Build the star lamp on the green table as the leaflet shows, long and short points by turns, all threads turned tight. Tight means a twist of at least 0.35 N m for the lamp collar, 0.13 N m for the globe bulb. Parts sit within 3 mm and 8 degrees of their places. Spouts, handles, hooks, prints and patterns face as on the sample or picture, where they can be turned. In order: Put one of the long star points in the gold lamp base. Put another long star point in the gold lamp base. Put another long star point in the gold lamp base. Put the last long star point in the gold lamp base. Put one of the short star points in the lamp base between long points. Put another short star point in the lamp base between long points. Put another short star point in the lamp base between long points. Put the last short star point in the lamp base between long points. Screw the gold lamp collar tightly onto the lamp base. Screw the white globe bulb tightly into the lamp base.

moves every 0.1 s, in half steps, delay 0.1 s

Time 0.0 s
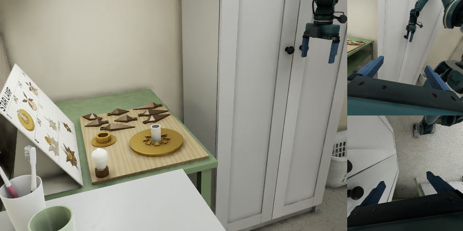C524 R634578538500600501546500411110e662460567 L654575425477507597597501523110e739574387

hold
B502499501
B507498502
B515496504
B523494507
B530492509
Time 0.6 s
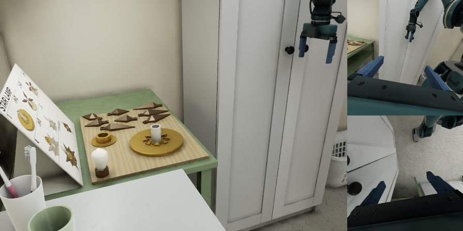C524 R627578535500600500547500412110e655460565 L649575422475507597597501525110e735574385

B536491511
B542489513
B548487515
B553486517
B558485518
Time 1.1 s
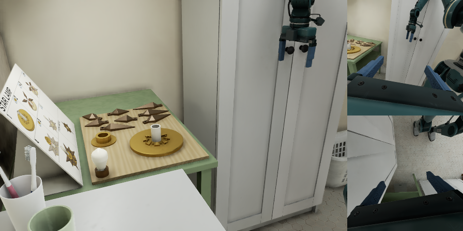C524 R601578524500600500552500414110e628460554 L628575412470507595595501530110e716574379

B562485519
B565484520
B568483521
B569482521
B570482522
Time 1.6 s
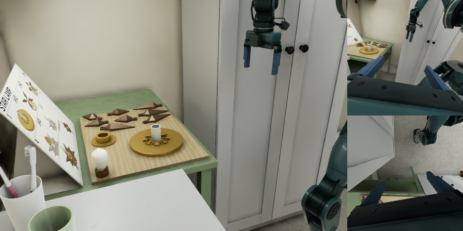C524 R568578505500600501557500418110e596460540 L602575396464507593593501536110e695574371

B569482522
B568483521
B566483520
B563484519
B561485519
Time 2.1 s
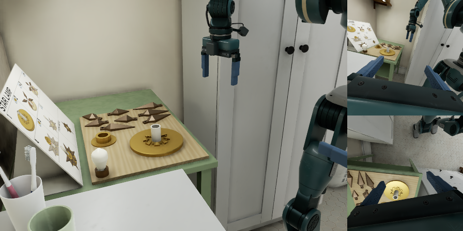C524 R526578479500600501564500423110e548460514 L570575373456507590590501544110e662574355

B557486518
B552486516
B548487515
B541489513
B535491511
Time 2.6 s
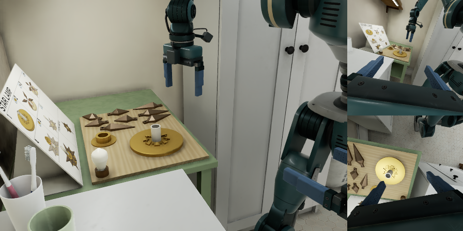C524 R501578461501600501568500427110e524460498 L551575357451507587587501549110e646574345

B528493509
B521495506
B513496504
B506498502
hold
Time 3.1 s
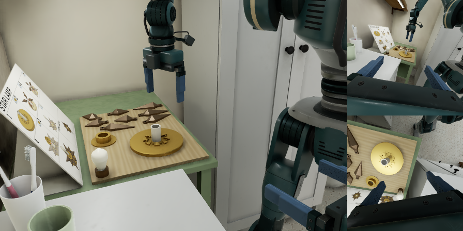C524 R490578452501600501570500429110e509460488 L543575349449507586586501551110e636574339

hold
hold
hold
R496506518501502498460e498510522
R493512542501506498460e497522550
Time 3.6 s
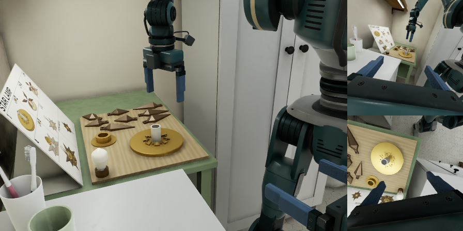C524 R490578452500600501570500429110e509460488 L543575349449507586586501551110e636574339

R487522574502512497460e501536578
R481530599505514496460e509534574
R480536612506516494467e510526556
R480534612506516494500e510522541
R480534617506518494500e508524540
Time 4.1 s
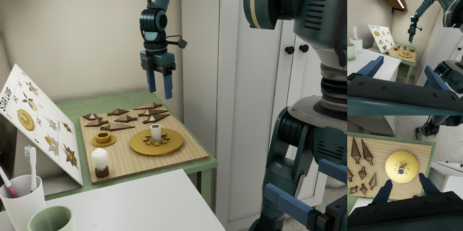C524 R486585476505600503561500421068e510467505 L543575349449507586586501551110e636574339

R480534617506518494500e507526537
R480534617507516493500e504530535
R479534614507516493500e501534533
R478534616506516494500e499538532
R480534612504516493500e498542529
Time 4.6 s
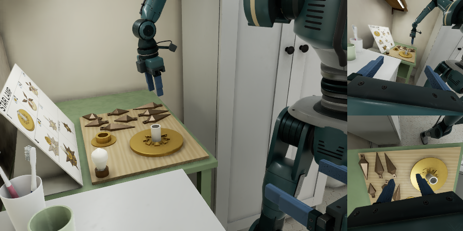C524 R481595507513599507548500412056e512476516 L543575349449507586586501551110e636574339

R480534612504518493500
R481534615506518494500
R481534615504516493500
R481534615504516493500
R482534606504514493500
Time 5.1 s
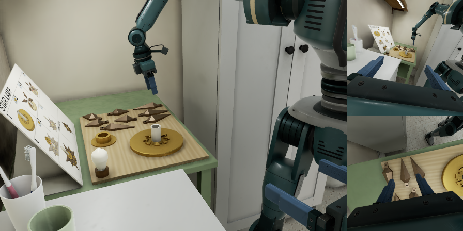C524 R476604537521598507534499406056e511489523 L543575349449507586586501551110e636574339

R484532591503514495500
R488528561502510497500
R493520534
R498510515503502499500
hold
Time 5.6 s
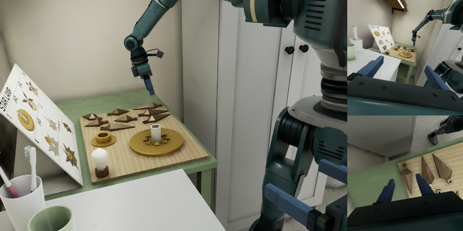C524 R473611555525597506525500403056e507506525 L543575349449507586586501551110e636574339

hold
R500500500
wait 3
R503516499
R508534498500498500500
R513552498500496500500
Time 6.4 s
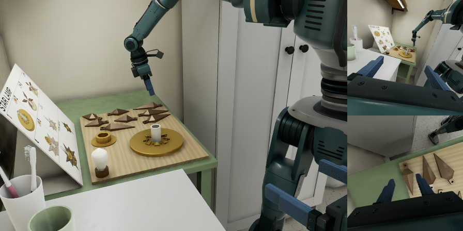C524 R473612555525597507525500403056e507507525 L543575349449507586586501551110e636574339

R514558499
R511550497500498500500
R506534499
hold
R500504500
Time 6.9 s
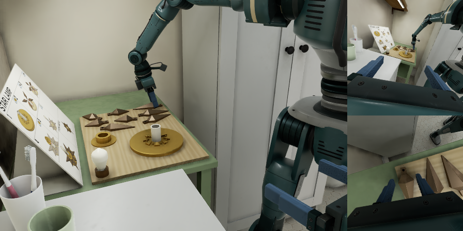C524 R476625554525597507527500404056e506516524 L543575349449507586586501551110e636574339

R500500500
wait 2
R500500500
R500502500
R500504500
R500504500
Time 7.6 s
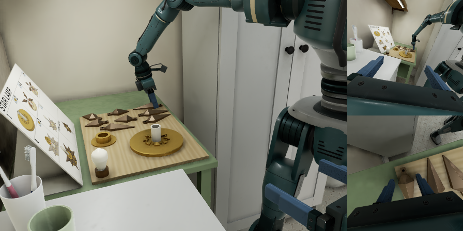C524 R476626554525597507527500404056e505517524 L543575349449507586586501551110e636574339

R500504500
R500506500
R500508500
R500506500
R500506500
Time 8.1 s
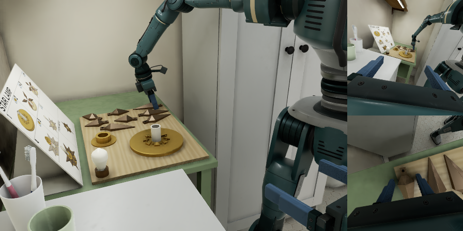C524 R476627554525597507527500404057e505518524 L543575349449507586586501551110e636574339

R500500500
hold
hold
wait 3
R500500500500500500484
hold
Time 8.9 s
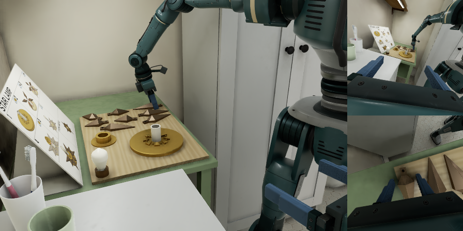C524 R476627554525597507527500404056e505518524 L543575349449507586586501551110e636574339

hold
hold
hold
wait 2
R500482500
R500462496
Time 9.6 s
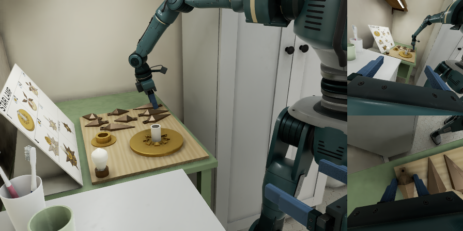C524 R476626554525597507527500404044e505517524 L543575349449507586586501551110e636574339

R498444480499498502500
R495438459
R491448431500496500500
R488466408500494500500
R488482394500492500500
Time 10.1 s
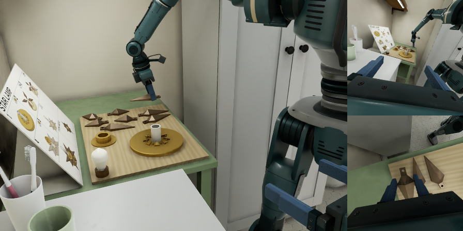C524 R474613540524597508530501405044e508501525 L543575349449507586586501551110e636574339

R486490386498492499500
R487498384498492499500
R485500383498492499500
R484502385500492500500
R484500385500492500500
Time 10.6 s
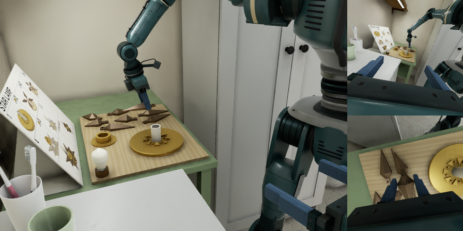C524 R470611509524597510538501407044e506504524 L543575349449507586586501551110e636574339

R486500386498492499500
R486502386498492499500
R485504383499492502500
R488506387499492502500
R496520404500494500500
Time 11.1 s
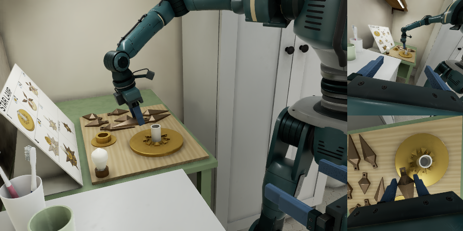C524 R467612478523597512545500411044e502525519 L543575349449507586586501551110e636574339

R502536428500496500500
R508540460
R510532492
R507516504
hold
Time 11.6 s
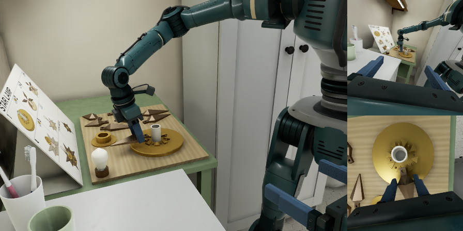C524 R468620469522597512547500412044e500536514 L543575349449507586586501551110e636574339

R500500500500498500500
hold
hold
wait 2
R502506497
R501512494
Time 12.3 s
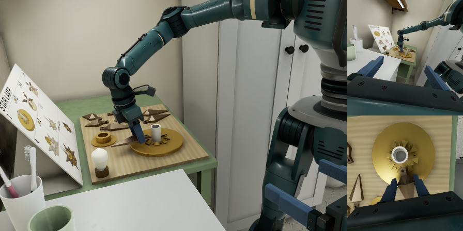C524 R468620468522597512548500412044e500536514 L543575349449507586586501551110e636574339

R501514494
R501514498
R501512498
R500508500
hold
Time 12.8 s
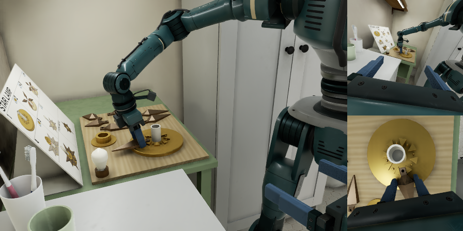C524 R469624468523597512547500412044e500538513 L543575349449507586586501551110e636574339

hold
R500500500
hold
hold
R500500500500500500510
R500500500500500500503
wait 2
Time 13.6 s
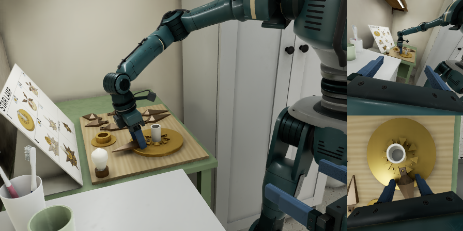C524 R469624468522597513547500412054e500539513 L543575349449507586586501551110e636574339

hold
hold
hold
R498478499
R495454504
R495438527502498497500
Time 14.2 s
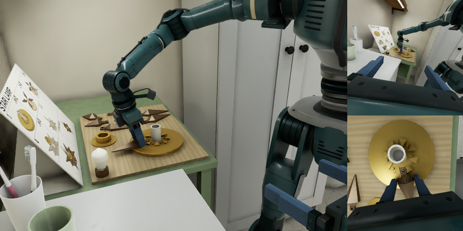C524 R468621468522597513548500412047e500538513 L543575349449507586586501551110e636574339

R501440559505494491505
R509456592506492487500
R514474619508490484500
R517488633510488483500
R518496631511490486500
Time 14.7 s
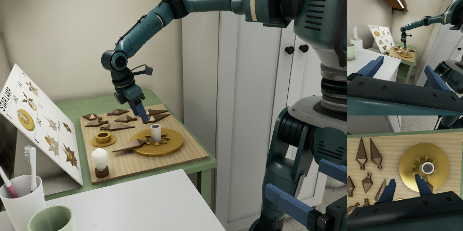C524 R470609490531593519553500415052e502521521 L543575349449507586586501551110e636574339

R518506624511490486500
R514514607510490487500
R510524572505494491500
R504528535
R503520511503498499500
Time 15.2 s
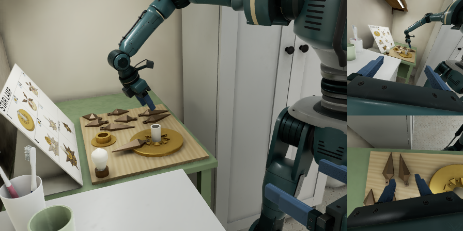C524 R474613517539588528559500419052e504514522 L543575349449507586586501551110e636574339

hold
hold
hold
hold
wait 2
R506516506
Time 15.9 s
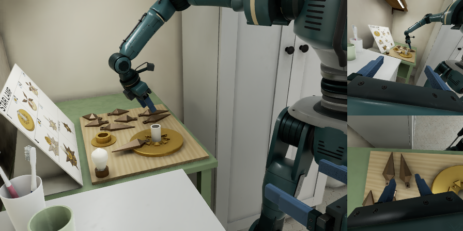C524 R474614517538588529560501420052e504515522 L543575349449507586586501551110e636574339

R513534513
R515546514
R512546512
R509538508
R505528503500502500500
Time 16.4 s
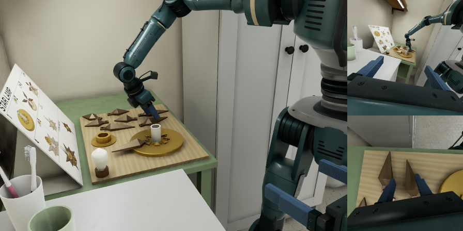C524 R477625520538588529560500420052e503521522 L543575349449507586586501551110e636574339

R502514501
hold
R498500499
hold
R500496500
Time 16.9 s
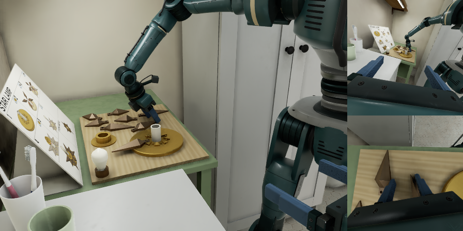C524 R477627520539587529559500419052e504523522 L543575349449507586586501551110e636574339

R500478500
R498456499500498500500
R488438485
R479434473500496500505
R475456468500496500500
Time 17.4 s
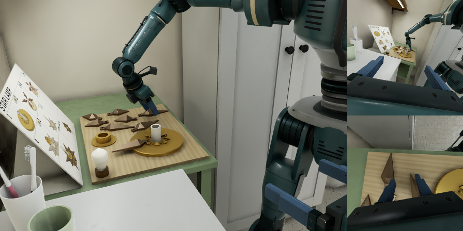C524 R475616518538588529560501420052e504516522 L543575349449507586586501551110e636574339

R477482469500496500500
R475496468500496500500
R472502466500496500500
R473508467500496500500
R481512474500496500500
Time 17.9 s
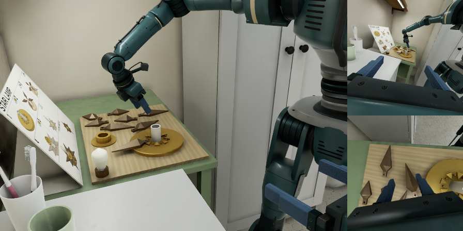C524 R468612509537588531564500423057e503520521 L543575349449507586586501551110e636574339

R490510487
R496504495
hold
R500500500
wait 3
R503518495500494500500
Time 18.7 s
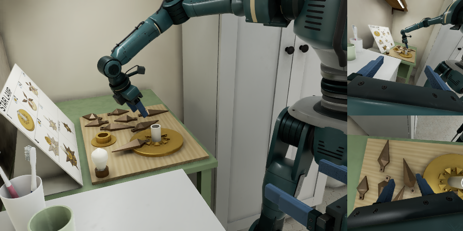C524 R466614507536588531565501424057e502526520 L543575349449507586586501551110e636574339

R506536490500490500500
R506544490500490500500
R501542494500494500500
R499538497
R500532500
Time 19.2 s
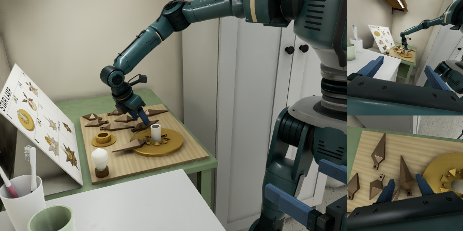C524 R467623505535588534569500428057e502534517 L543575349449507586586501551110e636574339

R502518501
hold
hold
R500502500500500500485
hold
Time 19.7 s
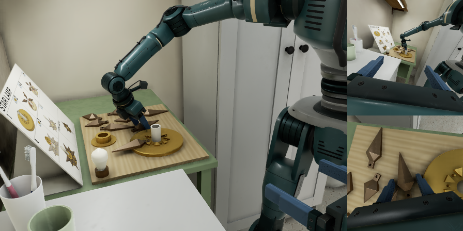C524 R467627505535588534569500428057e502535517 L543575349449507586586501551110e636574339

hold
hold
hold
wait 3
R499482502
R500460500500496500500
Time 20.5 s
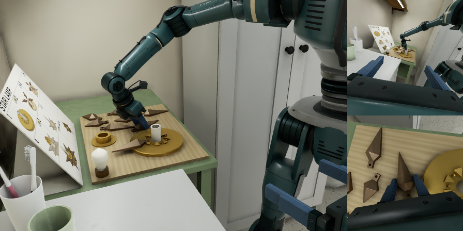C524 R467627505535588533569500428044e502536517 L543575349449507586586501551110e636574339

R503440495500480500500
R508432486500462500500
R510446480500442500500
R511468474501428498500
R512486472501422498500
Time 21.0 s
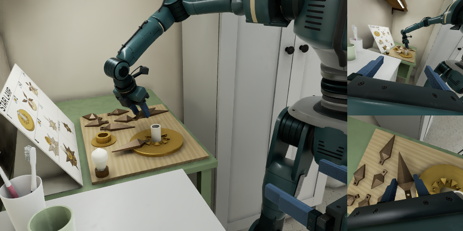C524 R469612502521588543590500455044e503521521 L543575349449507586586501551110e636574339

R512496472502422501500
R512502470500422500500
R510506469500424500500
R512522470500430500500
R510536476500444500500
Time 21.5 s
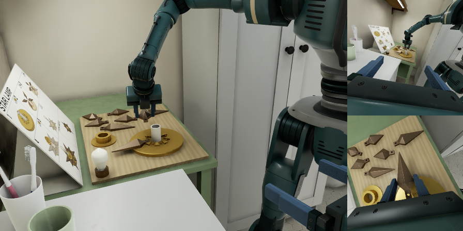C524 R472612495490587548598500520044e503517522 L543575349449507586586501551110e636574339

R505538484500466500500
R501532494
R500518500
R500506500
R500500500500500500500
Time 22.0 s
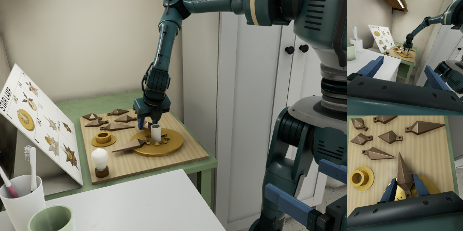C524 R473620491477587543589500546044e503522522 L543575349449507586586501551110e636574339

hold
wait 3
R499506502500502500500
R498510503500504500500
R499512502
R500512500
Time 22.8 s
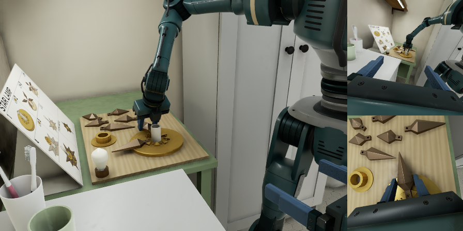C524 R473621492478587544590500545044e503523521 L543575349449507586586501551110e636574339

R500510500
R500506500
R500504500
hold
hold
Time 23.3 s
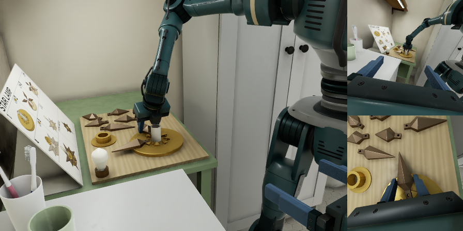C524 R473623491478587544590500545044e503526521 L543575349449507586586501551110e636574339

hold
hold
R500500500500500500503
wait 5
R498480503
R494460510502496501500
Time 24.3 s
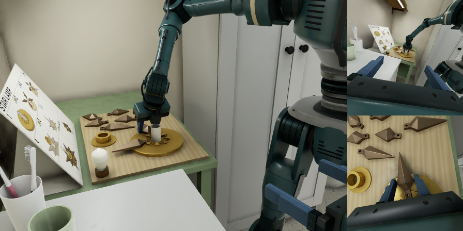C524 R473623491478587544590500545047e503526521 L543575349449507586586501551110e636574339

R476450520505478503500
R459452529510458506510
R448468531514444511500
R443486528517436515500
R441496527516432517500
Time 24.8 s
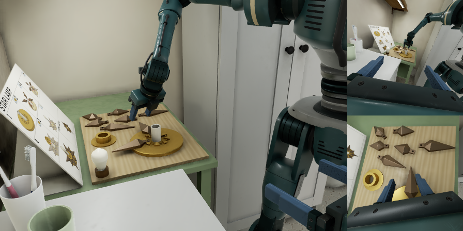C524 R463612498459582540570500572057e504510522 L543575349449507586586501551110e636574339

R442498525512432519500
R447498521507434519500e509478505
R448500520506438518500e505486503
R453502516503444518500e502498501
R463510515502450515500
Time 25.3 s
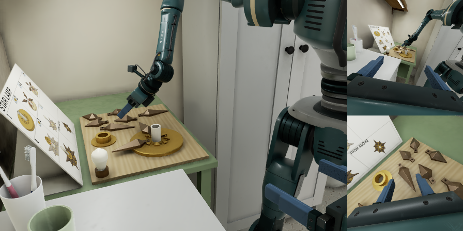C524 R449611504431570515522500598057e505505523 L543575349449507586586501551110e636574339

R476518509501464510500
R488520504501480506500
R494512501
R498504499
hold
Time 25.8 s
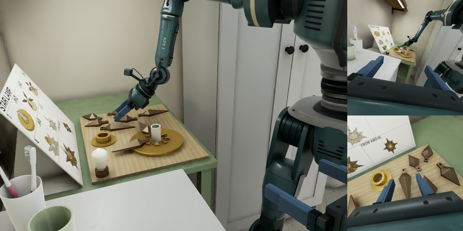C524 R443615506424564495494500600057e505509523 L543575349449507586586501551110e636574339

hold
hold
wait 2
R485512498
R471526494
R466534493
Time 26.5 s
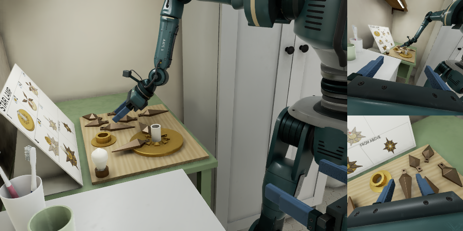C524 R441617505424564496494500600057e505510523 L543575349449507586586501551110e636574339

R471536494500498500500
R482532496
R494526499
R498516499
hold
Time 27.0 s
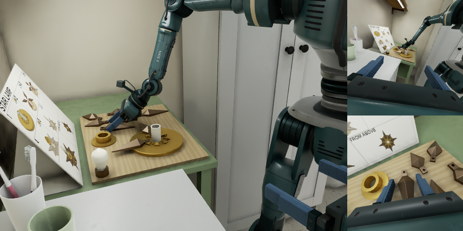C524 R436626504424564495493500600057e504521523 L543575349449507586586501551110e636574339

hold
R502500501
hold
R500500500500500500485
R500500500
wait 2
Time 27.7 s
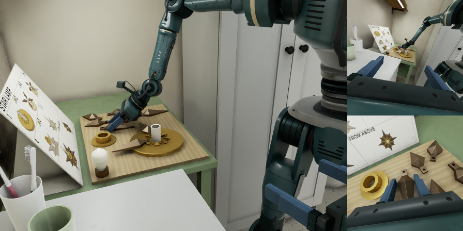C524 R436626504424564495493500600044e504522523 L543575349449507586586501551110e636574339

hold
hold
R500480500
R503458499
R522440495500496500500
R548440487500492500500
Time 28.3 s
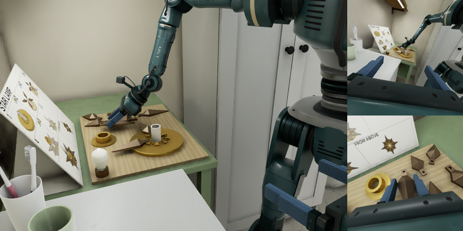C524 R438618504424564494492500600044e504513523 L543575349449507586586501551110e636574339

R575450478500486500500
R597468468499482502500
R613486466500480500500
R618496465500478500500
R618500465500478500500
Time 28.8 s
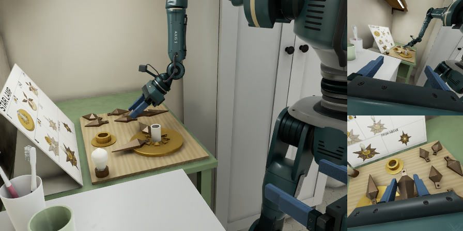C524 R461610497425564484478499598044e505502523 L543575349449507586586501551110e636574339

R618502465500478500500
R619502463500478500500
R615506463497478501500
R585524461497482501500
R550540460500484500500
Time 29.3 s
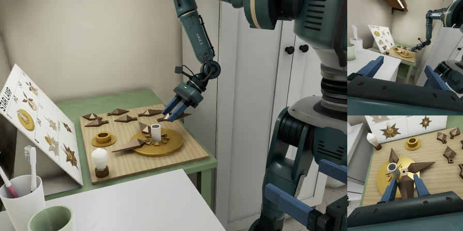C524 R492611487430564469459500591044e505506523 L543575349449507586586501551110e636574339

R514540469
R492530483
R490516494
hold
R500500500
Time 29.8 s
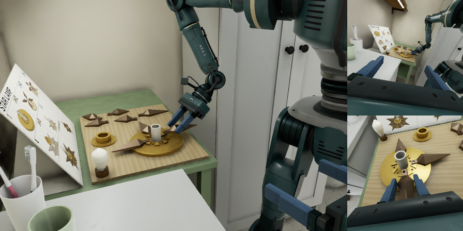C524 R495619482432564465454500589044e506517524 L543575349449507586586501551110e636574339

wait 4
R497504501500496500500
R494510501500494500500
R494512501
R498512499
R501510498
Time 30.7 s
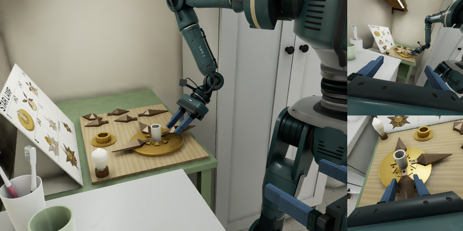C524 R494621482433564463452500588044e506518524 L543575349449507586586501551110e636574339

R500506500
R499502502
hold
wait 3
R500500500500500500503
hold
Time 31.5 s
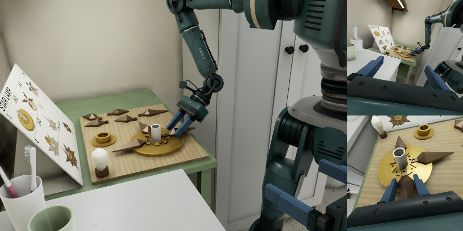C524 R494622482433564463452500588044e506519525 L543575349449507586586501551110e636574339

hold
hold
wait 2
R503484502
R506466509
R500456531502502497500
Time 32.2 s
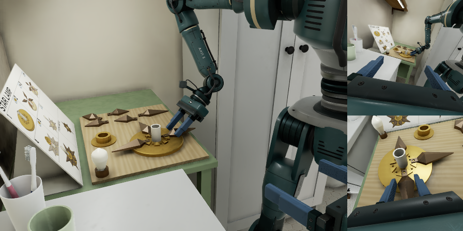C524 R494620482433564463452500588047e505516524 L543575349449507586586501551110e636574339

R488456554505504491510
R472470579507506485500
R459486597509508482500
R454496605509510482500
R452500609509510482500
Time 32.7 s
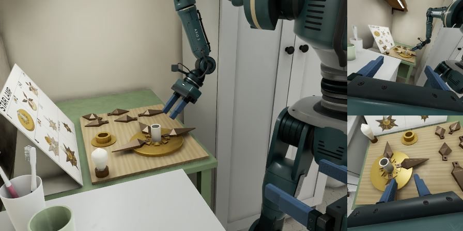C524 R489612498438572469456500590047e505499521 L543575349449507586586501551110e636574339

R453502607509510482500
R455502604509510482500
R458502599509510482500
R464504581507508485500
R474510557504506490500
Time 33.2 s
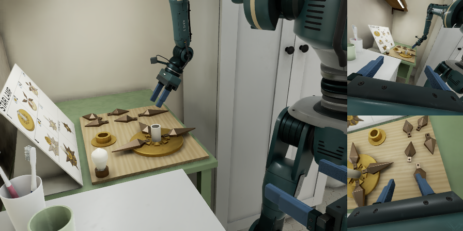C524 R477612526449584480463500593057e505493519 L543575349449507586586501551110e636574339

R487512532503504495500
R493508515
hold
hold
R501500498
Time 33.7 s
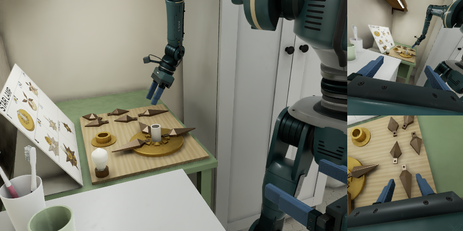C524 R473614535452586483466500594057e504496519 L543575349449507586586501551110e636574339

hold
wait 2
R489518495500502500500
R477536491
R476546490
R478544494500502500500
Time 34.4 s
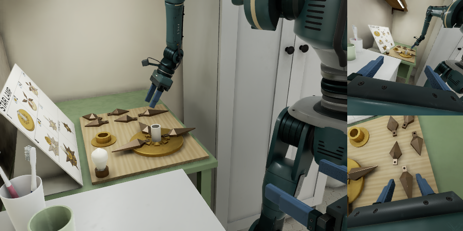C524 R470619534452586484467500594057e504501521 L543575349449507586586501551110e636574339

R487540494
R495530497
R498516499
hold
hold
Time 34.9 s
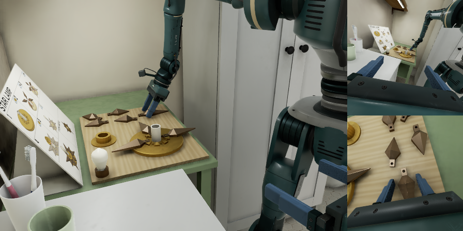C524 R467626533452586484468500595057e504507523 L543575349449507586586501551110e636574339

hold
R500504500500500500485
hold
hold
hold
hold
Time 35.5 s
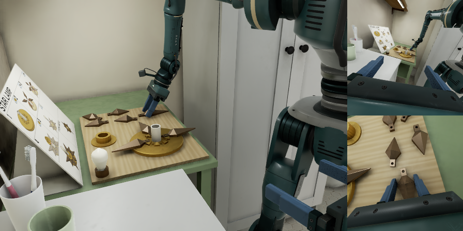C524 R467626532452586483468500595044e504507523 L543575349449507586586501551110e636574339

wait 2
R498502503e510502511
Re512500512
Re510502511
hold
Re512502512
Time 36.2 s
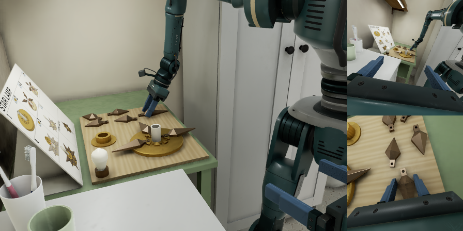C524 R467626533452586483468500595044e506507525 L543575349449507586586501551110e636574339

hold
Re515502514
hold
Re513504513
hold
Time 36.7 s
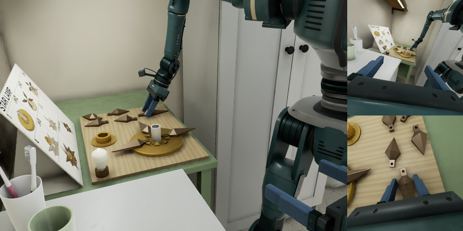C524 R467626533452586483468500595044e510507528 L543575349449507586586501551110e636574339

Re517504515
hold
R502492501
R502472501
R501446494500504500500e536452518
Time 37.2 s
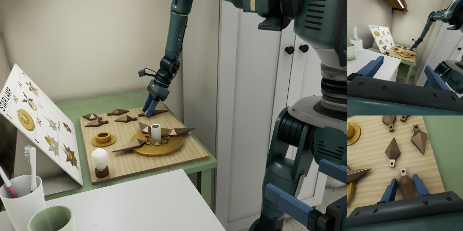C524 R467626533452586484467500595044e512507530 L543575349449507586586501551110e636574339

R505428480500512500500
R507432469500516500500
R509456466498514499500e518456497
R509476466498514499500e483466478
R508482468500516500500
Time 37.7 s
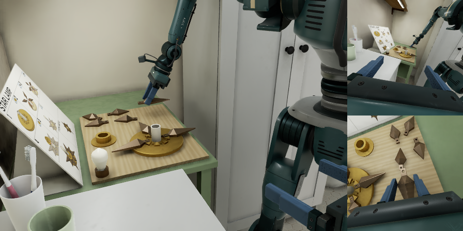C524 R469610527451586489478500598044e521491532 L543575349449507586586501551110e636574339

R508480468500518500500
R511480455500524500500
R513482440500530500500
R520486425500538500500
R524488416499546502500
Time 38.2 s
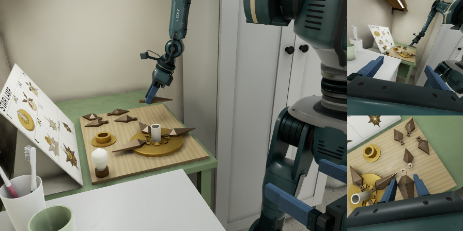C524 R472606516450586499497500600044e512484522 L543575349449507586586501551110e636574339

R528492409497550501500e471514475
R528498405498552499500e477538495
R528500405500552500500
R531500404500554500500
R528502409500552500500
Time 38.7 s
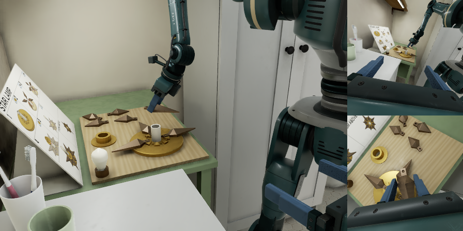C524 R479604491454586521542500591044e504491517 L543575349449507586586501551110e636575339

R526504415498548499500
R524508423499548502500e511690505
R523518420499550502500
R521526424500544500500
R515530448502532501500
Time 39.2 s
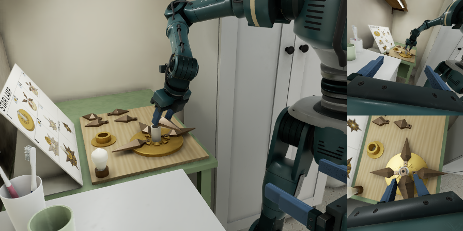C524 R487607466470587540581500559044e505545515 L543575349449507586586501551110e636574339

R507534474502520501500
R500540493500514500500
R495542504
R492538509499502502500
R494528510
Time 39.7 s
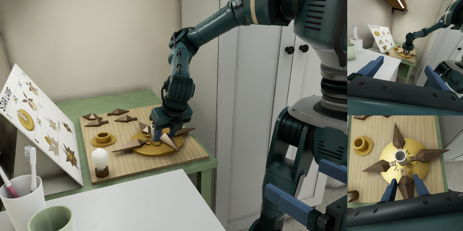C524 R488616461477586545589500546044e507554510 L543575349449507586586501551110e636574339

hold
hold
R500500500
hold
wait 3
R503504499500502500500
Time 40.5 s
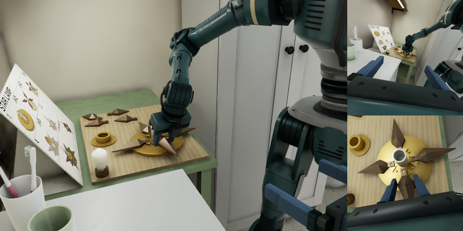C524 R487620463476586544589501546044e508554511 L543575349449507586586501551110e636574339

R506510499
R503514499
R500512500
R500510500
hold
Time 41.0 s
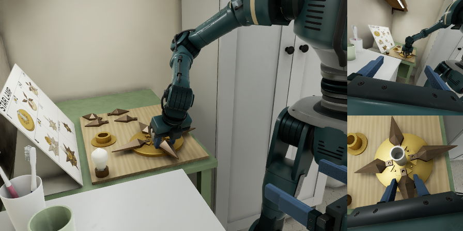C524 R488622462477586545589500546044e508556510 L543575349449507586586501551110e636574339

R500504500
hold
hold
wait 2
R500500500500500500503
hold
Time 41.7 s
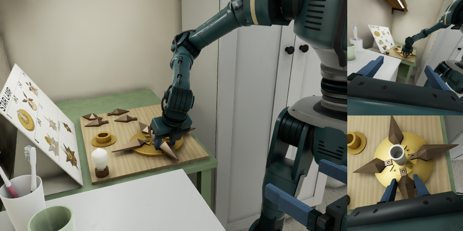C524 R488623462477586545589501546044e508556510 L543575349449507586586501551110e636574339

hold
hold
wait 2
R501480498
R501460498
R490440505500496500500
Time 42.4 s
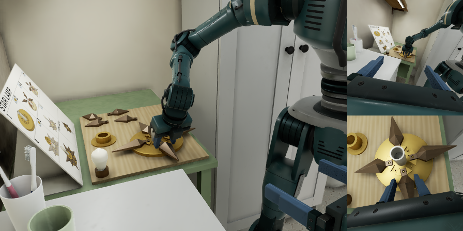C524 R488619462476586545589501546047e508554511 L543575349449507586586501551110e636574339

R475434518500492500510
R454440540500486500500
R437458557501482498500
R425476569501478498500
R418486576500476500500
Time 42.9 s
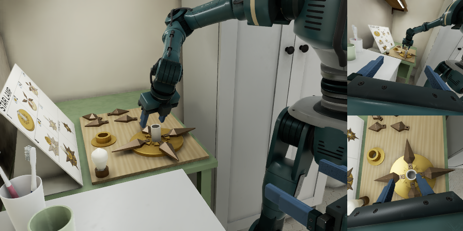C524 R475606474471587541582500558057e504531520 L543575349449507586586501551110e636574339

R413492580498474499500
R414498579498474499500
R414498579500476500500
R415498577500476500500
R413500580500476500500
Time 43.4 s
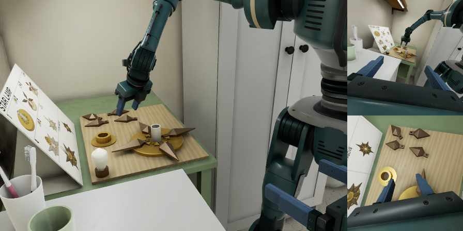C524 R451605496463587533566499575057e503504520 L543575349449507586586501551110e636574339

R413500580497474501500
R417500578497474501500
R417498578500476500500
R415502577502476501500
R417506574502476501500
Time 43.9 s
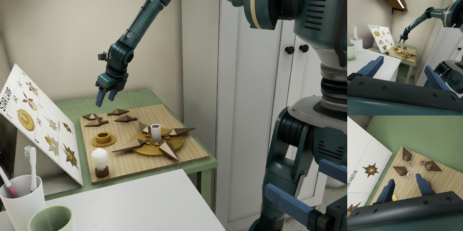C524 R430605515458587524550500587057e503502520 L543575349449507586586501551110e636574339

R430522565500480500500
R444536553500484500500
R468542532500490500500
R487534513
R497518501
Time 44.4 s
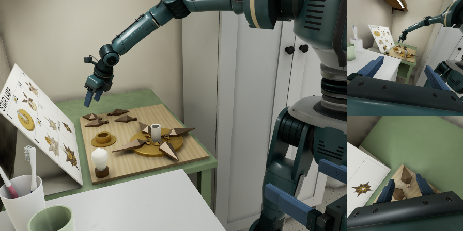C524 R416613529455588517537500593057e504523522 L543575349449507586586501551110e636574339

R501508498
hold
hold
hold
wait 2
R493518503
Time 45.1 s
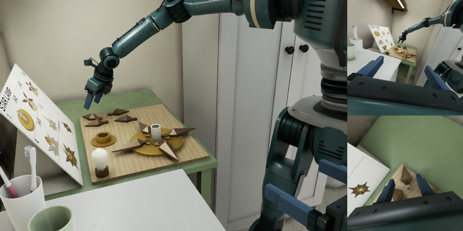C524 R416614529455587518537500593057e504525522 L543575349449507586586501551110e636574339

R487538506
R486552503
R488550504502500501500
R493542503
R497530501
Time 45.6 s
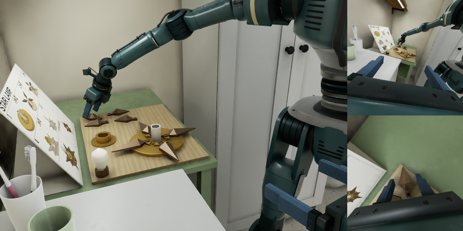C524 R413624530455587518537500593057e504538517 L543575349449507586586501551110e636574339

R499516502
hold
R500502500
hold
R500502500500500500485
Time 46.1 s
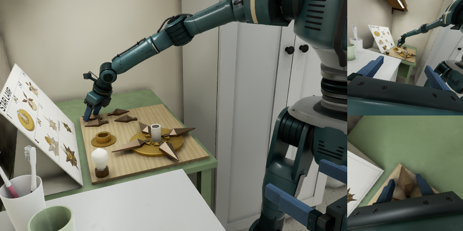C524 R413627530455587518536500593057e503543514 L543575349449507586586501551110e636574339

hold
hold
hold
hold
hold
R498480499
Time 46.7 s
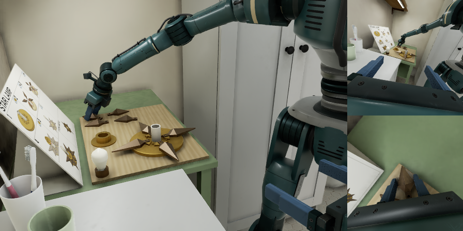C524 R413627530455587518536500593044e503543514 L543575349449507586586501551110e636574339

R502456497498502499500
R518438490499512502500
R541438479498524499500
R561452469498534499500
R576470464498544499500
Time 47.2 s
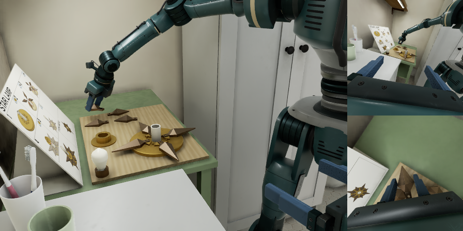C524 R419614527457587523548500588044e504527521 L543575349449507586586501551110e636574339

R594486457499554497500
R608490451499564497500
R614496448498568499500
R619498444498572499500
R617500443500570500500
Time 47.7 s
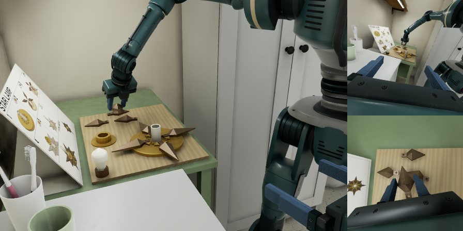C524 R449611513478587543590500545044e502508521 L543575349449507586586501551110e636574339

R619502440500572500500
R619504440498570499500
R619506440499570497500
R607518444499564497500
R590532452498554499500
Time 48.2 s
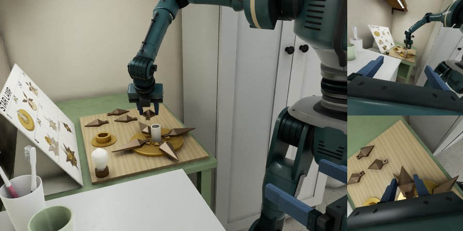C524 R480613498507587548599501484044e503516522 L543575349449507586586501551110e636574339

R557538469498534499500
R523536486498516499500
R504524498
R500510500500500500500
hold
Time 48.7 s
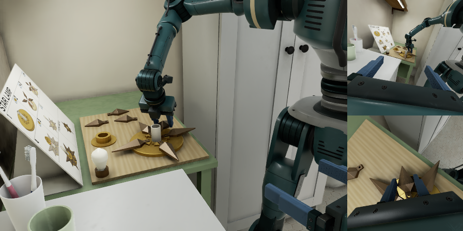C524 R488620494515588546595500468044e504524522 L543575349449507586586501551110e636574339

hold
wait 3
R498504499
R497510498
R498512499500502500500
R500508500
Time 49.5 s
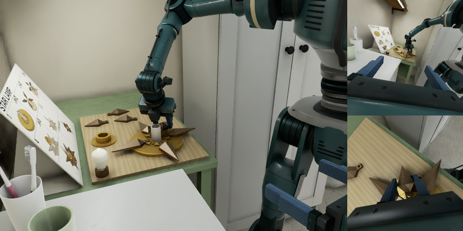C524 R487621493515588546595500468044e504526522 L543575349449507586586501551110e636574339

R500506500
R500506500
hold
hold
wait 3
R500500500500500500503
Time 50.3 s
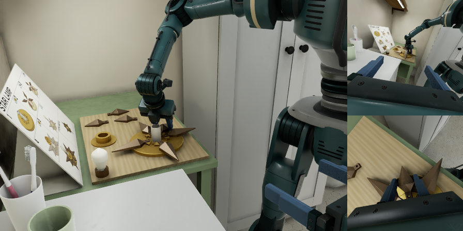C524 R487623493515588546595500468044e504528522 L543575349449507586586501551110e636574339

hold
hold
hold
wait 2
R501480506
R500460512501494498500
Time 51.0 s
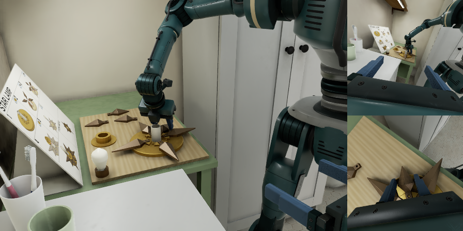C524 R487621494515587546595500468047e504526522 L543575349449507586586501551110e636574339

R486452531506474499500
R470456552510452499510
R458472561513438498500
R451488561514428499500
R446498561515426502500
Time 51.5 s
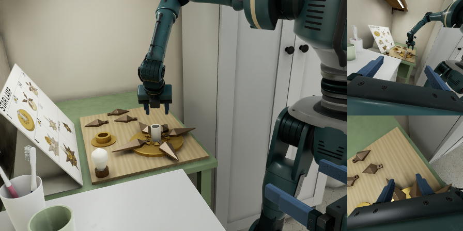C524 R479612507493583556599500512057e502509521 L543575349449507586586501551110e636574339

R448500557516426505500
R448498555515428507500
R448498550512430507500
R449498548511430509500
R452500548510430511500
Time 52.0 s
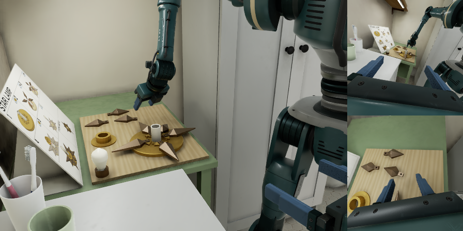C524 R464612522452574547570500572057e501500517 L543575349449507586586501551110e636574339

R451498545509432512500
R453498542506434513500
R457498539504436512500
R461500537504438512500
R462498535502438513500
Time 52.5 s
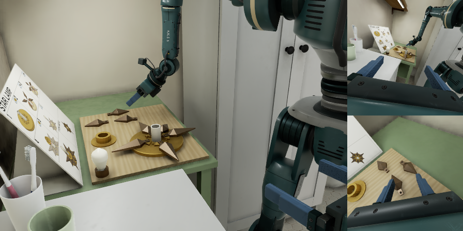C524 R453611532427566516522500598057e502500519 L543575349449507586586501551110e636574339

R463498534502440513500
R467504531500442512500
R472512527498448511500
R483518520499464506500
R491522511498480503500
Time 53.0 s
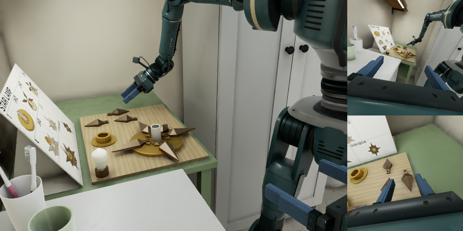C524 R444614541423558474468500595057e505516524 L543575349449507586586501551110e636574339

R496514502499492502500
hold
hold
hold
hold
hold
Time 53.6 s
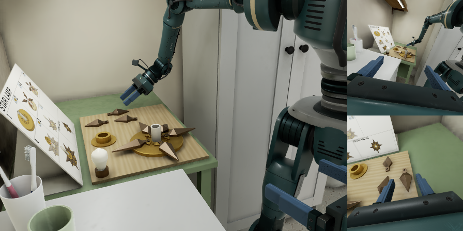C524 R444615541423557471465500594057e506519525 L543575349449507586586501551110e636574339

hold
R484512495
R471524489500498500500
R468532487
R472536488
R482532491
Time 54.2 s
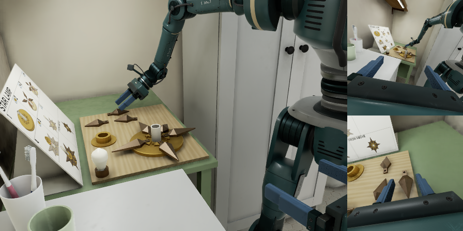C524 R438622539424557470464500593057e508527525 L543575349449507586586501551110e636574339

R492526498
R498514499
R500506500
hold
R500500500
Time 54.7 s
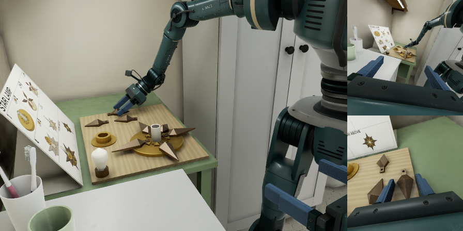C524 R437625538424557471464500593057e509531525 L543575349449507586586501551110e636574339

R500500500500500500485
hold
hold
hold
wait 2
R500480500
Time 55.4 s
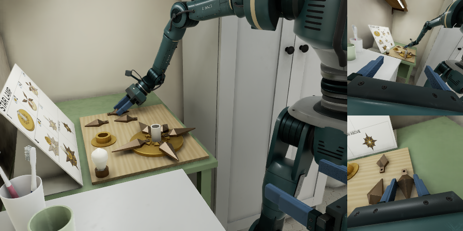C524 R437625538424557471464500593044e509531525 L543575349449507586586501551110e636574339

R502458497
R511440486500502500500
R524434472500506500500
R542440455500510500500
R557456439500514500500
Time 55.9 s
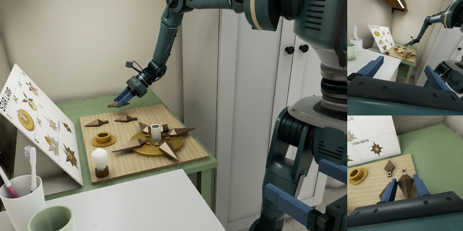C524 R439614536423557473466500594044e505516524 L543575349449507586586501551110e636574339

R568474427500518500500
R575484417498522499500
R580494413498522499500
R581498411497522501500
R578500414500522500500
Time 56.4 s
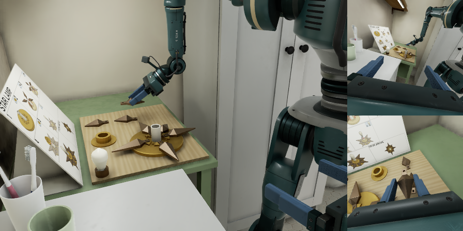C524 R457606516419557487484500599044e503500520 L543575349449507586586501551110e636574339

R580502415500522500500
R578502414500522500500
R580502415498522499500
R580500415497522501500
R577502416499522502500
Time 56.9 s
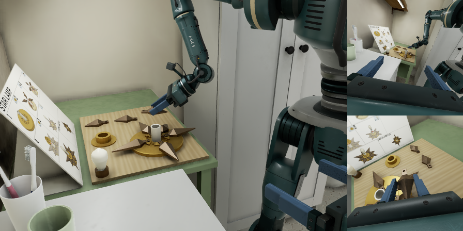C524 R479607493418557505506500600044e504510523 L543575349449507586586501551110e636574339

R576508415500524500500
R570516421500524500500
R546536437499520502500
R517554457499514502500
R496550483
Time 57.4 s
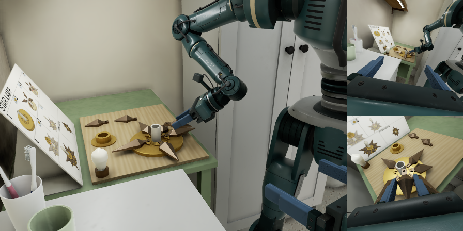C524 R498611472421558522527500596044e511546520 L543575349449507586586501551110e636574339

R488534497500502500500
R491516504
hold
hold
hold
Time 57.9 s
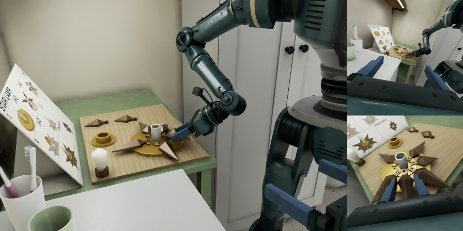C524 R497618470422557525530500595044e513553518 L543575349449507586586501551110e636574339

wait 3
R500506500500498500500
R498512499
R498514499500498500500
R498510499
R500508500
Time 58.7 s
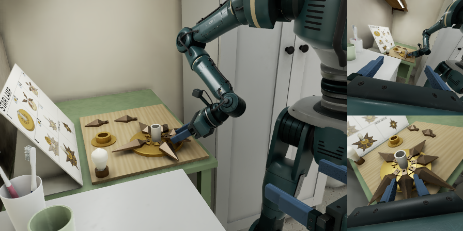C524 R496621470421557523529500596044e513553518 L543575349449507586586501551110e636574339

R500506500
R500504500
hold
hold
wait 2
R500500500500500500503
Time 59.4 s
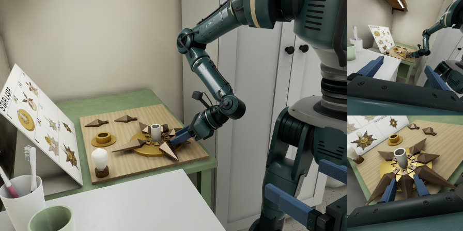C524 R496622470421557523528500596044e513554518 L543575349449507586586501551110e636574339

hold
hold
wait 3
Re507502507
Re524508515
Re539514521
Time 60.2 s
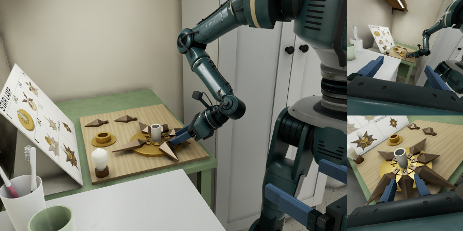C524 R496622470421557523528500596047e514554518 L543575349449507586586501551110e636574339

Re544518525
Re549518523
R500498500e555518522
Re560520521
R500500500e566522519
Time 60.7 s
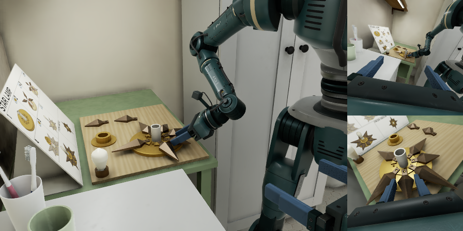C524 R496622470422558524529500596047e526558524 L543575349449507586586501551110e636574339

Re572522516
Re575522511
R500500500501500503500e581524505
Re586524501
R500498500e588524495
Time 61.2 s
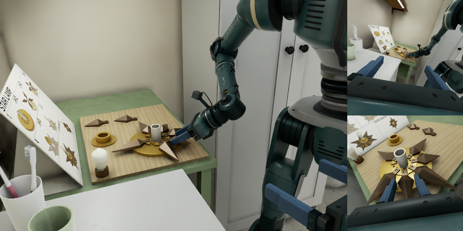C524 R496622470422557524529500596047e546565528 L543575349449507586586501551110e636574339

Re590522487
R499500502e589520482
R499500502e559512485
Re523504493
hold
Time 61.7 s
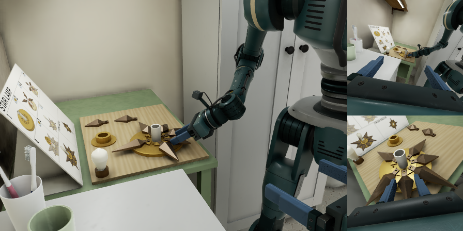C524 R496622470421557524529500596047e568570524 L543575349449507586586501551110e636574339

hold
R501498498
R503482499
R504460500500502500500
R499440509498514496500
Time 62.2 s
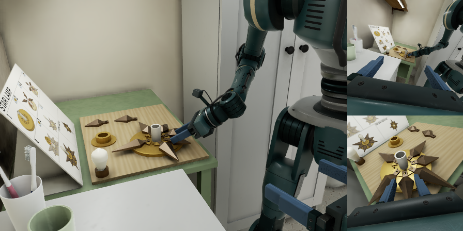C524 R497618470422557524529500596047e568569525 L543575349449507586586501551110e636574339

R491432523496528491510
R480444537494544487500
R473466547492556483500
R470482549487562483500
R470492549486562484500
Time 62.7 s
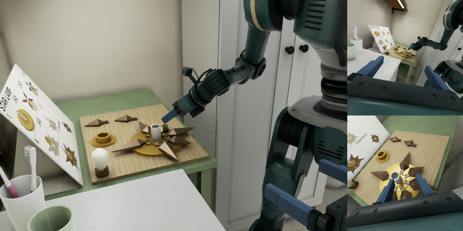C524 R492606479441567545561500579057e567576518 L543575349449507586586501551110e636574339

R467500550483564485500
R465502549481564488500e457544417
R463500548481564493500e470554369
R466500547481564493500e464548330
R468502544480566495500e437524335
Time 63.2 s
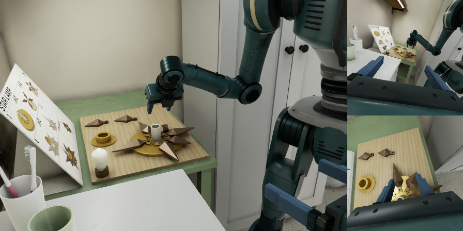C524 R483605491481581555595501531057e557589494 L543575349449507586586501551110e636574339

R466504545478568498500e409498362
R460504546478570501500e394476402
R457502547478572505500e385460431
R452500548478574510500e379444444
R451498550478576512500e376426450
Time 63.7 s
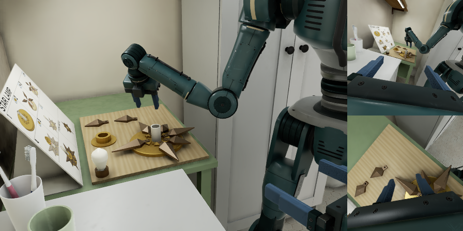C524 R471606504514594532592500460057e527584458 L543575349449507586586501551110e636574339

R446498549481578516500e373408462
R442498551484580518500e382398486
R440500552486580522500e407412521
R438502556489580526500e434434546
R442514556493576526500e457456551
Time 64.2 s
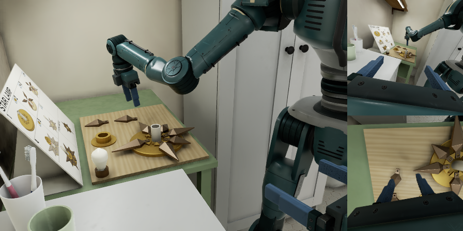C524 R457607514512599506547499412057e502564455 L543575349449507586586501551110e636574339

R449528548496564521500
R468534532499540513500
R485530517502518508500
R496516507
R501504503
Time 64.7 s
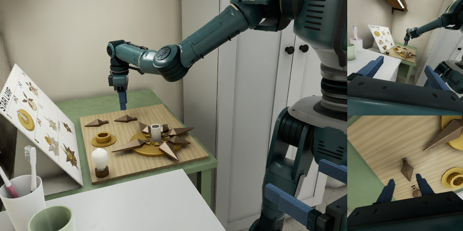C524 R448614522500600500509500400057e496558465 L543575349449507586586501551110e636574339

hold
hold
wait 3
R500514496
R501530491
R499538490500498500500
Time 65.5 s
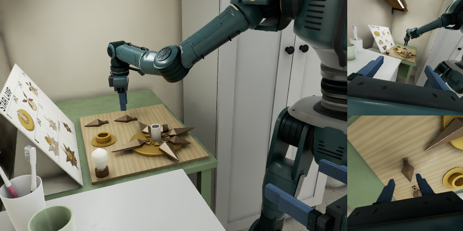C524 R448616522500600500509500400057e497559465 L543575349449507586586501551110e636574339

R499538490
R500536493
R499534497
R500528500
R500522500
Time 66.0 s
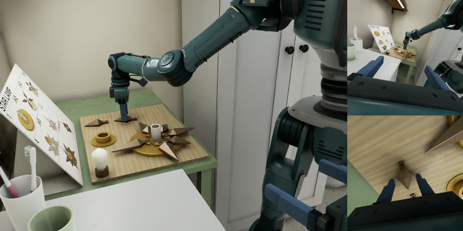C524 R448626520500600500510500401057e499562466 L543575349449507586586501551110e636574339

R500512500
hold
hold
R500504500500500500485
hold
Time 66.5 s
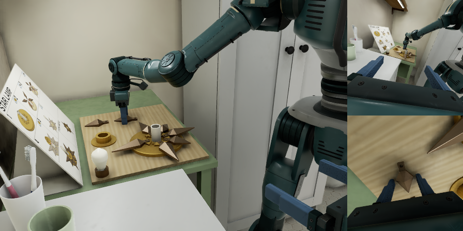C524 R448628520500600500510500401054e499563466 L543575349449507586586501551110e636574339

hold
hold
hold
hold
R501482503
R501458498
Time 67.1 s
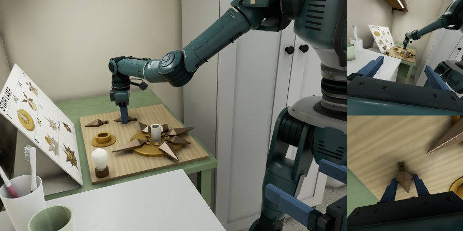C524 R448628520500600499510499400044e499563467 L543575349449507586586501551110e636574339

R508438479500506500500e491482457
R518434455500512500500
R529450422501520498500
R539470399501526498500
R545488385500530500500
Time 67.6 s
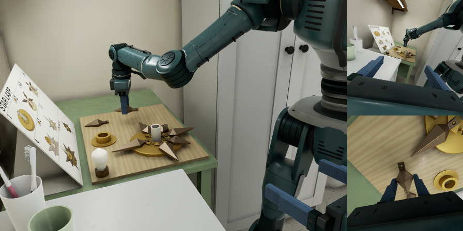C524 R452614511500600500501500400044e499560453 L543575349449507586586501551110e636574339

R546502383500532500500
R542520394498530499500
R535534413498524499500e548492429
R521540450501514498500
R507536481501506498500
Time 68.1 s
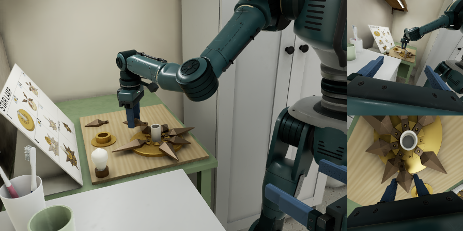C524 R463616483500600500475500403044e513559427 L543575349449507586586501551110e636574339

R501522498
hold
R500500500
hold
hold
hold
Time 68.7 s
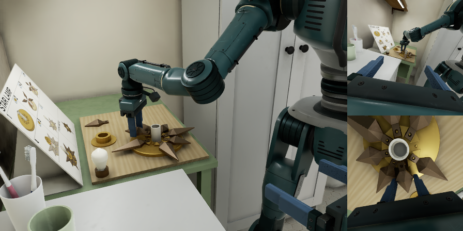C524 R464621480500600500473501404044e515560425 L543575349449507586586501551110e636574339

hold
R496504495500498500500
R495510490
R496512491
R499512494
R498510499
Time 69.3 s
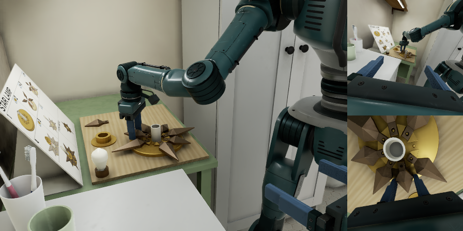C524 R463623479500600501473501404044e515560425 L543575349449507586586501551110e636574339

R500508500
hold
hold
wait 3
R500500500500498500503
hold
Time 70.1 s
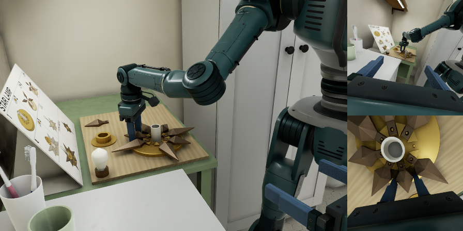C524 R463624479500600500474501404045e515561426 L543575349449507586586501551110e636574339

hold
hold
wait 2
R494480501500502500500
R487460506500508500500
R474450519497534498500
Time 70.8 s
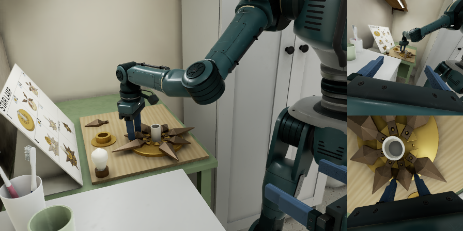C524 R462621479500600500473501404047e515560425 L543575349449507586586501551110e636574339

R460454534495564492510
R450470542494588491500
R449488544491598492500
R451496545490602494500
R452498543489600495500
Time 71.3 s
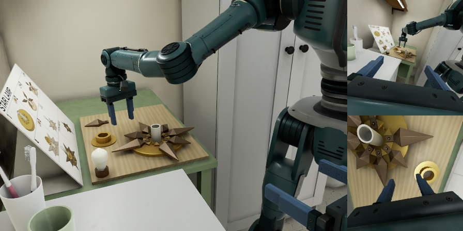C524 R451613489505600492417500444057e500550436 L543575349449507586586501551110e636574339

R450498542489600498500
R448498543488600500500e465468568
R448500543488598504500e471468562
R447498545490596505500
R447498545489596507500
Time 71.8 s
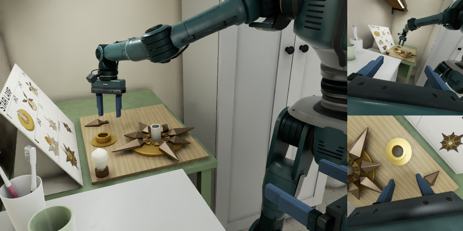C524 R437613500494598481405500532057e489542455 L543575349449507586586501551110e636574339

R449498544490594508500
R455500543492584509500
R460502539495574509500
R472504527499554506500
R482506517500534504500
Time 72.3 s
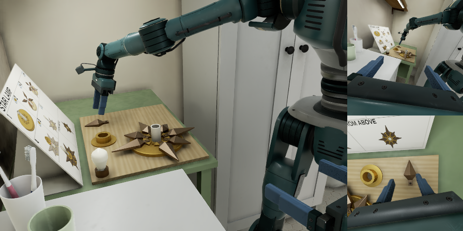C524 R425613511474596486454500589057e487539465 L543575349449507586586501551110e636574339

R491506506
R498502503499504502500
R500500500
R500500500500500500500
hold
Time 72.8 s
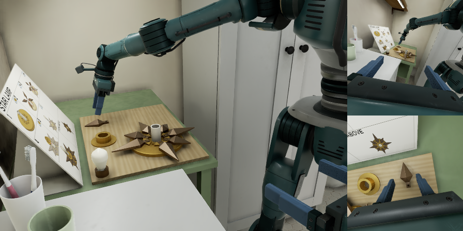C524 R423614513471595489464500593057e487539466 L543575349449507586586501551110e636574339

hold
hold
R495520497
R489540495
R488548497
R489546498
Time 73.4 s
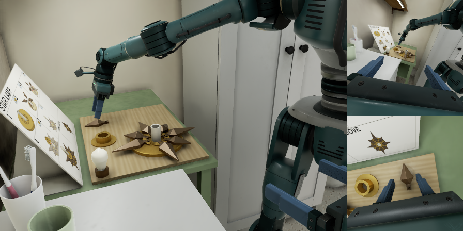C524 R422619512471595489464500593057e488543470 L543575349449507586586501551110e636574339

R494540499
R497530501
R498516499
hold
hold
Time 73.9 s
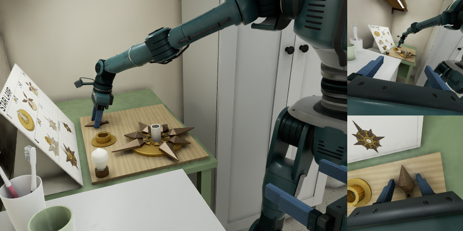C524 R421627512471595489464500593057e490547474 L543575349449507586586501551110e636574339

R499504497500500500485
hold
hold
R499504502
hold
hold
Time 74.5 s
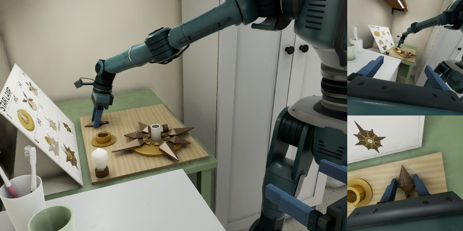C524 R421627512471595488464501593044e490547474 L543575349449507586586501551110e636574339

R499484502
R503464499502498501500e487472471
R515446483502492501500
R530438462501484498500
R551448440501476498500
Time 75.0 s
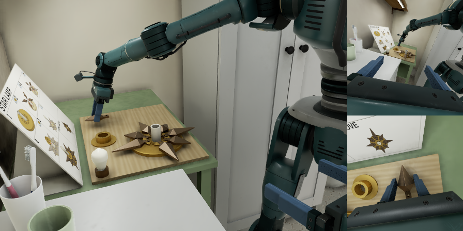C524 R423618510471595488460500592044e488542468 L543575349449507586586501551110e636574339

R566466423501468498500
R576482411498462499500
R581492407498458499500
R584498406501458498500e535492409
R585500404501458498500
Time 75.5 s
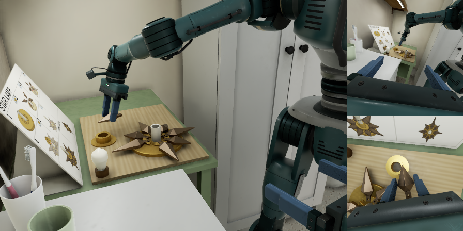C524 R441611488476595480433499574044e491536442 L543575349449507586586501551110e636574339

R584500406499460497500
R585502404499458497500
R584504406498458499500
R583508410498460499500
R576522427499464497500
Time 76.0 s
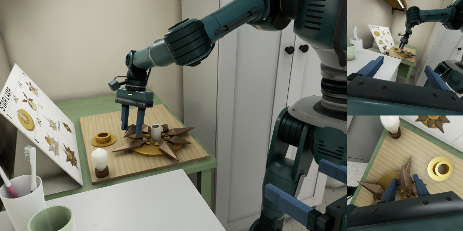C524 R464612463486595473410499544044e506535419 L543575349449507586586501551110e636574339

R564536450499470497500
R541540476
R517532499500494500500
R503518507
hold
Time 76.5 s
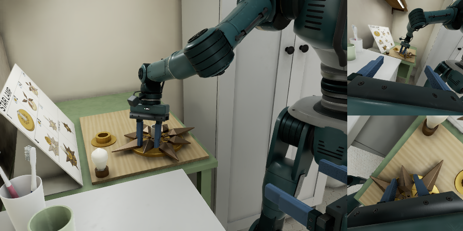C524 R476620455491595471404500527044e516540411 L543575349449507586586501551110e636574339

hold
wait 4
R498506499
R496510500500502500500
R496512500
R497508501
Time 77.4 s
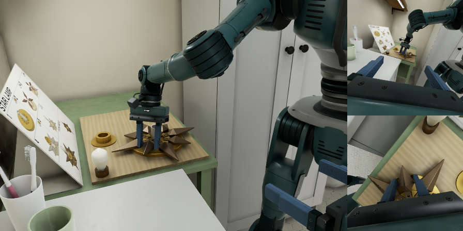C524 R475621455491595471404500528044e516540411 L543575349449507586586501551110e636574339

R500506500
R500506500
R500506500
hold
hold
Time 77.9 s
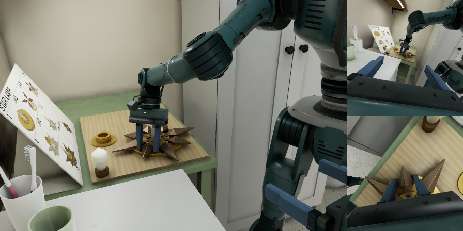C524 R475623455491595471404500528044e516541412 L543575349449507586586501551110e636574339

hold
hold
R502492501494498501500
R502488501490498501500
R502494501491500499500
R503504499
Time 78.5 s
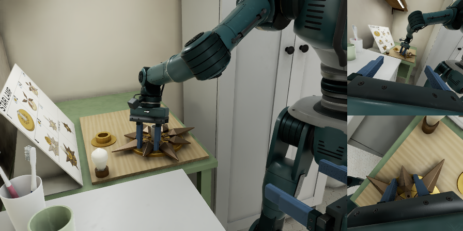C524 R475622455491594467404500527044e514541413 L543575349449507586586501551110e636574339

R503508499
R500508500
hold
hold
hold
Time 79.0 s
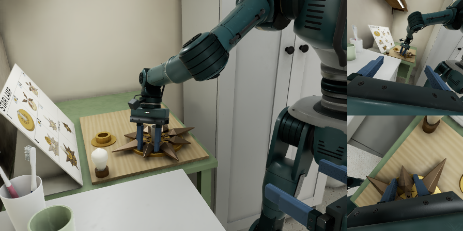C524 R475623455491593466404501527044e514542414 L543575349449507586586501551110e636574339

hold
hold
R500500500500500500503
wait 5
R499480494
R493460493502494501500
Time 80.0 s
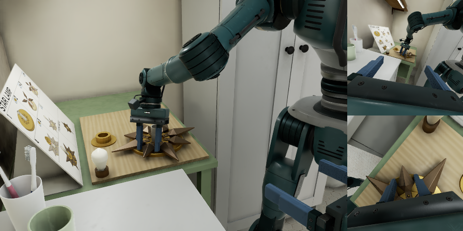C524 R475623455491593466404501528047e514542414 L543575349449507586586501551110e636574339

R475452506507470500500
R456458522511444497517e473496521
R441476539515428498500
R430490549518416502500
R430500553519412507500
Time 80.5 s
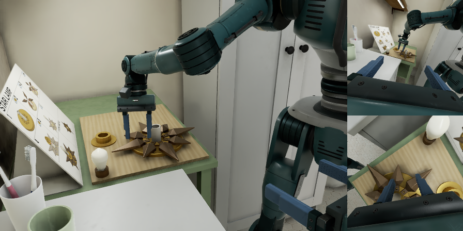C524 R467613459503596472400501492059e509540417 L543575349449507586586501551110e636574339

R429502555518410509500
R424502554516408512500
R420502554514408516500
R422504551510414518500e479516550
R431510544508422517500e480512548
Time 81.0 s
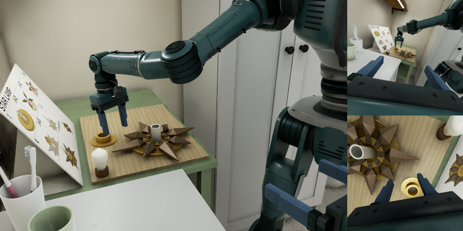C524 R447613473509599495440501420064e502549432 L543575349449507586586501551110e636574339

R453518530504448512500
R474522515500472507500
R490514505500490504500
R496504502501498503500
hold
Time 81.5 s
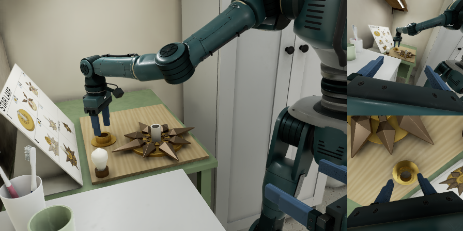C524 R436617480500600500479500402064e499552441 L543575349449507586586501551110e636574339

hold
hold
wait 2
R499518497
R500534496
R499538497
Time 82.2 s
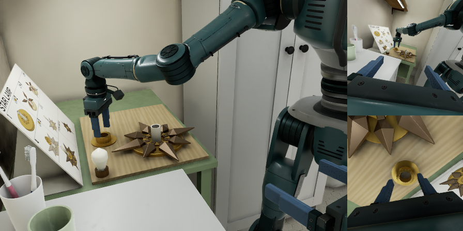C524 R436621480500600500479500402064e499553442 L543575349449507586586501551110e636574339

R500532500
R500518500
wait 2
R500500500
R500500500500500500479
hold
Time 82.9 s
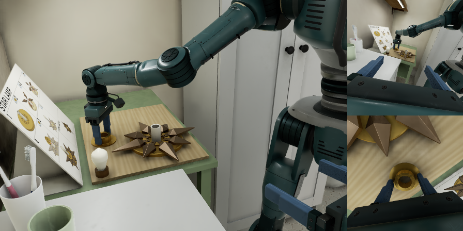C524 R436625480500600500479500402063e500555443 L543575349449507586586501551110e636574339

hold
hold
hold
hold
R500480500500498500500
R503458499500494500500
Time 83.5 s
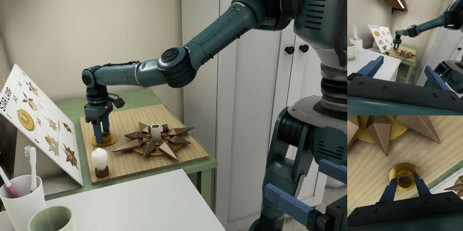C524 R436625480500600500479500402047e499555443 L543575349449507586586501551110e636574339

R517436496500478500500
R531424496501458498500e511484455
R551430494501432498500e523494451
R566446491499410497500
R575468490499398497500
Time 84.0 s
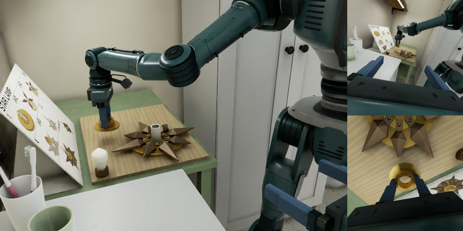C524 R442609479499600500510500401047e502552434 L543575349449507586586501551110e636574339

R579482490501392498500
R579494490501390498500
R579498490502388497500e558544482
R577500489502390497500e553522471
R575502490499392497500e547508466
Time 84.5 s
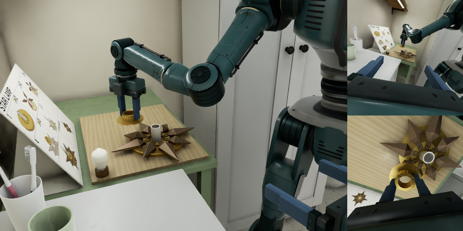C524 R463604476500600500589501454047e517563426 L543575349449507586586501551110e636574339

R571504492499402497500e550518479
R561506493501414498500e553532495
R541512495501440498500e542528500
R521518496501468498500
R508512498500488500500
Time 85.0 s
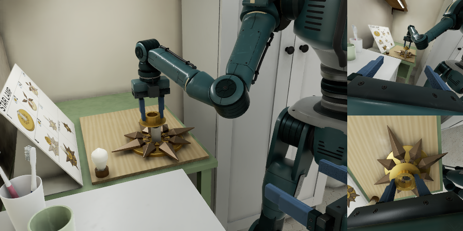C524 R480606474500600501594500535047e531569422 L543575349449507586586501551110e636575339

R502504501
hold
hold
hold
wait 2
R501504498
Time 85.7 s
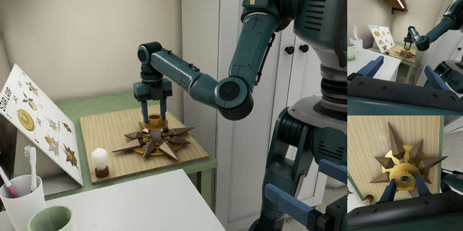C524 R481607474500600500592500539047e532570422 L543575349449507586586501551110e636575339

R503508499
R503510499
R500510500
R500508500
hold
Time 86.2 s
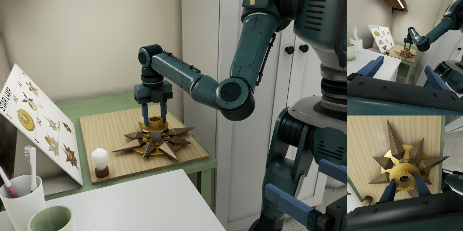C524 R481609473500600500592500539047e533570422 L543575349449507586586501551110e636575339

R501504498
R500502500
hold
hold
R500510500
R500520500
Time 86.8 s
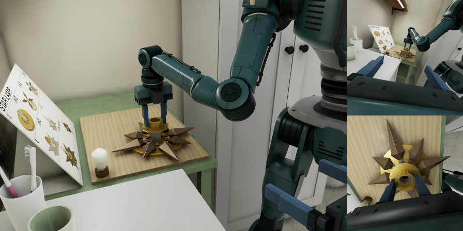C524 R481610473500600500592500539047e534571422 L543575349449507586586501551110e636575339

R500528500
R500530500
R500526500
R500520500500508500500
R502512501500546500500e490482487
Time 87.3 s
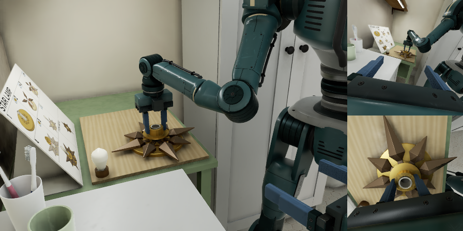C524 R481617473500600500592500539046e536572423 L543575349449507586586501551110e636575339

R500506500499588502500e478466475
R500502500499610502500
R500502500500612500500
R500500500500612500500e472456476
R501500498501614503500
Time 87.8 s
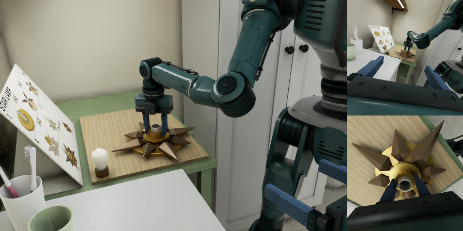C524 R481619474500600500594500466046e531565418 L543575349449507586586501551110e636574339

R501500498501614503500
R500500500499614502500
R500500500501614503500e472454485
R500500500501612503500
R500500500501612503500
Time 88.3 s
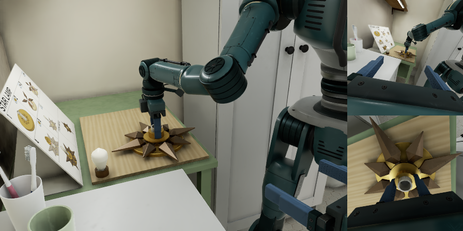C524 R481619473500600500516500401046e524553413 L543575349449507586586501551110e636574339

R500500500501614503500
R500500500500614500500
R501500498500616500500
R501500498501612503500
R501500498501612503500
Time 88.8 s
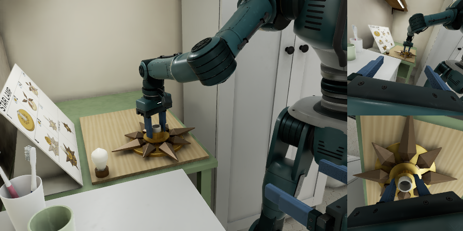C524 R481619474500600500421500438046e517543411 L543575349449507586586501551110e636574339

R500500500499614502500e472454504
R500500500499614502500
R500500500501614503500
R500500500501614503500
R500500500501614503500
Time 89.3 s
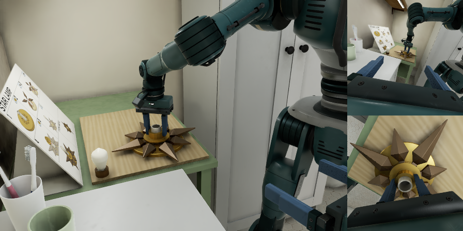C524 R481619474500600500407500537046e511532413 L543575349449507586586501551110e636574339

R500500500501614503500
R500500500501614503500
R500500500501614503500
R500500500501612503500
R500500500502612501500
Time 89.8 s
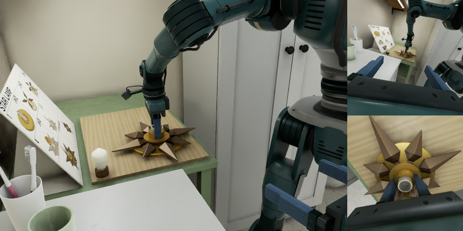C524 R481619474500600500487500599046e505523416 L543575349449507586586501551110e636574339

R500500500502612501500
R500498500502608501500
R500496500502584501500
R500494500502554501512
R500494500500528500500
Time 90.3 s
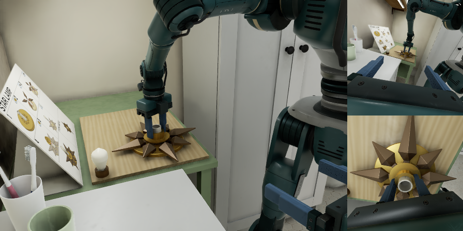C524 R481619474500600500574500567046e501516420 L543575349449507586586501551110e636574339

hold
hold
R498500499
hold
hold
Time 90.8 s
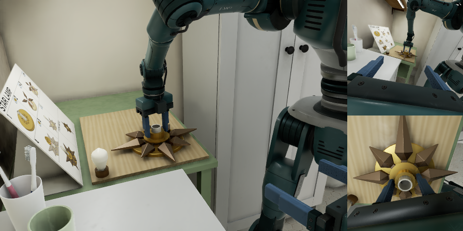C524 R481618474500600500582500558058e501514420 L543575349449507586586501551110e636574339

hold
R500500500500452500500
R500500500501404498500
R500500500501384498500
R500500500498384499500
R502500501498384499500
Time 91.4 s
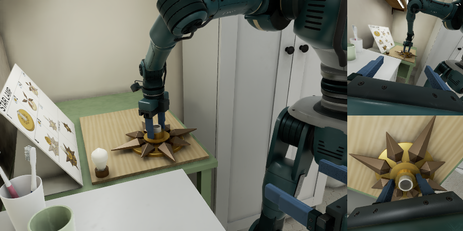C524 R481618473500600500527499596058e504520416 L543575349449507586586501551110e636574339

R500500500498384499500
R500500500500382500500
R499500502500382500500
R500502500499382497500
R500502500499384497500
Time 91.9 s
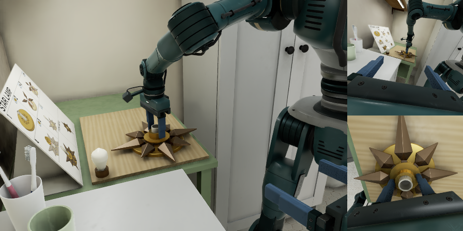C524 R481618474500600500428500569058e510530413 L543575349449507586586501551110e636574339

R500500500498382499500
R500498500498382499500e520534494
R499500502500382500500
R499500502500382500500
R500500500498384499500e520534498
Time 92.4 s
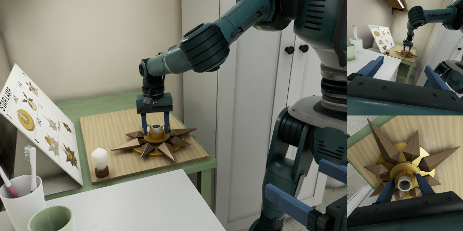C524 R481618473500600500402500478058e515538411 L543575349449507586586501551110e636574339

R500500500499384497500
R500502500501382498500
R500500500500384500500
R500500500498382499500
R499500502499382497500e521536508
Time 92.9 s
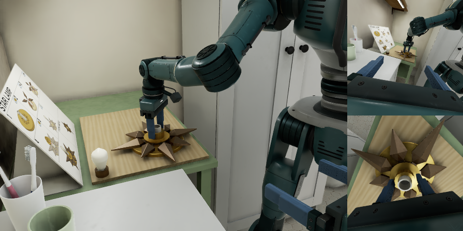C524 R481618473500600500474500403058e521549412 L543575349449507586586501551110e636574339

R499500502501382498500
R498500499500382500500
R500500500498384499500
R499500502498384499500e523540519
R499500502500384500500
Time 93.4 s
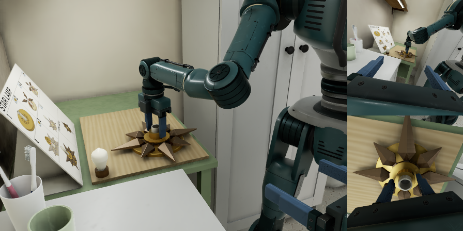C524 R481618473500600500580500441058e529562416 L543575349449507586586501551110e636574339

R500500500500382500500
R500500500501384498500e525540525
R499500502501388498500
R497500501500414500500
R500500500500446500485
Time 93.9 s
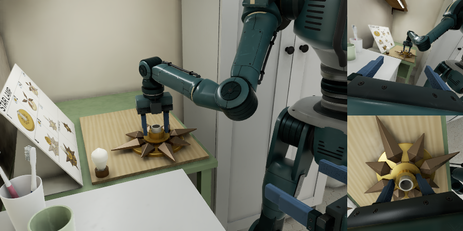C524 R481618474500600501591499540058e536572423 L543575349449507586586501551110e636574339

R500500500500476500500
hold
hold
R500500500500500500500
hold
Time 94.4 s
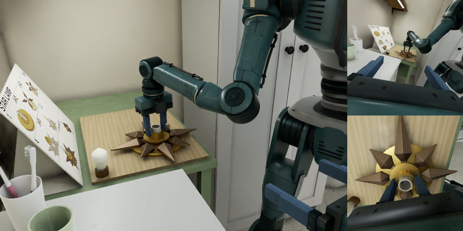C524 R481618473500600501583500555046e537573424 L543575349449507586586501551110e636574339

hold
R500502500499550502500e485478482
R500504500499598502500
R500506500499616502500
R500506500499618502500e473456472
R500506500499616502500
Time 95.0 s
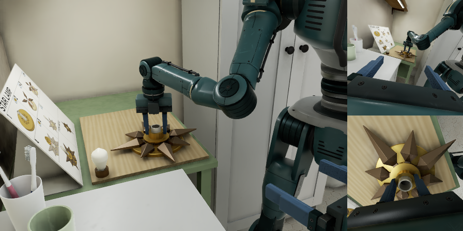C524 R481618474500600500598500479046e531565418 L543575349449507586586501551110e636574339

R498506499499616502500
R498506499499618502500e472458480
R498506499501618503500
R498506499501616503500
R497506501501618503500
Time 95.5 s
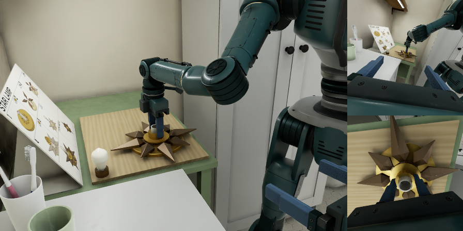C524 R481618473500600500538500407046e525556413 L543575349449507586586501551110e636574339

R499506502499618502500e472458492
R499506502499618502500
R499506502501620503500
R499506502502618501500
R499506502502618501500e473458502
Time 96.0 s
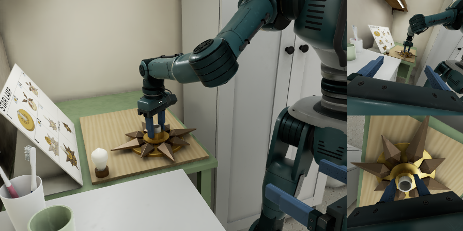C524 R481619473500600500427500432046e517543411 L543575349449507586586501551110e636574339

R501506503502618501500
R501506503501618503500
R501506503501618503500
R501506503500620500500
R503506502500620500500
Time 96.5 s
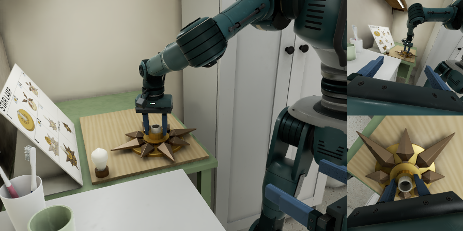C524 R481619473500600500403500523046e512534412 L543575349449507586586501551110e636574339

R503506502502618501500
R503506502502616501500
R504506500500618500500e476466516
R504504500500618500500
R504504500500618500500
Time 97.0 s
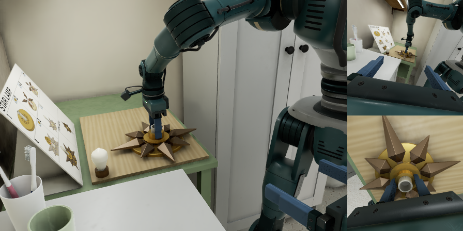C524 R480619473500600500477500597046e506524415 L543575349449507586586501551110e636574339

R504504500500618500500
R503504499502618501500
R504504498502612501500
R503502499500586500500
R503498499500554500512
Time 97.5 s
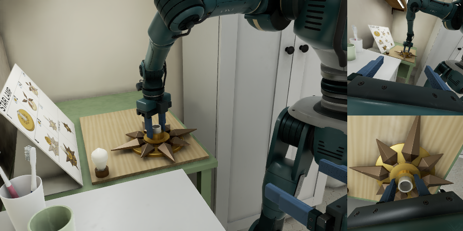C524 R481619474500600501577500564046e501515420 L543575349449507586586501551110e636574339

R503498499500526500500e494484506
R500498500 Le500498500
hold
hold
hold
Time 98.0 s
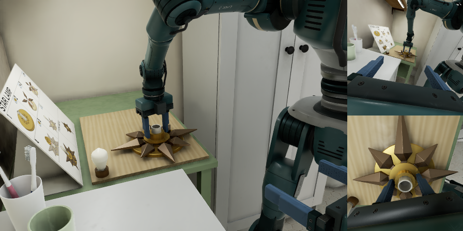C524 R481619473500600500583500555058e500514421 L543575349449507586586501551110e636574339

hold
hold
R500500500500452500500
R500500500498404499500
R502500501498384499500
R500502500498382499500
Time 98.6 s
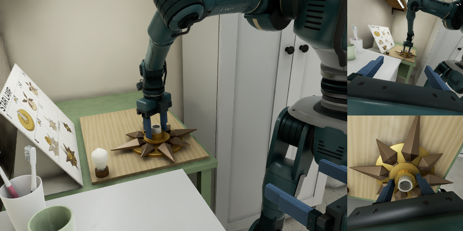C524 R481619473500600500551500586058e502518418 L543575349449507586586501551110e636574339

R499500502500382500500
R499500502500382500500
R500500500500382500500
R500500500499382497500
R500500500499384497500
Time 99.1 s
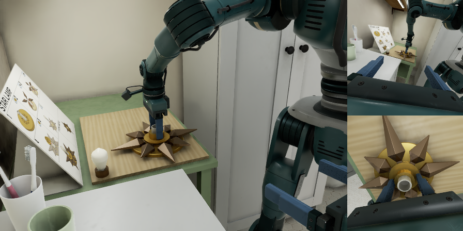C524 R481619473500600500455500589058e507525414 L543575349449507586586501551110e636574339

R500502500498382499500e517530492
R500500500500380500500
R499500502500382500500
R499500502498384499500
R499500502499382497500
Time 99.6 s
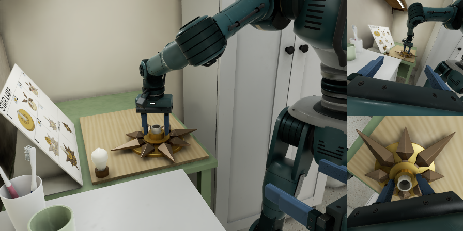C524 R481619473500600501400500502058e513534412 L543575349449507586586501551110e636574339

R500500500501382498500
R500500500500382500500e522536499
R500500500498382499500
R500500500499382497500
R500502500499382497500
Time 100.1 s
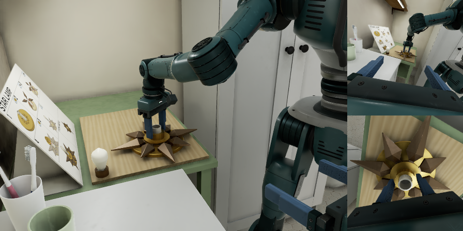C524 R481618473500600500464500407058e520547412 L543575349449507586586501551110e636574339

R500502500500382500500
R499500502500380500500e524538510
R500500500498384499500
R498500499499382497500
R500500500501382498500
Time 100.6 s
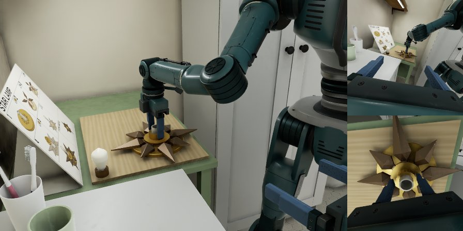C524 R481619473500600500566500425058e527559415 L543575349449507586586501551110e636574339

R500500500500382500500e525540517
R499500502500382500500
R499500502500382500500
R500500500499388497500e525538527
R500500500499416497500
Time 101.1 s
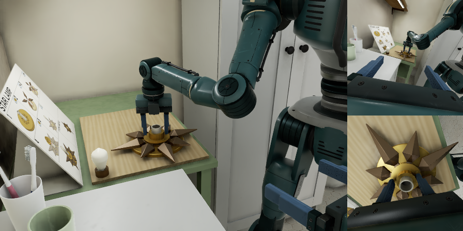C524 R481619474500600500597500525058e534570421 L543575349449507586586501551110e636574339

R500500500500448500483
R500500500499474502500
R500500500
R499500502500500500500
hold
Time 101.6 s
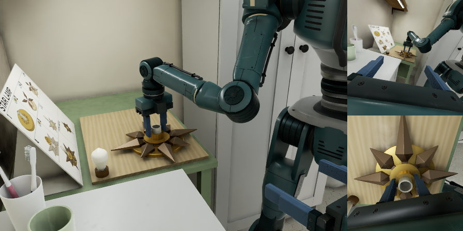C524 R481619473500600500582500557046e536572423 L543575349449507586586501551110e636574339

hold
R500502500500550500500e487480483
R500506500500596500500
R500510500501614503500e474460470
R498512499501616503500e475458473
R498512499499618502500e474458477
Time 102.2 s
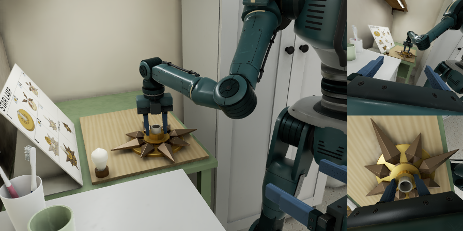C524 R481619474500600500600500504046e532566419 L543575349449507586586501551110e636574339

R497512498499616502500e475460480
R497512498499616502500e475462483
R496512500501616503500e475462487
R496512500501616503500e474460489
R496512500501616503500
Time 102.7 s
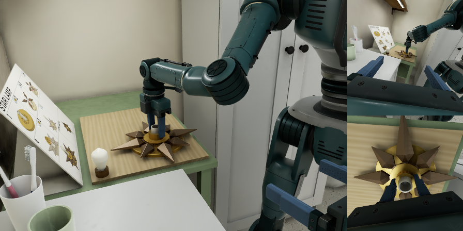C524 R481619473501600500551500414046e525555413 L543575349449507586586501551110e636574339

R497512501501618503500
R496512502501616503500
R496512502501616503500
R498512503502616501500e474462500
R498512503502618501500e473460502
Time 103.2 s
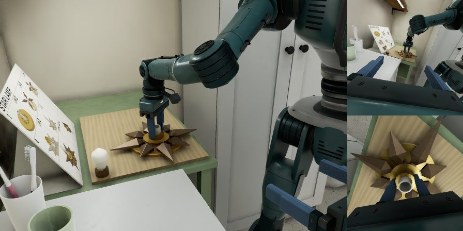C524 R481619473500600500448500414046e518544411 L543575349449507586586501551110e636574339

R500512504502618501500e474462505
R500512504502618501500
R501510506502618501500
R502510504502616501500
R504510505502616501500
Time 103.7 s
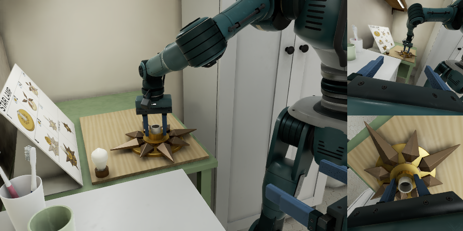C524 R480619473500600500400500506046e511533412 L543575349449507586586501551110e636574339

R503510502502618501500
R498500499500470500500
hold
hold
hold
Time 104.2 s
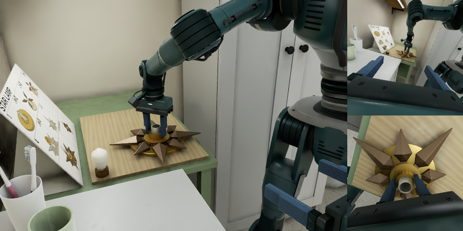C524 R480619473500600500406500535046e510531413 L543575349449507586586501551110e636574339

hold
R500504500500542500500
R500506500500586500500
R500510500500602500500
R500512500500598500500
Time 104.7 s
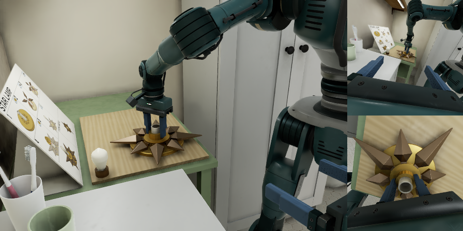C524 R480619473500600500421500561046e508528414 L543575349449507586586501551110e636574339

R501512498500576500500
R498502499500464500500
hold
hold
hold
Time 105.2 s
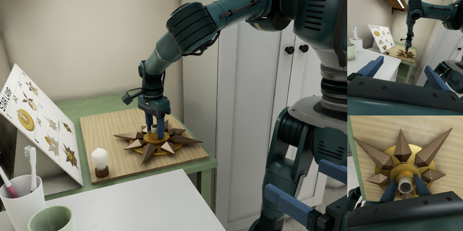C524 R480619473500600500434500575046e508527414 L543575349449507586586501551110e636574339

hold
R502508501500508500500
R502516501500518500500
R500518500500522500500
R501518498500524500500
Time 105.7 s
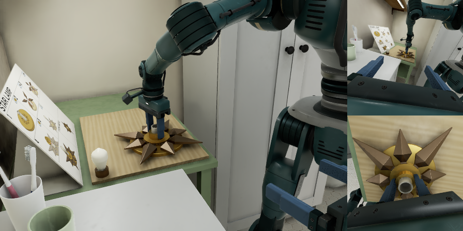C524 R480620474500600500439500579047e507527415 L543575349449507586586501551110e636574339

R501516498500524500500
R500514500500520500500
hold
hold
hold
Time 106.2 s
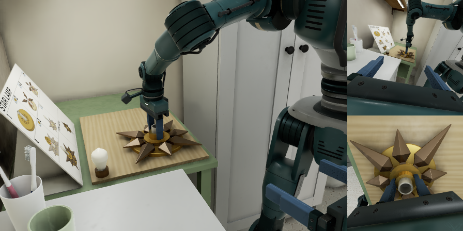C524 R480620474500600500450500586046e506526415 L543575349449507586586501551110e636574339

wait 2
R501514498500510500500
R501516498500516500500
R501518498500518500500
R498518499500518500500
R498516499500518500500
R500514500500516500500
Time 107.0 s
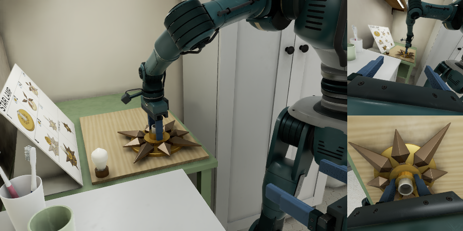C524 R480621474500600501457500590047e506526416 L543575349449507586586501551110e636574339

hold
hold
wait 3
R501502498
R501492498500506500512
R500488500
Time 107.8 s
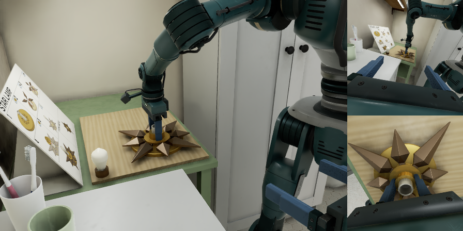C524 R480621473501600500463500593047e506525415 L543575349449507586586501551110e636574339

hold
R500498500500500500500
hold
hold
hold
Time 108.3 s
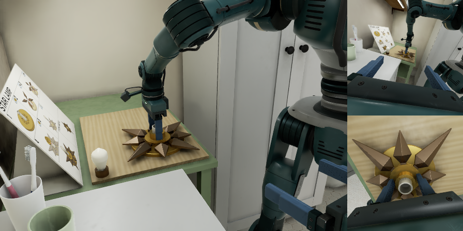C524 R480619473501600500464500593059e506524415 L543575349449507586586501551110e636574339

R500478500
R497456498500496500500 L500500500
R483442482500476500500
R468440461500452500500
R448452440498424499500
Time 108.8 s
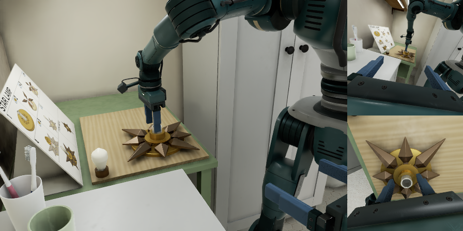C524 R478610471500600501453500588059e507519413 L543575349449507586586501551110e636574339

R433470426498402499500e523484479
R425486419498392499500e519494484
R423494415500390500500e513506490
R426502414500390500500e505512496
R426502414498390499500
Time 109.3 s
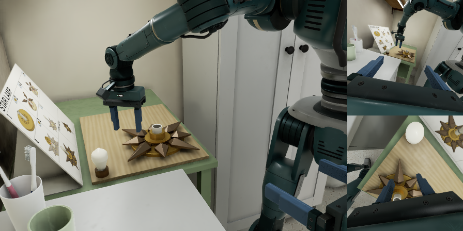C524 R460604450500600501401500514059e513516408 L543575349449507586586501551110e636574339

R431500422498398499500
R439500434497410501500
R457502452497436501500
R472500469499460502500
R488500485500482500500e494498506
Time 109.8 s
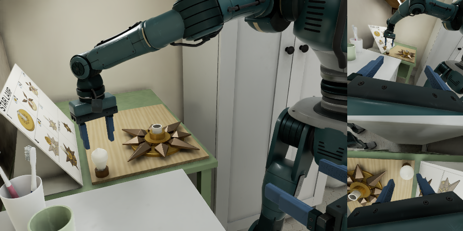C524 R444604432500600500422500437059e510521411 L543575349449507586586501551110e636575338

R498500496500494500500
hold
R500502500
hold
hold
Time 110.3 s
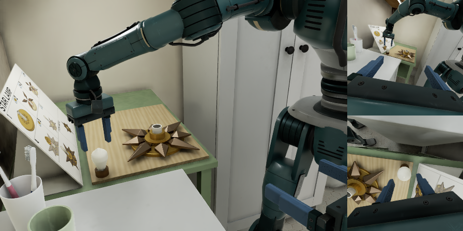C524 R444604431500600500424500435059e510520411 L543575349449507586586501551110e636574339

hold
R503516499
R504532500
R504544500
R503546499
R501542498
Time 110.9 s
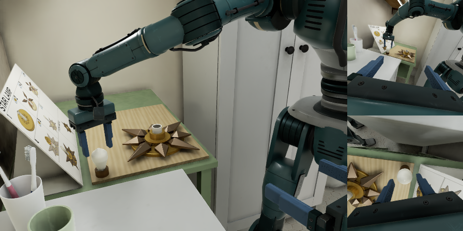C524 R444609431501600500424501435059e510524412 L543575349449507586586501551110e636574339

R500532500
R500516500
hold
R500500500
hold
R500500500500500500481
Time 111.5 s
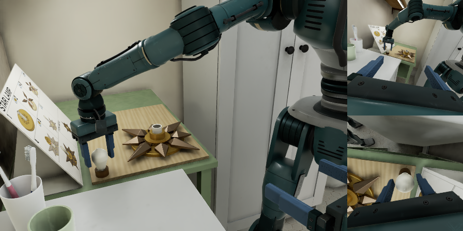C524 R444616431500600500424500435059e509528413 L543575349449507586586501551110e636574339

hold
hold
hold
hold
hold
R500482500500500500497
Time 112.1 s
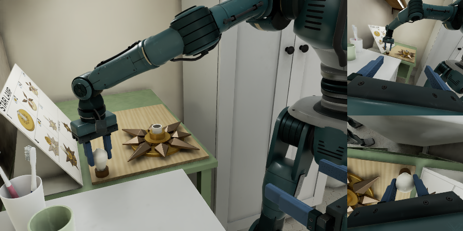C524 R445616431501600500424500435042e509528413 L543575349449507586586501551110e636574339

R500460500500498500500e500470493
R505438508500488500500
R516428517500472500500
R529436532500450500500
R541450544500428500500e517456484 Le499500502
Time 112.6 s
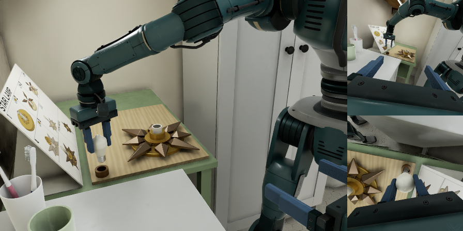C524 R446605433500600500431500428042e511520410 L543575349449507586586501551110e636574339

R546468552501416498500e513464490
R546482554501412498500e508472495
R549492554501410498500
R551494555501410498500
R548496555501412498500
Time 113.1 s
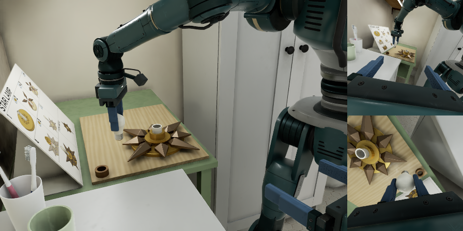C524 R458597447500600500499500400042e514511408 L543575349449507586586501551110e636575339

R548500555501410498500
R548500555501410498500e490494508
R548500555499410497500
R544500551499416497500
R542502547501422498500
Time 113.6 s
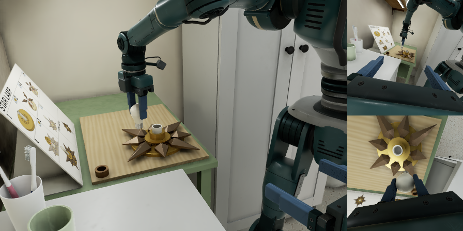C524 R471596462500600500573500431042e513509409 L543575349449507586586501551110e636574339

R540502546500424500500
R538504542500430500500e484506514
R528510531501450498500e489510510
R516514517501472498500 Le501502498
R506508506500488500500
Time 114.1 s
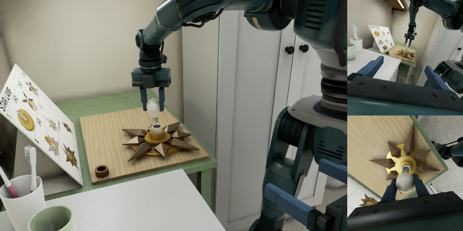C524 R481598473500600500599500490042e510513411 L543575350449507586586501551110e636575339

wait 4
R500500500
hold
hold
R501504498
R503510499
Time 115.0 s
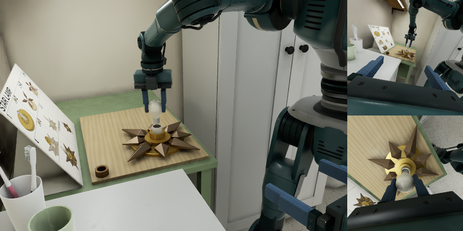C524 R481599474500600500600500493042e509513411 L543575349449507586586501551110e636574339

R502516501
R500518500
R500518500
R500516500500506500500
R500510500500546500500
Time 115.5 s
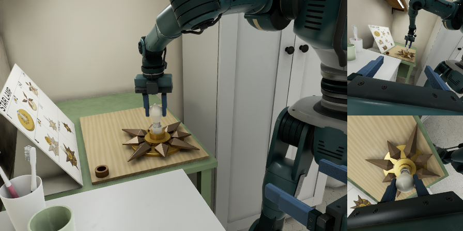C524 R482603474500600500600500492042e509516412 L543575349449507586586501551110e636574339

R500504500500590500500
R500502500502610501500
R500502500502614501500e491480511
R500502500501612503500 Le500500500
R500502500501612503500
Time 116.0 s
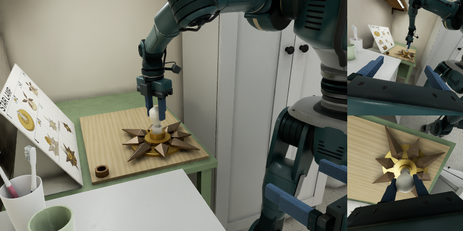C524 R482604474501600500559500419042e506511414 L543575349449507586586501551110e636575339

R500502500502614501500
R498502499502614501500
R498502499502614501500e492482514
R500502500502614501500
R500502500502616501500
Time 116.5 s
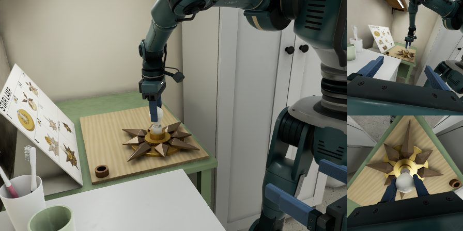C524 R482604474500600500469500405042e505507416 L543575349449507586586501551110e636575339

R500502500502612501500e491482515
R500502500502614501500
R500502500502616501500
R500502500502612501500
R498502499499612502500e492486514
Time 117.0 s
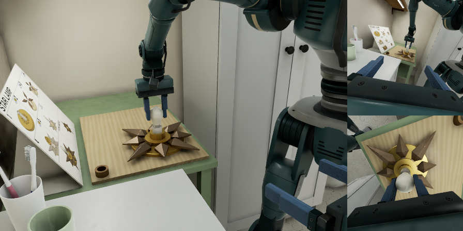C524 R482604474500600500402500481042e503503419 L543575349449507586586501551110e636575339

R498502499501612503500
R500502500502616501500
R500502500502614501500e494486510
R500502500501614503500
R500502500501612503500
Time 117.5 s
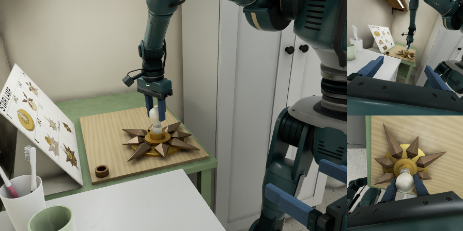C524 R482605474501600500443501582042e501498423 L543575349449507586586501551110e636574339

R500502500502614501500
R500502500502616501500
R500502500502614501500
R500502500502614501500
R500500500503608499500
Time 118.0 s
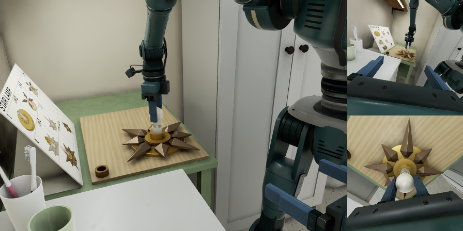C524 R482605474500600499544501590042e500496425 L543575349449507586586501551110e636574339

R500498500503584499500e500488507
R500496500500552500508
R500496500500524500500
R500496500
hold
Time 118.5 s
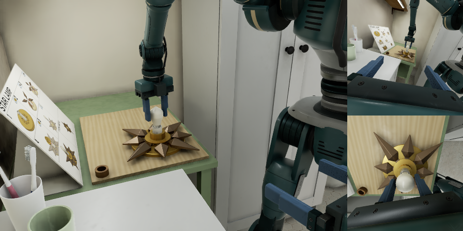C524 R482604474500600499584500554050e500494427 L543575349449507586586501551110e636575339

R500500500500500500500
hold
hold
R500500500500452500500
R500500500500402500500
R500500500500384500500
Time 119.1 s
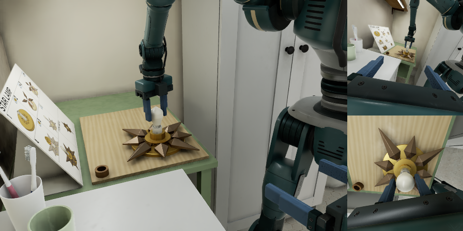C524 R482604474500600500569500572050e500494426 L543575349449507586586501551110e636575339

R500500500500382500500e502508492
R500500500498382499500
R500500500499380497500
R499502502500382500500e504508490
R500500500500382500500
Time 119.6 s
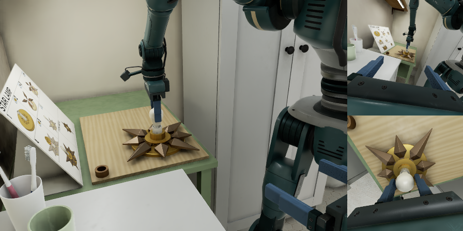C524 R481604474500600500457500590050e501498423 L543575349449507586586501551110e636574339

R500500500498382499500
R500500500498382499500e503510495
R500500500498382499500
R500500500500382500500
R500500500500382500500
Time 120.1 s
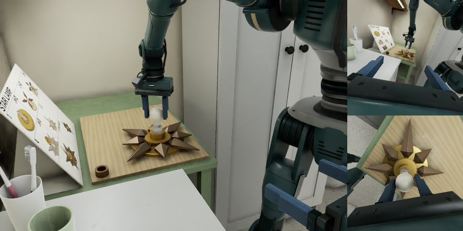C524 R481604474500600500400500503050e502501420 L543575349449507586586501551110e636575339

R500500500498382499500e504512490
R499500502499382497500
R500500500500380500500
R500502500500380500500e506514490
R500500500498382499500
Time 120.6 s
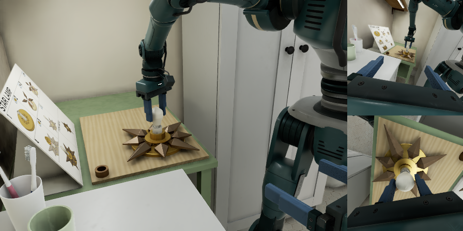C524 R482604474500600500443500418050e504505418 L543575349449507586586501551110e636574339

R500500500498382499500
R500500500500384500500
R500500500500382500500e507518493
R502500501501382498500
R500500500501382498500
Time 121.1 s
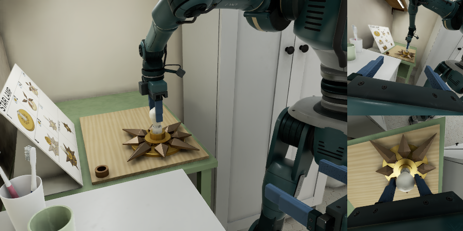C524 R481604474500600500547500412050e506509415 L543575349449507586586501551110e636575339

R500500500498382499500e506520490
R500500500498382499500 Le500492500
R499502502498386499500e505520491
R500502500500414500500
R500498500500448500489
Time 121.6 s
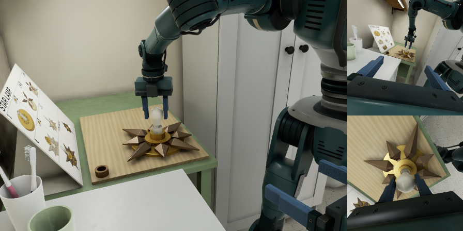C524 R481604474500600500600500498050e508515413 L543575349449507586586501551110e636574339

R502500501500474500500
hold
hold
hold
hold
R500502500500548500500
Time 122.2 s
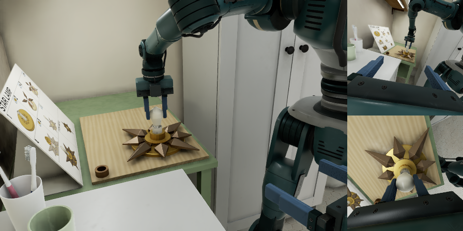C524 R482604474500600500599500515042e509517412 L543575349449507586586501551110e636574338

R500502500502596501500e491480506
R500504500502614501500
R498506499502614501500
R498506499501614503500e490480513
R497506501501614503500
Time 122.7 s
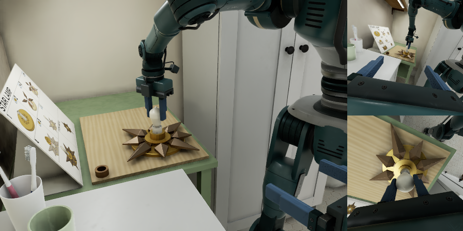C524 R482604474500600500568500427042e506511414 L543575349449507586586501551110e636574339

R497506501502614501500
R497506501502614501500e489482514
R497506501501614503500
R497506501501614503500
R497506501502614501500
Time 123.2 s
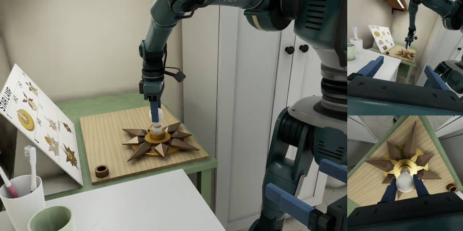C524 R482604474500600500479500402042e504507417 L543575349449507586586501551110e636574338

R499506502502614501500e490484517
R499506502502616501500
R499504502502614501500
R499504502502614501500
R499504502502616501500e491486515
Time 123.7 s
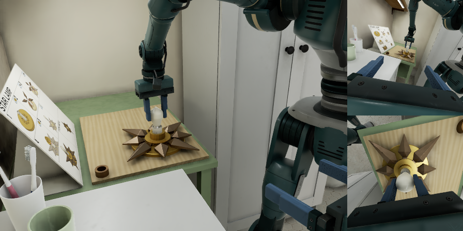C524 R482605474500600500404500470042e503502420 L543575349449507586586501551110e636574338

R499504502502614501500
R499504502501614503500
R499504502501616503500
R499504502502610501500
R499502502502582501500e495490511
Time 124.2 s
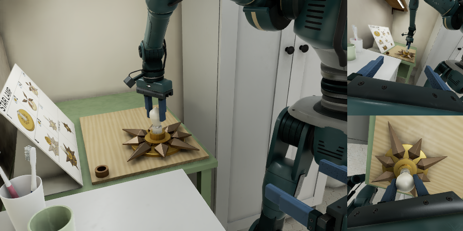C524 R482605474501600500435501576042e501498423 L543575349449507586586501551110e636574338

R500498500502552501510
R500498500502526501508
hold
hold
hold
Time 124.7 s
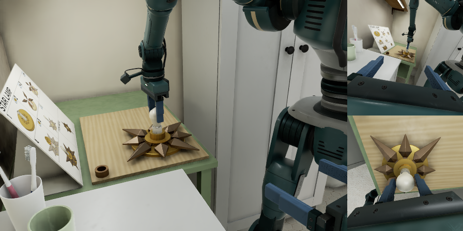C524 R482605474500600500455500589050e501497424 L543575349449507586586501551110e636574338

hold
R502500501500454500500
R502500501498406499500
R500500500498386499500
R498500499498388499500e504510490
R500500500500388500500
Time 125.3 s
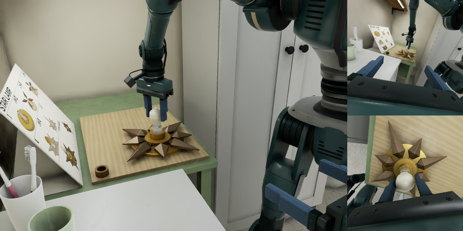C524 R482605474500600500415500553050e501499422 L543575349449507586586501551110e636574338

R500500500498386499500
R500500500498386499500e503512495
R499502502498386499500
R500500500500386500500
R500500500500384500500
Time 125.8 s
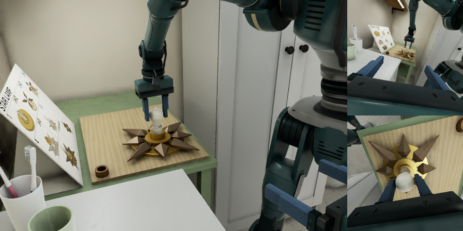C524 R482605474500600500412500452050e502502420 L543575349449507586586501551110e636575338

R500500500498384499500e505512489
R500500500498386499500
R500500500498386499500
R500502500500386500500e507520493
R500500500500388500500
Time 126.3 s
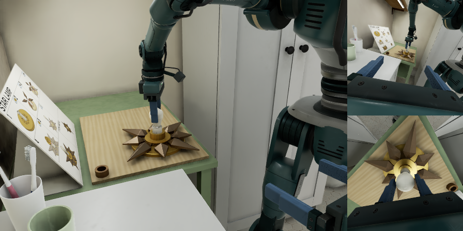C524 R482605474500600500500500400050e504507417 L543575349449507586586501551110e636574339

R500500500500386500500
R500500500500386500500e508520491
R500500500501388498500 Le499496502
R500500500499386497500
R499500502498392499500
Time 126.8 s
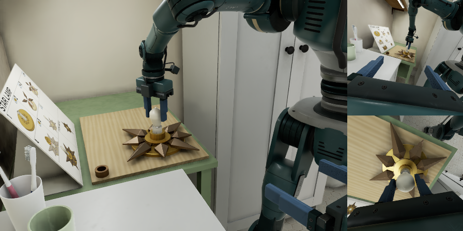C524 R482605474500600500587500451050e507512414 L543575349449507586586501551110e636575338

R502502501500416500500
R500500500500446500489
R500500500500474500500
hold
hold
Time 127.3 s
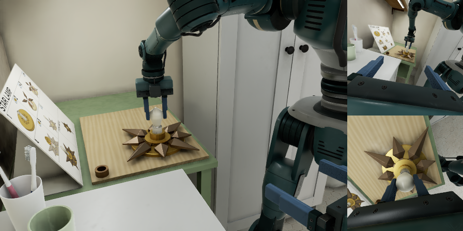C524 R482605474500600500599500515042e508516412 L543575349449507586586501551110e636574339

hold
hold
R500502500500548500500e494486506
R500504500500594500500
R500504500502612501500e488478512
R500506500502614501500 Le499494502
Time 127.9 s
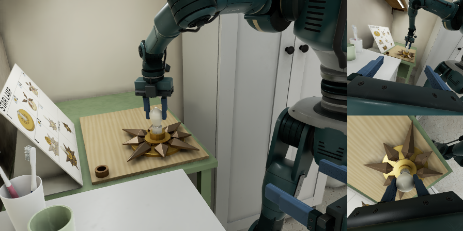C524 R482605474501600500596499470042e507514413 L543575349449507586586501551110e636575338

R500506500501614503500
R498506499502614501500e491478511
R498506499500616500500
R500506500499614502500
R499506502502614501500
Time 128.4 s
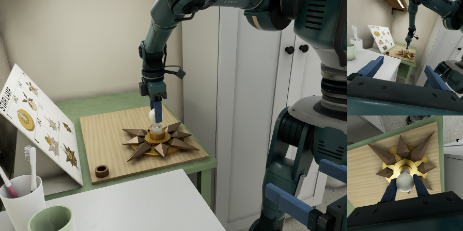C524 R482605474500600500520500402042e505508416 L543575349449507586586501551110e636574339

R499506502502614501500e491484515
R499506502502614501500
R499506502502614501500
R499506502502614501500e491486515
R499506502502614501500
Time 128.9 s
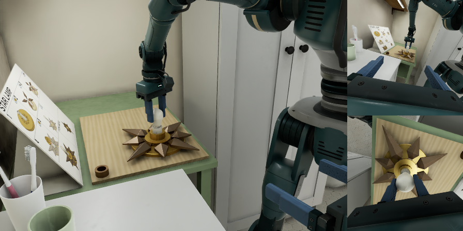C524 R482605474500600500424500435042e503503419 L543575349449507586586501551110e636575339

R499504502500614500500
R499504502501614503500
R499504502502614501500e493488512
R499504502502610501500
R500502500502582501500
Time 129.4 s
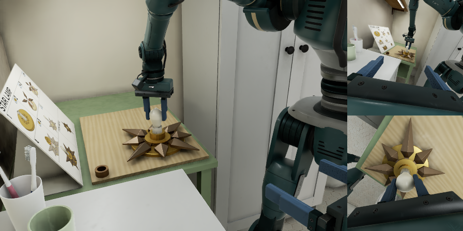C524 R482605474501600500410501543042e501499423 L543575349449507586586501551110e636574339

R500498500502552501508
R500498500500526500500
hold
hold
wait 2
R500500500500452500500e500500500
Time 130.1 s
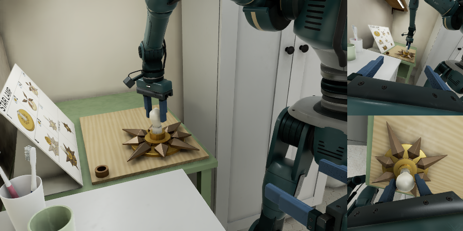C524 R482605474501600500423501564050e501498423 L543575349449507586586501551110e636574339

R500500500500406500500
R500500500498388499500
R500500500498386499500
R500500500498386499500
R502500501498386499500e503510495
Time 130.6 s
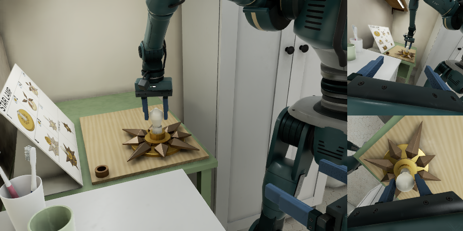C524 R481605474500600500400500493050e502500422 L543575349449507586586501551110e636574339

R501500503500384500500
R500500500500386500500
R500500500498386499500
R500502500498388499500
R500502500498386499500e504512490
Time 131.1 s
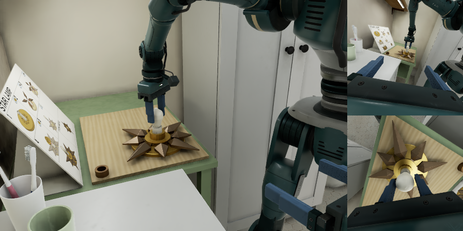C524 R482605474500600500468500405050e503505418 L543575349449507586586501551110e636575339

R500500500500384500500
R500500500500386500500
R500500500500386500500e509520489
R500500500498384499500
R500500500499386497500
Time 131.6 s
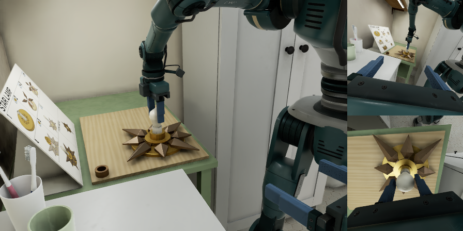C524 R482605474500600500559500419050e505509416 L543575349449507586586501551110e636574339

R499500502500386500500e508522491
R500500500500390500500
R500500500500416500500
R500500500500448500489e503510495
R500500500500474500500
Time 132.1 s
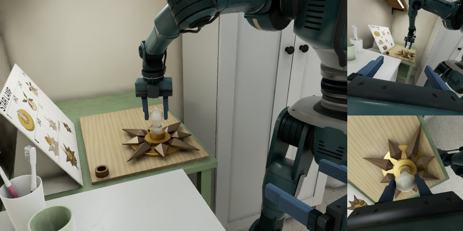C524 R482605474500600500600500503050e508515413 L543575349449507586586501551110e636574339

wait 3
R500502500500500500496
hold
hold
R500504500500550500500
R500506500500598500500e487478513
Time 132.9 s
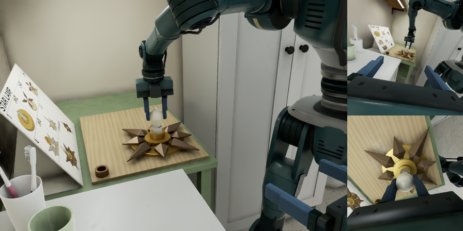C524 R482605474500600500599500510042e507514413 L543575349449507586586501551110e636574339

R500508500500616500500
R500510500500618500500
R500512500502620501500e488486516
R500512500502618501500e488484516
R500510500502618501500e490482513
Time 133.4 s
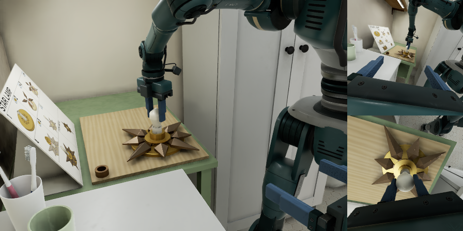C524 R482605474500600500557500418042e504508417 L543575349449507586586501551110e636575339

R500510500502620501500e490482513
R500510500500618500500
R500510500500616500500
R499510502502600501500
R499510502502578501500
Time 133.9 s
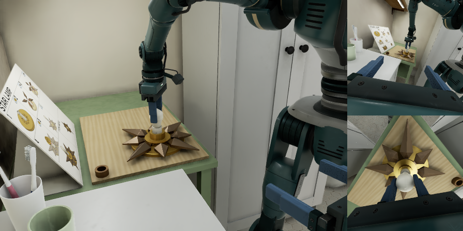C524 R482605474500600500464500407042e503504419 L543575349449507586586501551110e636574339

R499510502500554500500
R499510502500536500500
R499510502500526500500e494496510
R499510502500524500500
R499510502500526500500
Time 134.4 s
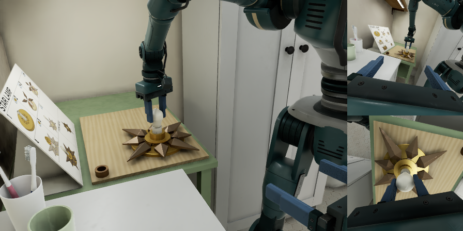C524 R482605474500600500426500433042e502502421 L543575349449507586586501551110e636574339

R499510502500528500500
R499510502502544501500
R499510502502562501500
R499510502500570500500
R499510502500572500500
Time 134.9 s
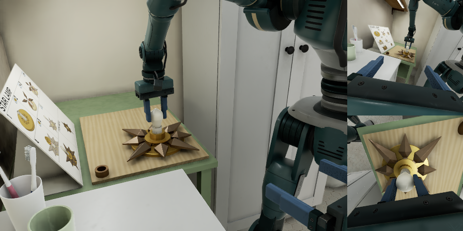C524 R482605474500600500405500470042e501500422 L543575349449507586586501551110e636575339

R500510500500570500500e492494514
R500510500502568501500e493492512
R499502502500500500500
R499500502
hold
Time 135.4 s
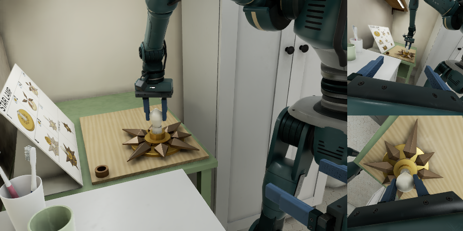C524 R481606474500600500400500507042e501499423 L543575349449507586586501551110e636574339

hold
hold
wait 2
R501500498500500500510
R501500498500500500508
R500500500
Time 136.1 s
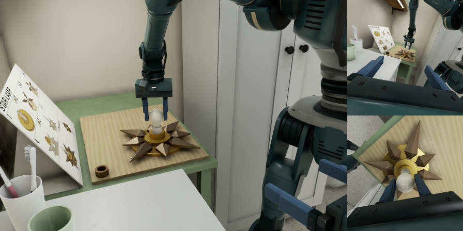C524 R481606474500600500400500502052e501499423 L543575349449507586586501551110e636574339

hold
R499500502500492500500
R500500500498460499500
R500500500498424499500
R500500500500406500500
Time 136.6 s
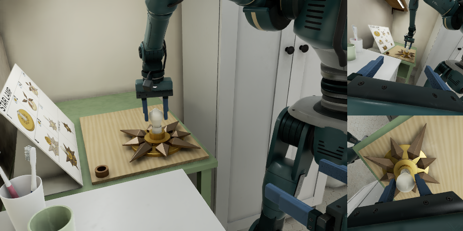C524 R481606474500600499404500473050e501500422 L543575349449507586586501551110e636574339

R500500500500406500500
R500500500500428500500
R500500500500452500489e501502498
R500500500500474500500
hold
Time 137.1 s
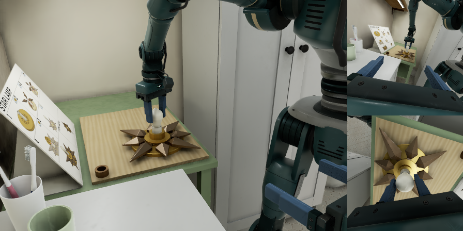C524 R481605474500600500434500425043e502502420 L543575349449507586586501551110e636574339

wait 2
R500502500500500500497
R500502500500500500497
R500502500500500500497
R500502500500500500497
R500502500500502500497
R500504500500510500497
R500508500500520500497
R500508500500526500500
R500510500500528500500
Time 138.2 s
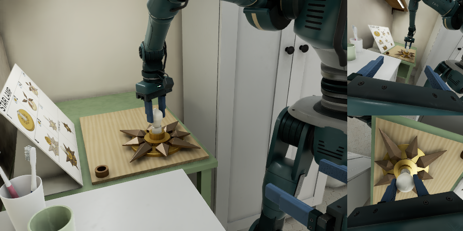C524 R481605474500600500430500429042e502502421 L543575349449507586586501551110e636574339

R500508500500528500506
R500508500500522500500
R500506500498514499500
hold
R500506500
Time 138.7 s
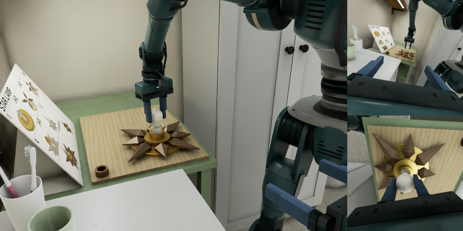C524 R481606474500600500418500442042e501502421 L543575349449507586586501551110e636574339

hold
hold
R500502500
R500498500500504500510
hold
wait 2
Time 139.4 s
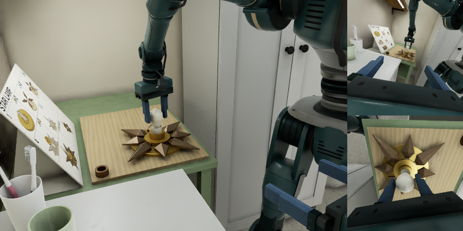C524 R481606474500600499417500444052e501501421 L543575349449507586586501551110e636574339

hold
hold
R500484500
R500464500
R501442498
R504428493500500500514
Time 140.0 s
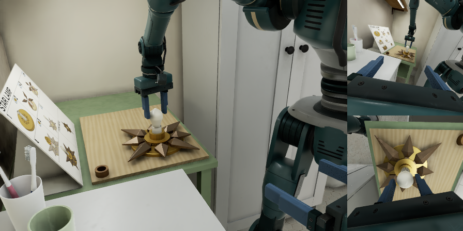C524 R481600474500600499417500444052e503499421 L543575349449507586586501551110e636574339

R514420478e549438478
R524420461
R529428457
R528438458
R521456470
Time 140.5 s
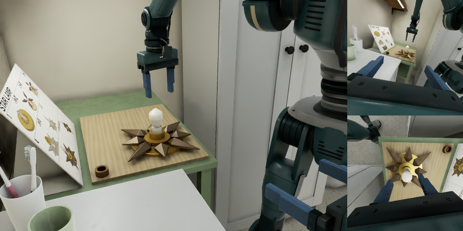C524 R487580466500600500417500444066e517484414 L543575349449507586586501551110e636575339

R512474481
R505490491
hold
hold
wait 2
R507516497498494496479
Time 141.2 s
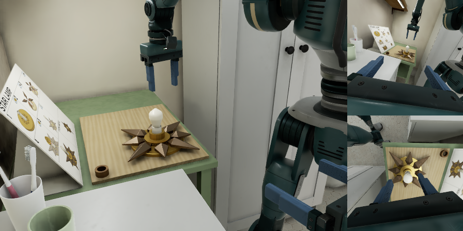C524 R489575462500600500417500444066e525480410 L543575349449507586586501551110e636575339

R515534495493488493500
R528562493486478489500
R537584493482470484500e432534531
R543596491481468481500e427548535
R544596490481468481500
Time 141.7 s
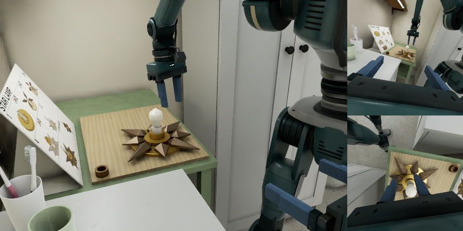C524 R496590461511599490429501430045e516485414 L543575349449507586586501551110e636574339

R543588491483470482500
R536574494486474484500e465574507
R525552497491480488500e486568496
R515532498494488491500e496544491
R507514497e499524497
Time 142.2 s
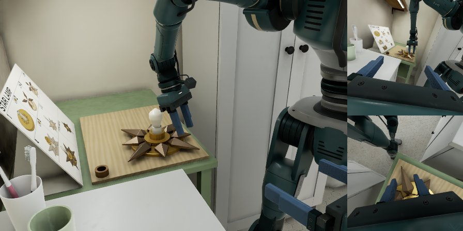C524 R505610459529594482447500415045e504503418 L543575349449507586586501551110e636575339

hold
R500500500
hold
hold
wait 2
R504520498e505524489
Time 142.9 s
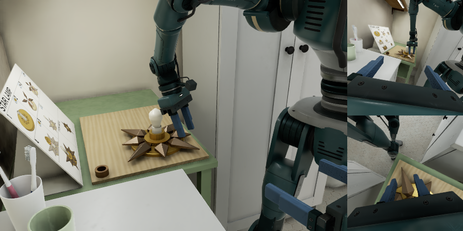C524 R505611459530594482448500414045e504506418 L543575349449507586586501551110e636575338

R508540495500502500500e509550482
R509550496e514566481 Le500500500
R507550497500504500500e517568484
R504540498e515552488
R503528499e511538493
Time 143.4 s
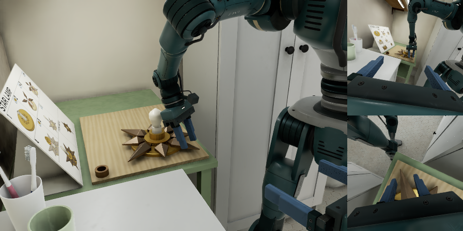C524 R507621458530594481446500416045e506519414 L543575349449507586586501551110e636574339

R500516500e508522495
R500504500e500502500
hold
hold
R500500500
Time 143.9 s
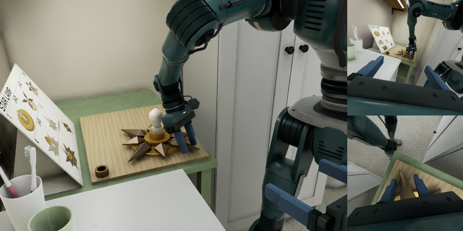C524 R507624458529594481446500416045e508524413 L543575349449507586586501551110e636574339

R500500500500500500477
hold
hold
hold
hold
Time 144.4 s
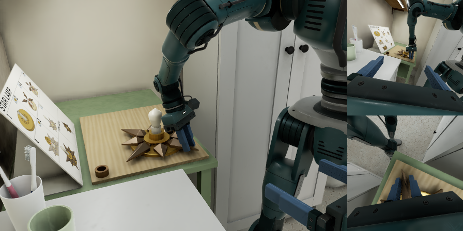C524 R507624458529594481446500416023e508524413 L543575349449507586586501551110e636574339

hold
R500500500500500500509
hold
hold
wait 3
R493492503504500505519
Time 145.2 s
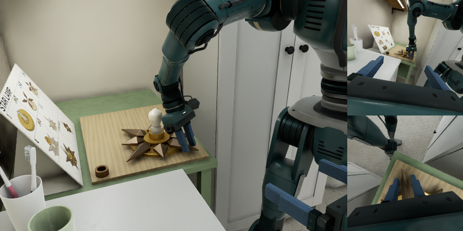C524 R507624458529594481446500416031e508524413 L543575349449507586586501551110e636574339

R483486508507500511500
R470490514514500523500
R462502519518498528500
R466506517516500524500
R478504512511500516500
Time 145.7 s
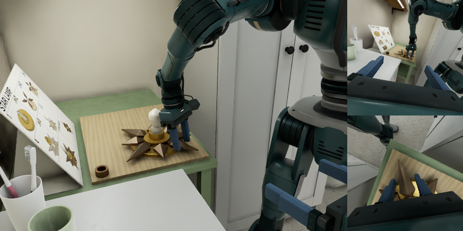C524 R500623461512599493447500415050e512522409 L543575349449507586586501551110e636574339

R489500507
R496500502
hold
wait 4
R499504497
R500506496
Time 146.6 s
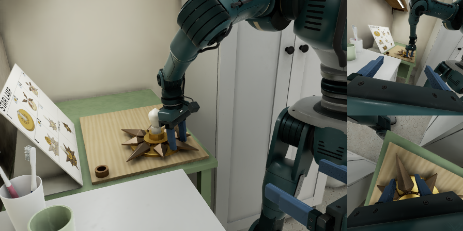C524 R499623462508600495447500415050e513523409 L543575349449507586586501551110e636574339

R501508498
R500508500
R500510500
hold
R500512500
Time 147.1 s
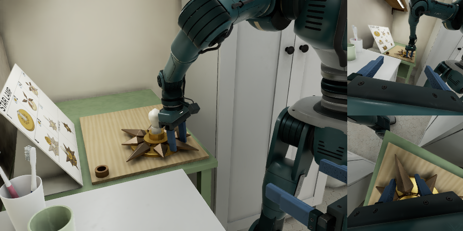C524 R499624461508600495447500415050e513523409 L543575349449507586586501551110e636574339

R500514500
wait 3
R500516500
R500518500503500499483
hold
hold
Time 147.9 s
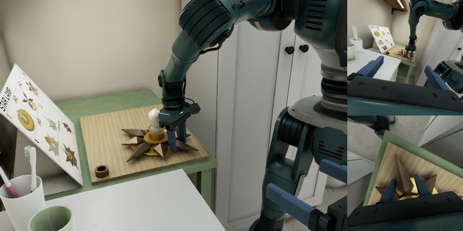C524 R499624461506600495447499415039e514524408 L544575349449507586586501551110e636574339

hold
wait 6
R497502501500500500500
hold
hold
hold
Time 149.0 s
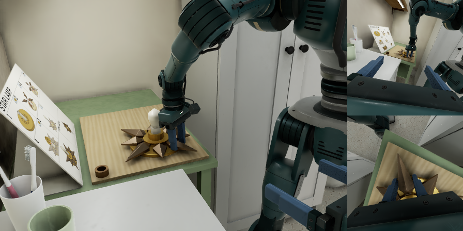C524 R498624462506600495446499416038e514523408 L543575349449507586586501551110e636575339

R500500500
hold
hold
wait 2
R500500500500500500510
R500500500500500500508
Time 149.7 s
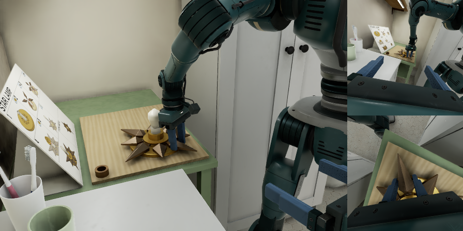C524 R498624462506600495446499416038e514523408 L543575349449507586586501551110e636574339

hold
hold
R500498500501500498500
R503494499500498496500
R504476498
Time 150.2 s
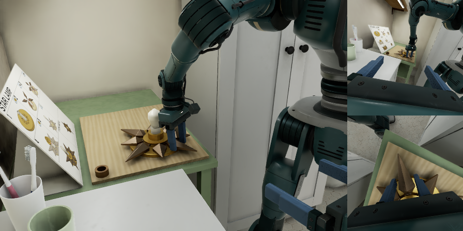C524 R498624462507600495446500416046e514523408 L543575349449507586586501551110e636574339

R504450498500500500500
R501424498
R499406502
R492394505502500501520
R484388511502500504500
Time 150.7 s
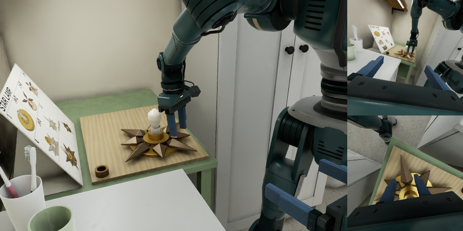C524 R499608461507600495447500415046e517512406 L543575349449507586586501551110e636574339

R479390515502500504500e521422501
R480396513502500504500e522428506
R484418511502500504500
R490444508
R492470505
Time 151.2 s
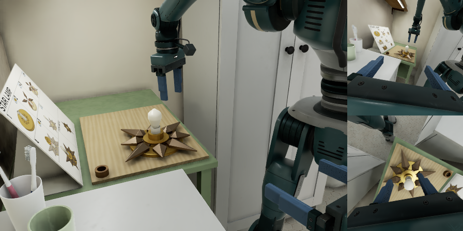C524 R494580465504600497447500415066e523493406 L543575349449507586586501551110e636575339

R496490502
R497498501
hold
hold
hold
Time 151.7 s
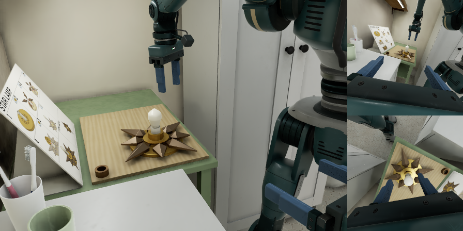C524 R493576465503600498447500415066e524491406 L543575349449507586586501551110e636575338

hold
hold
hold
hold
hold
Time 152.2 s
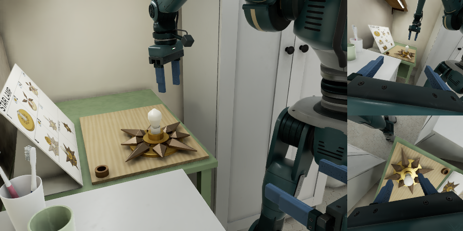C524 R493576465504600498447500415066e524491406 L543575349449507586586501551110e636575338

done
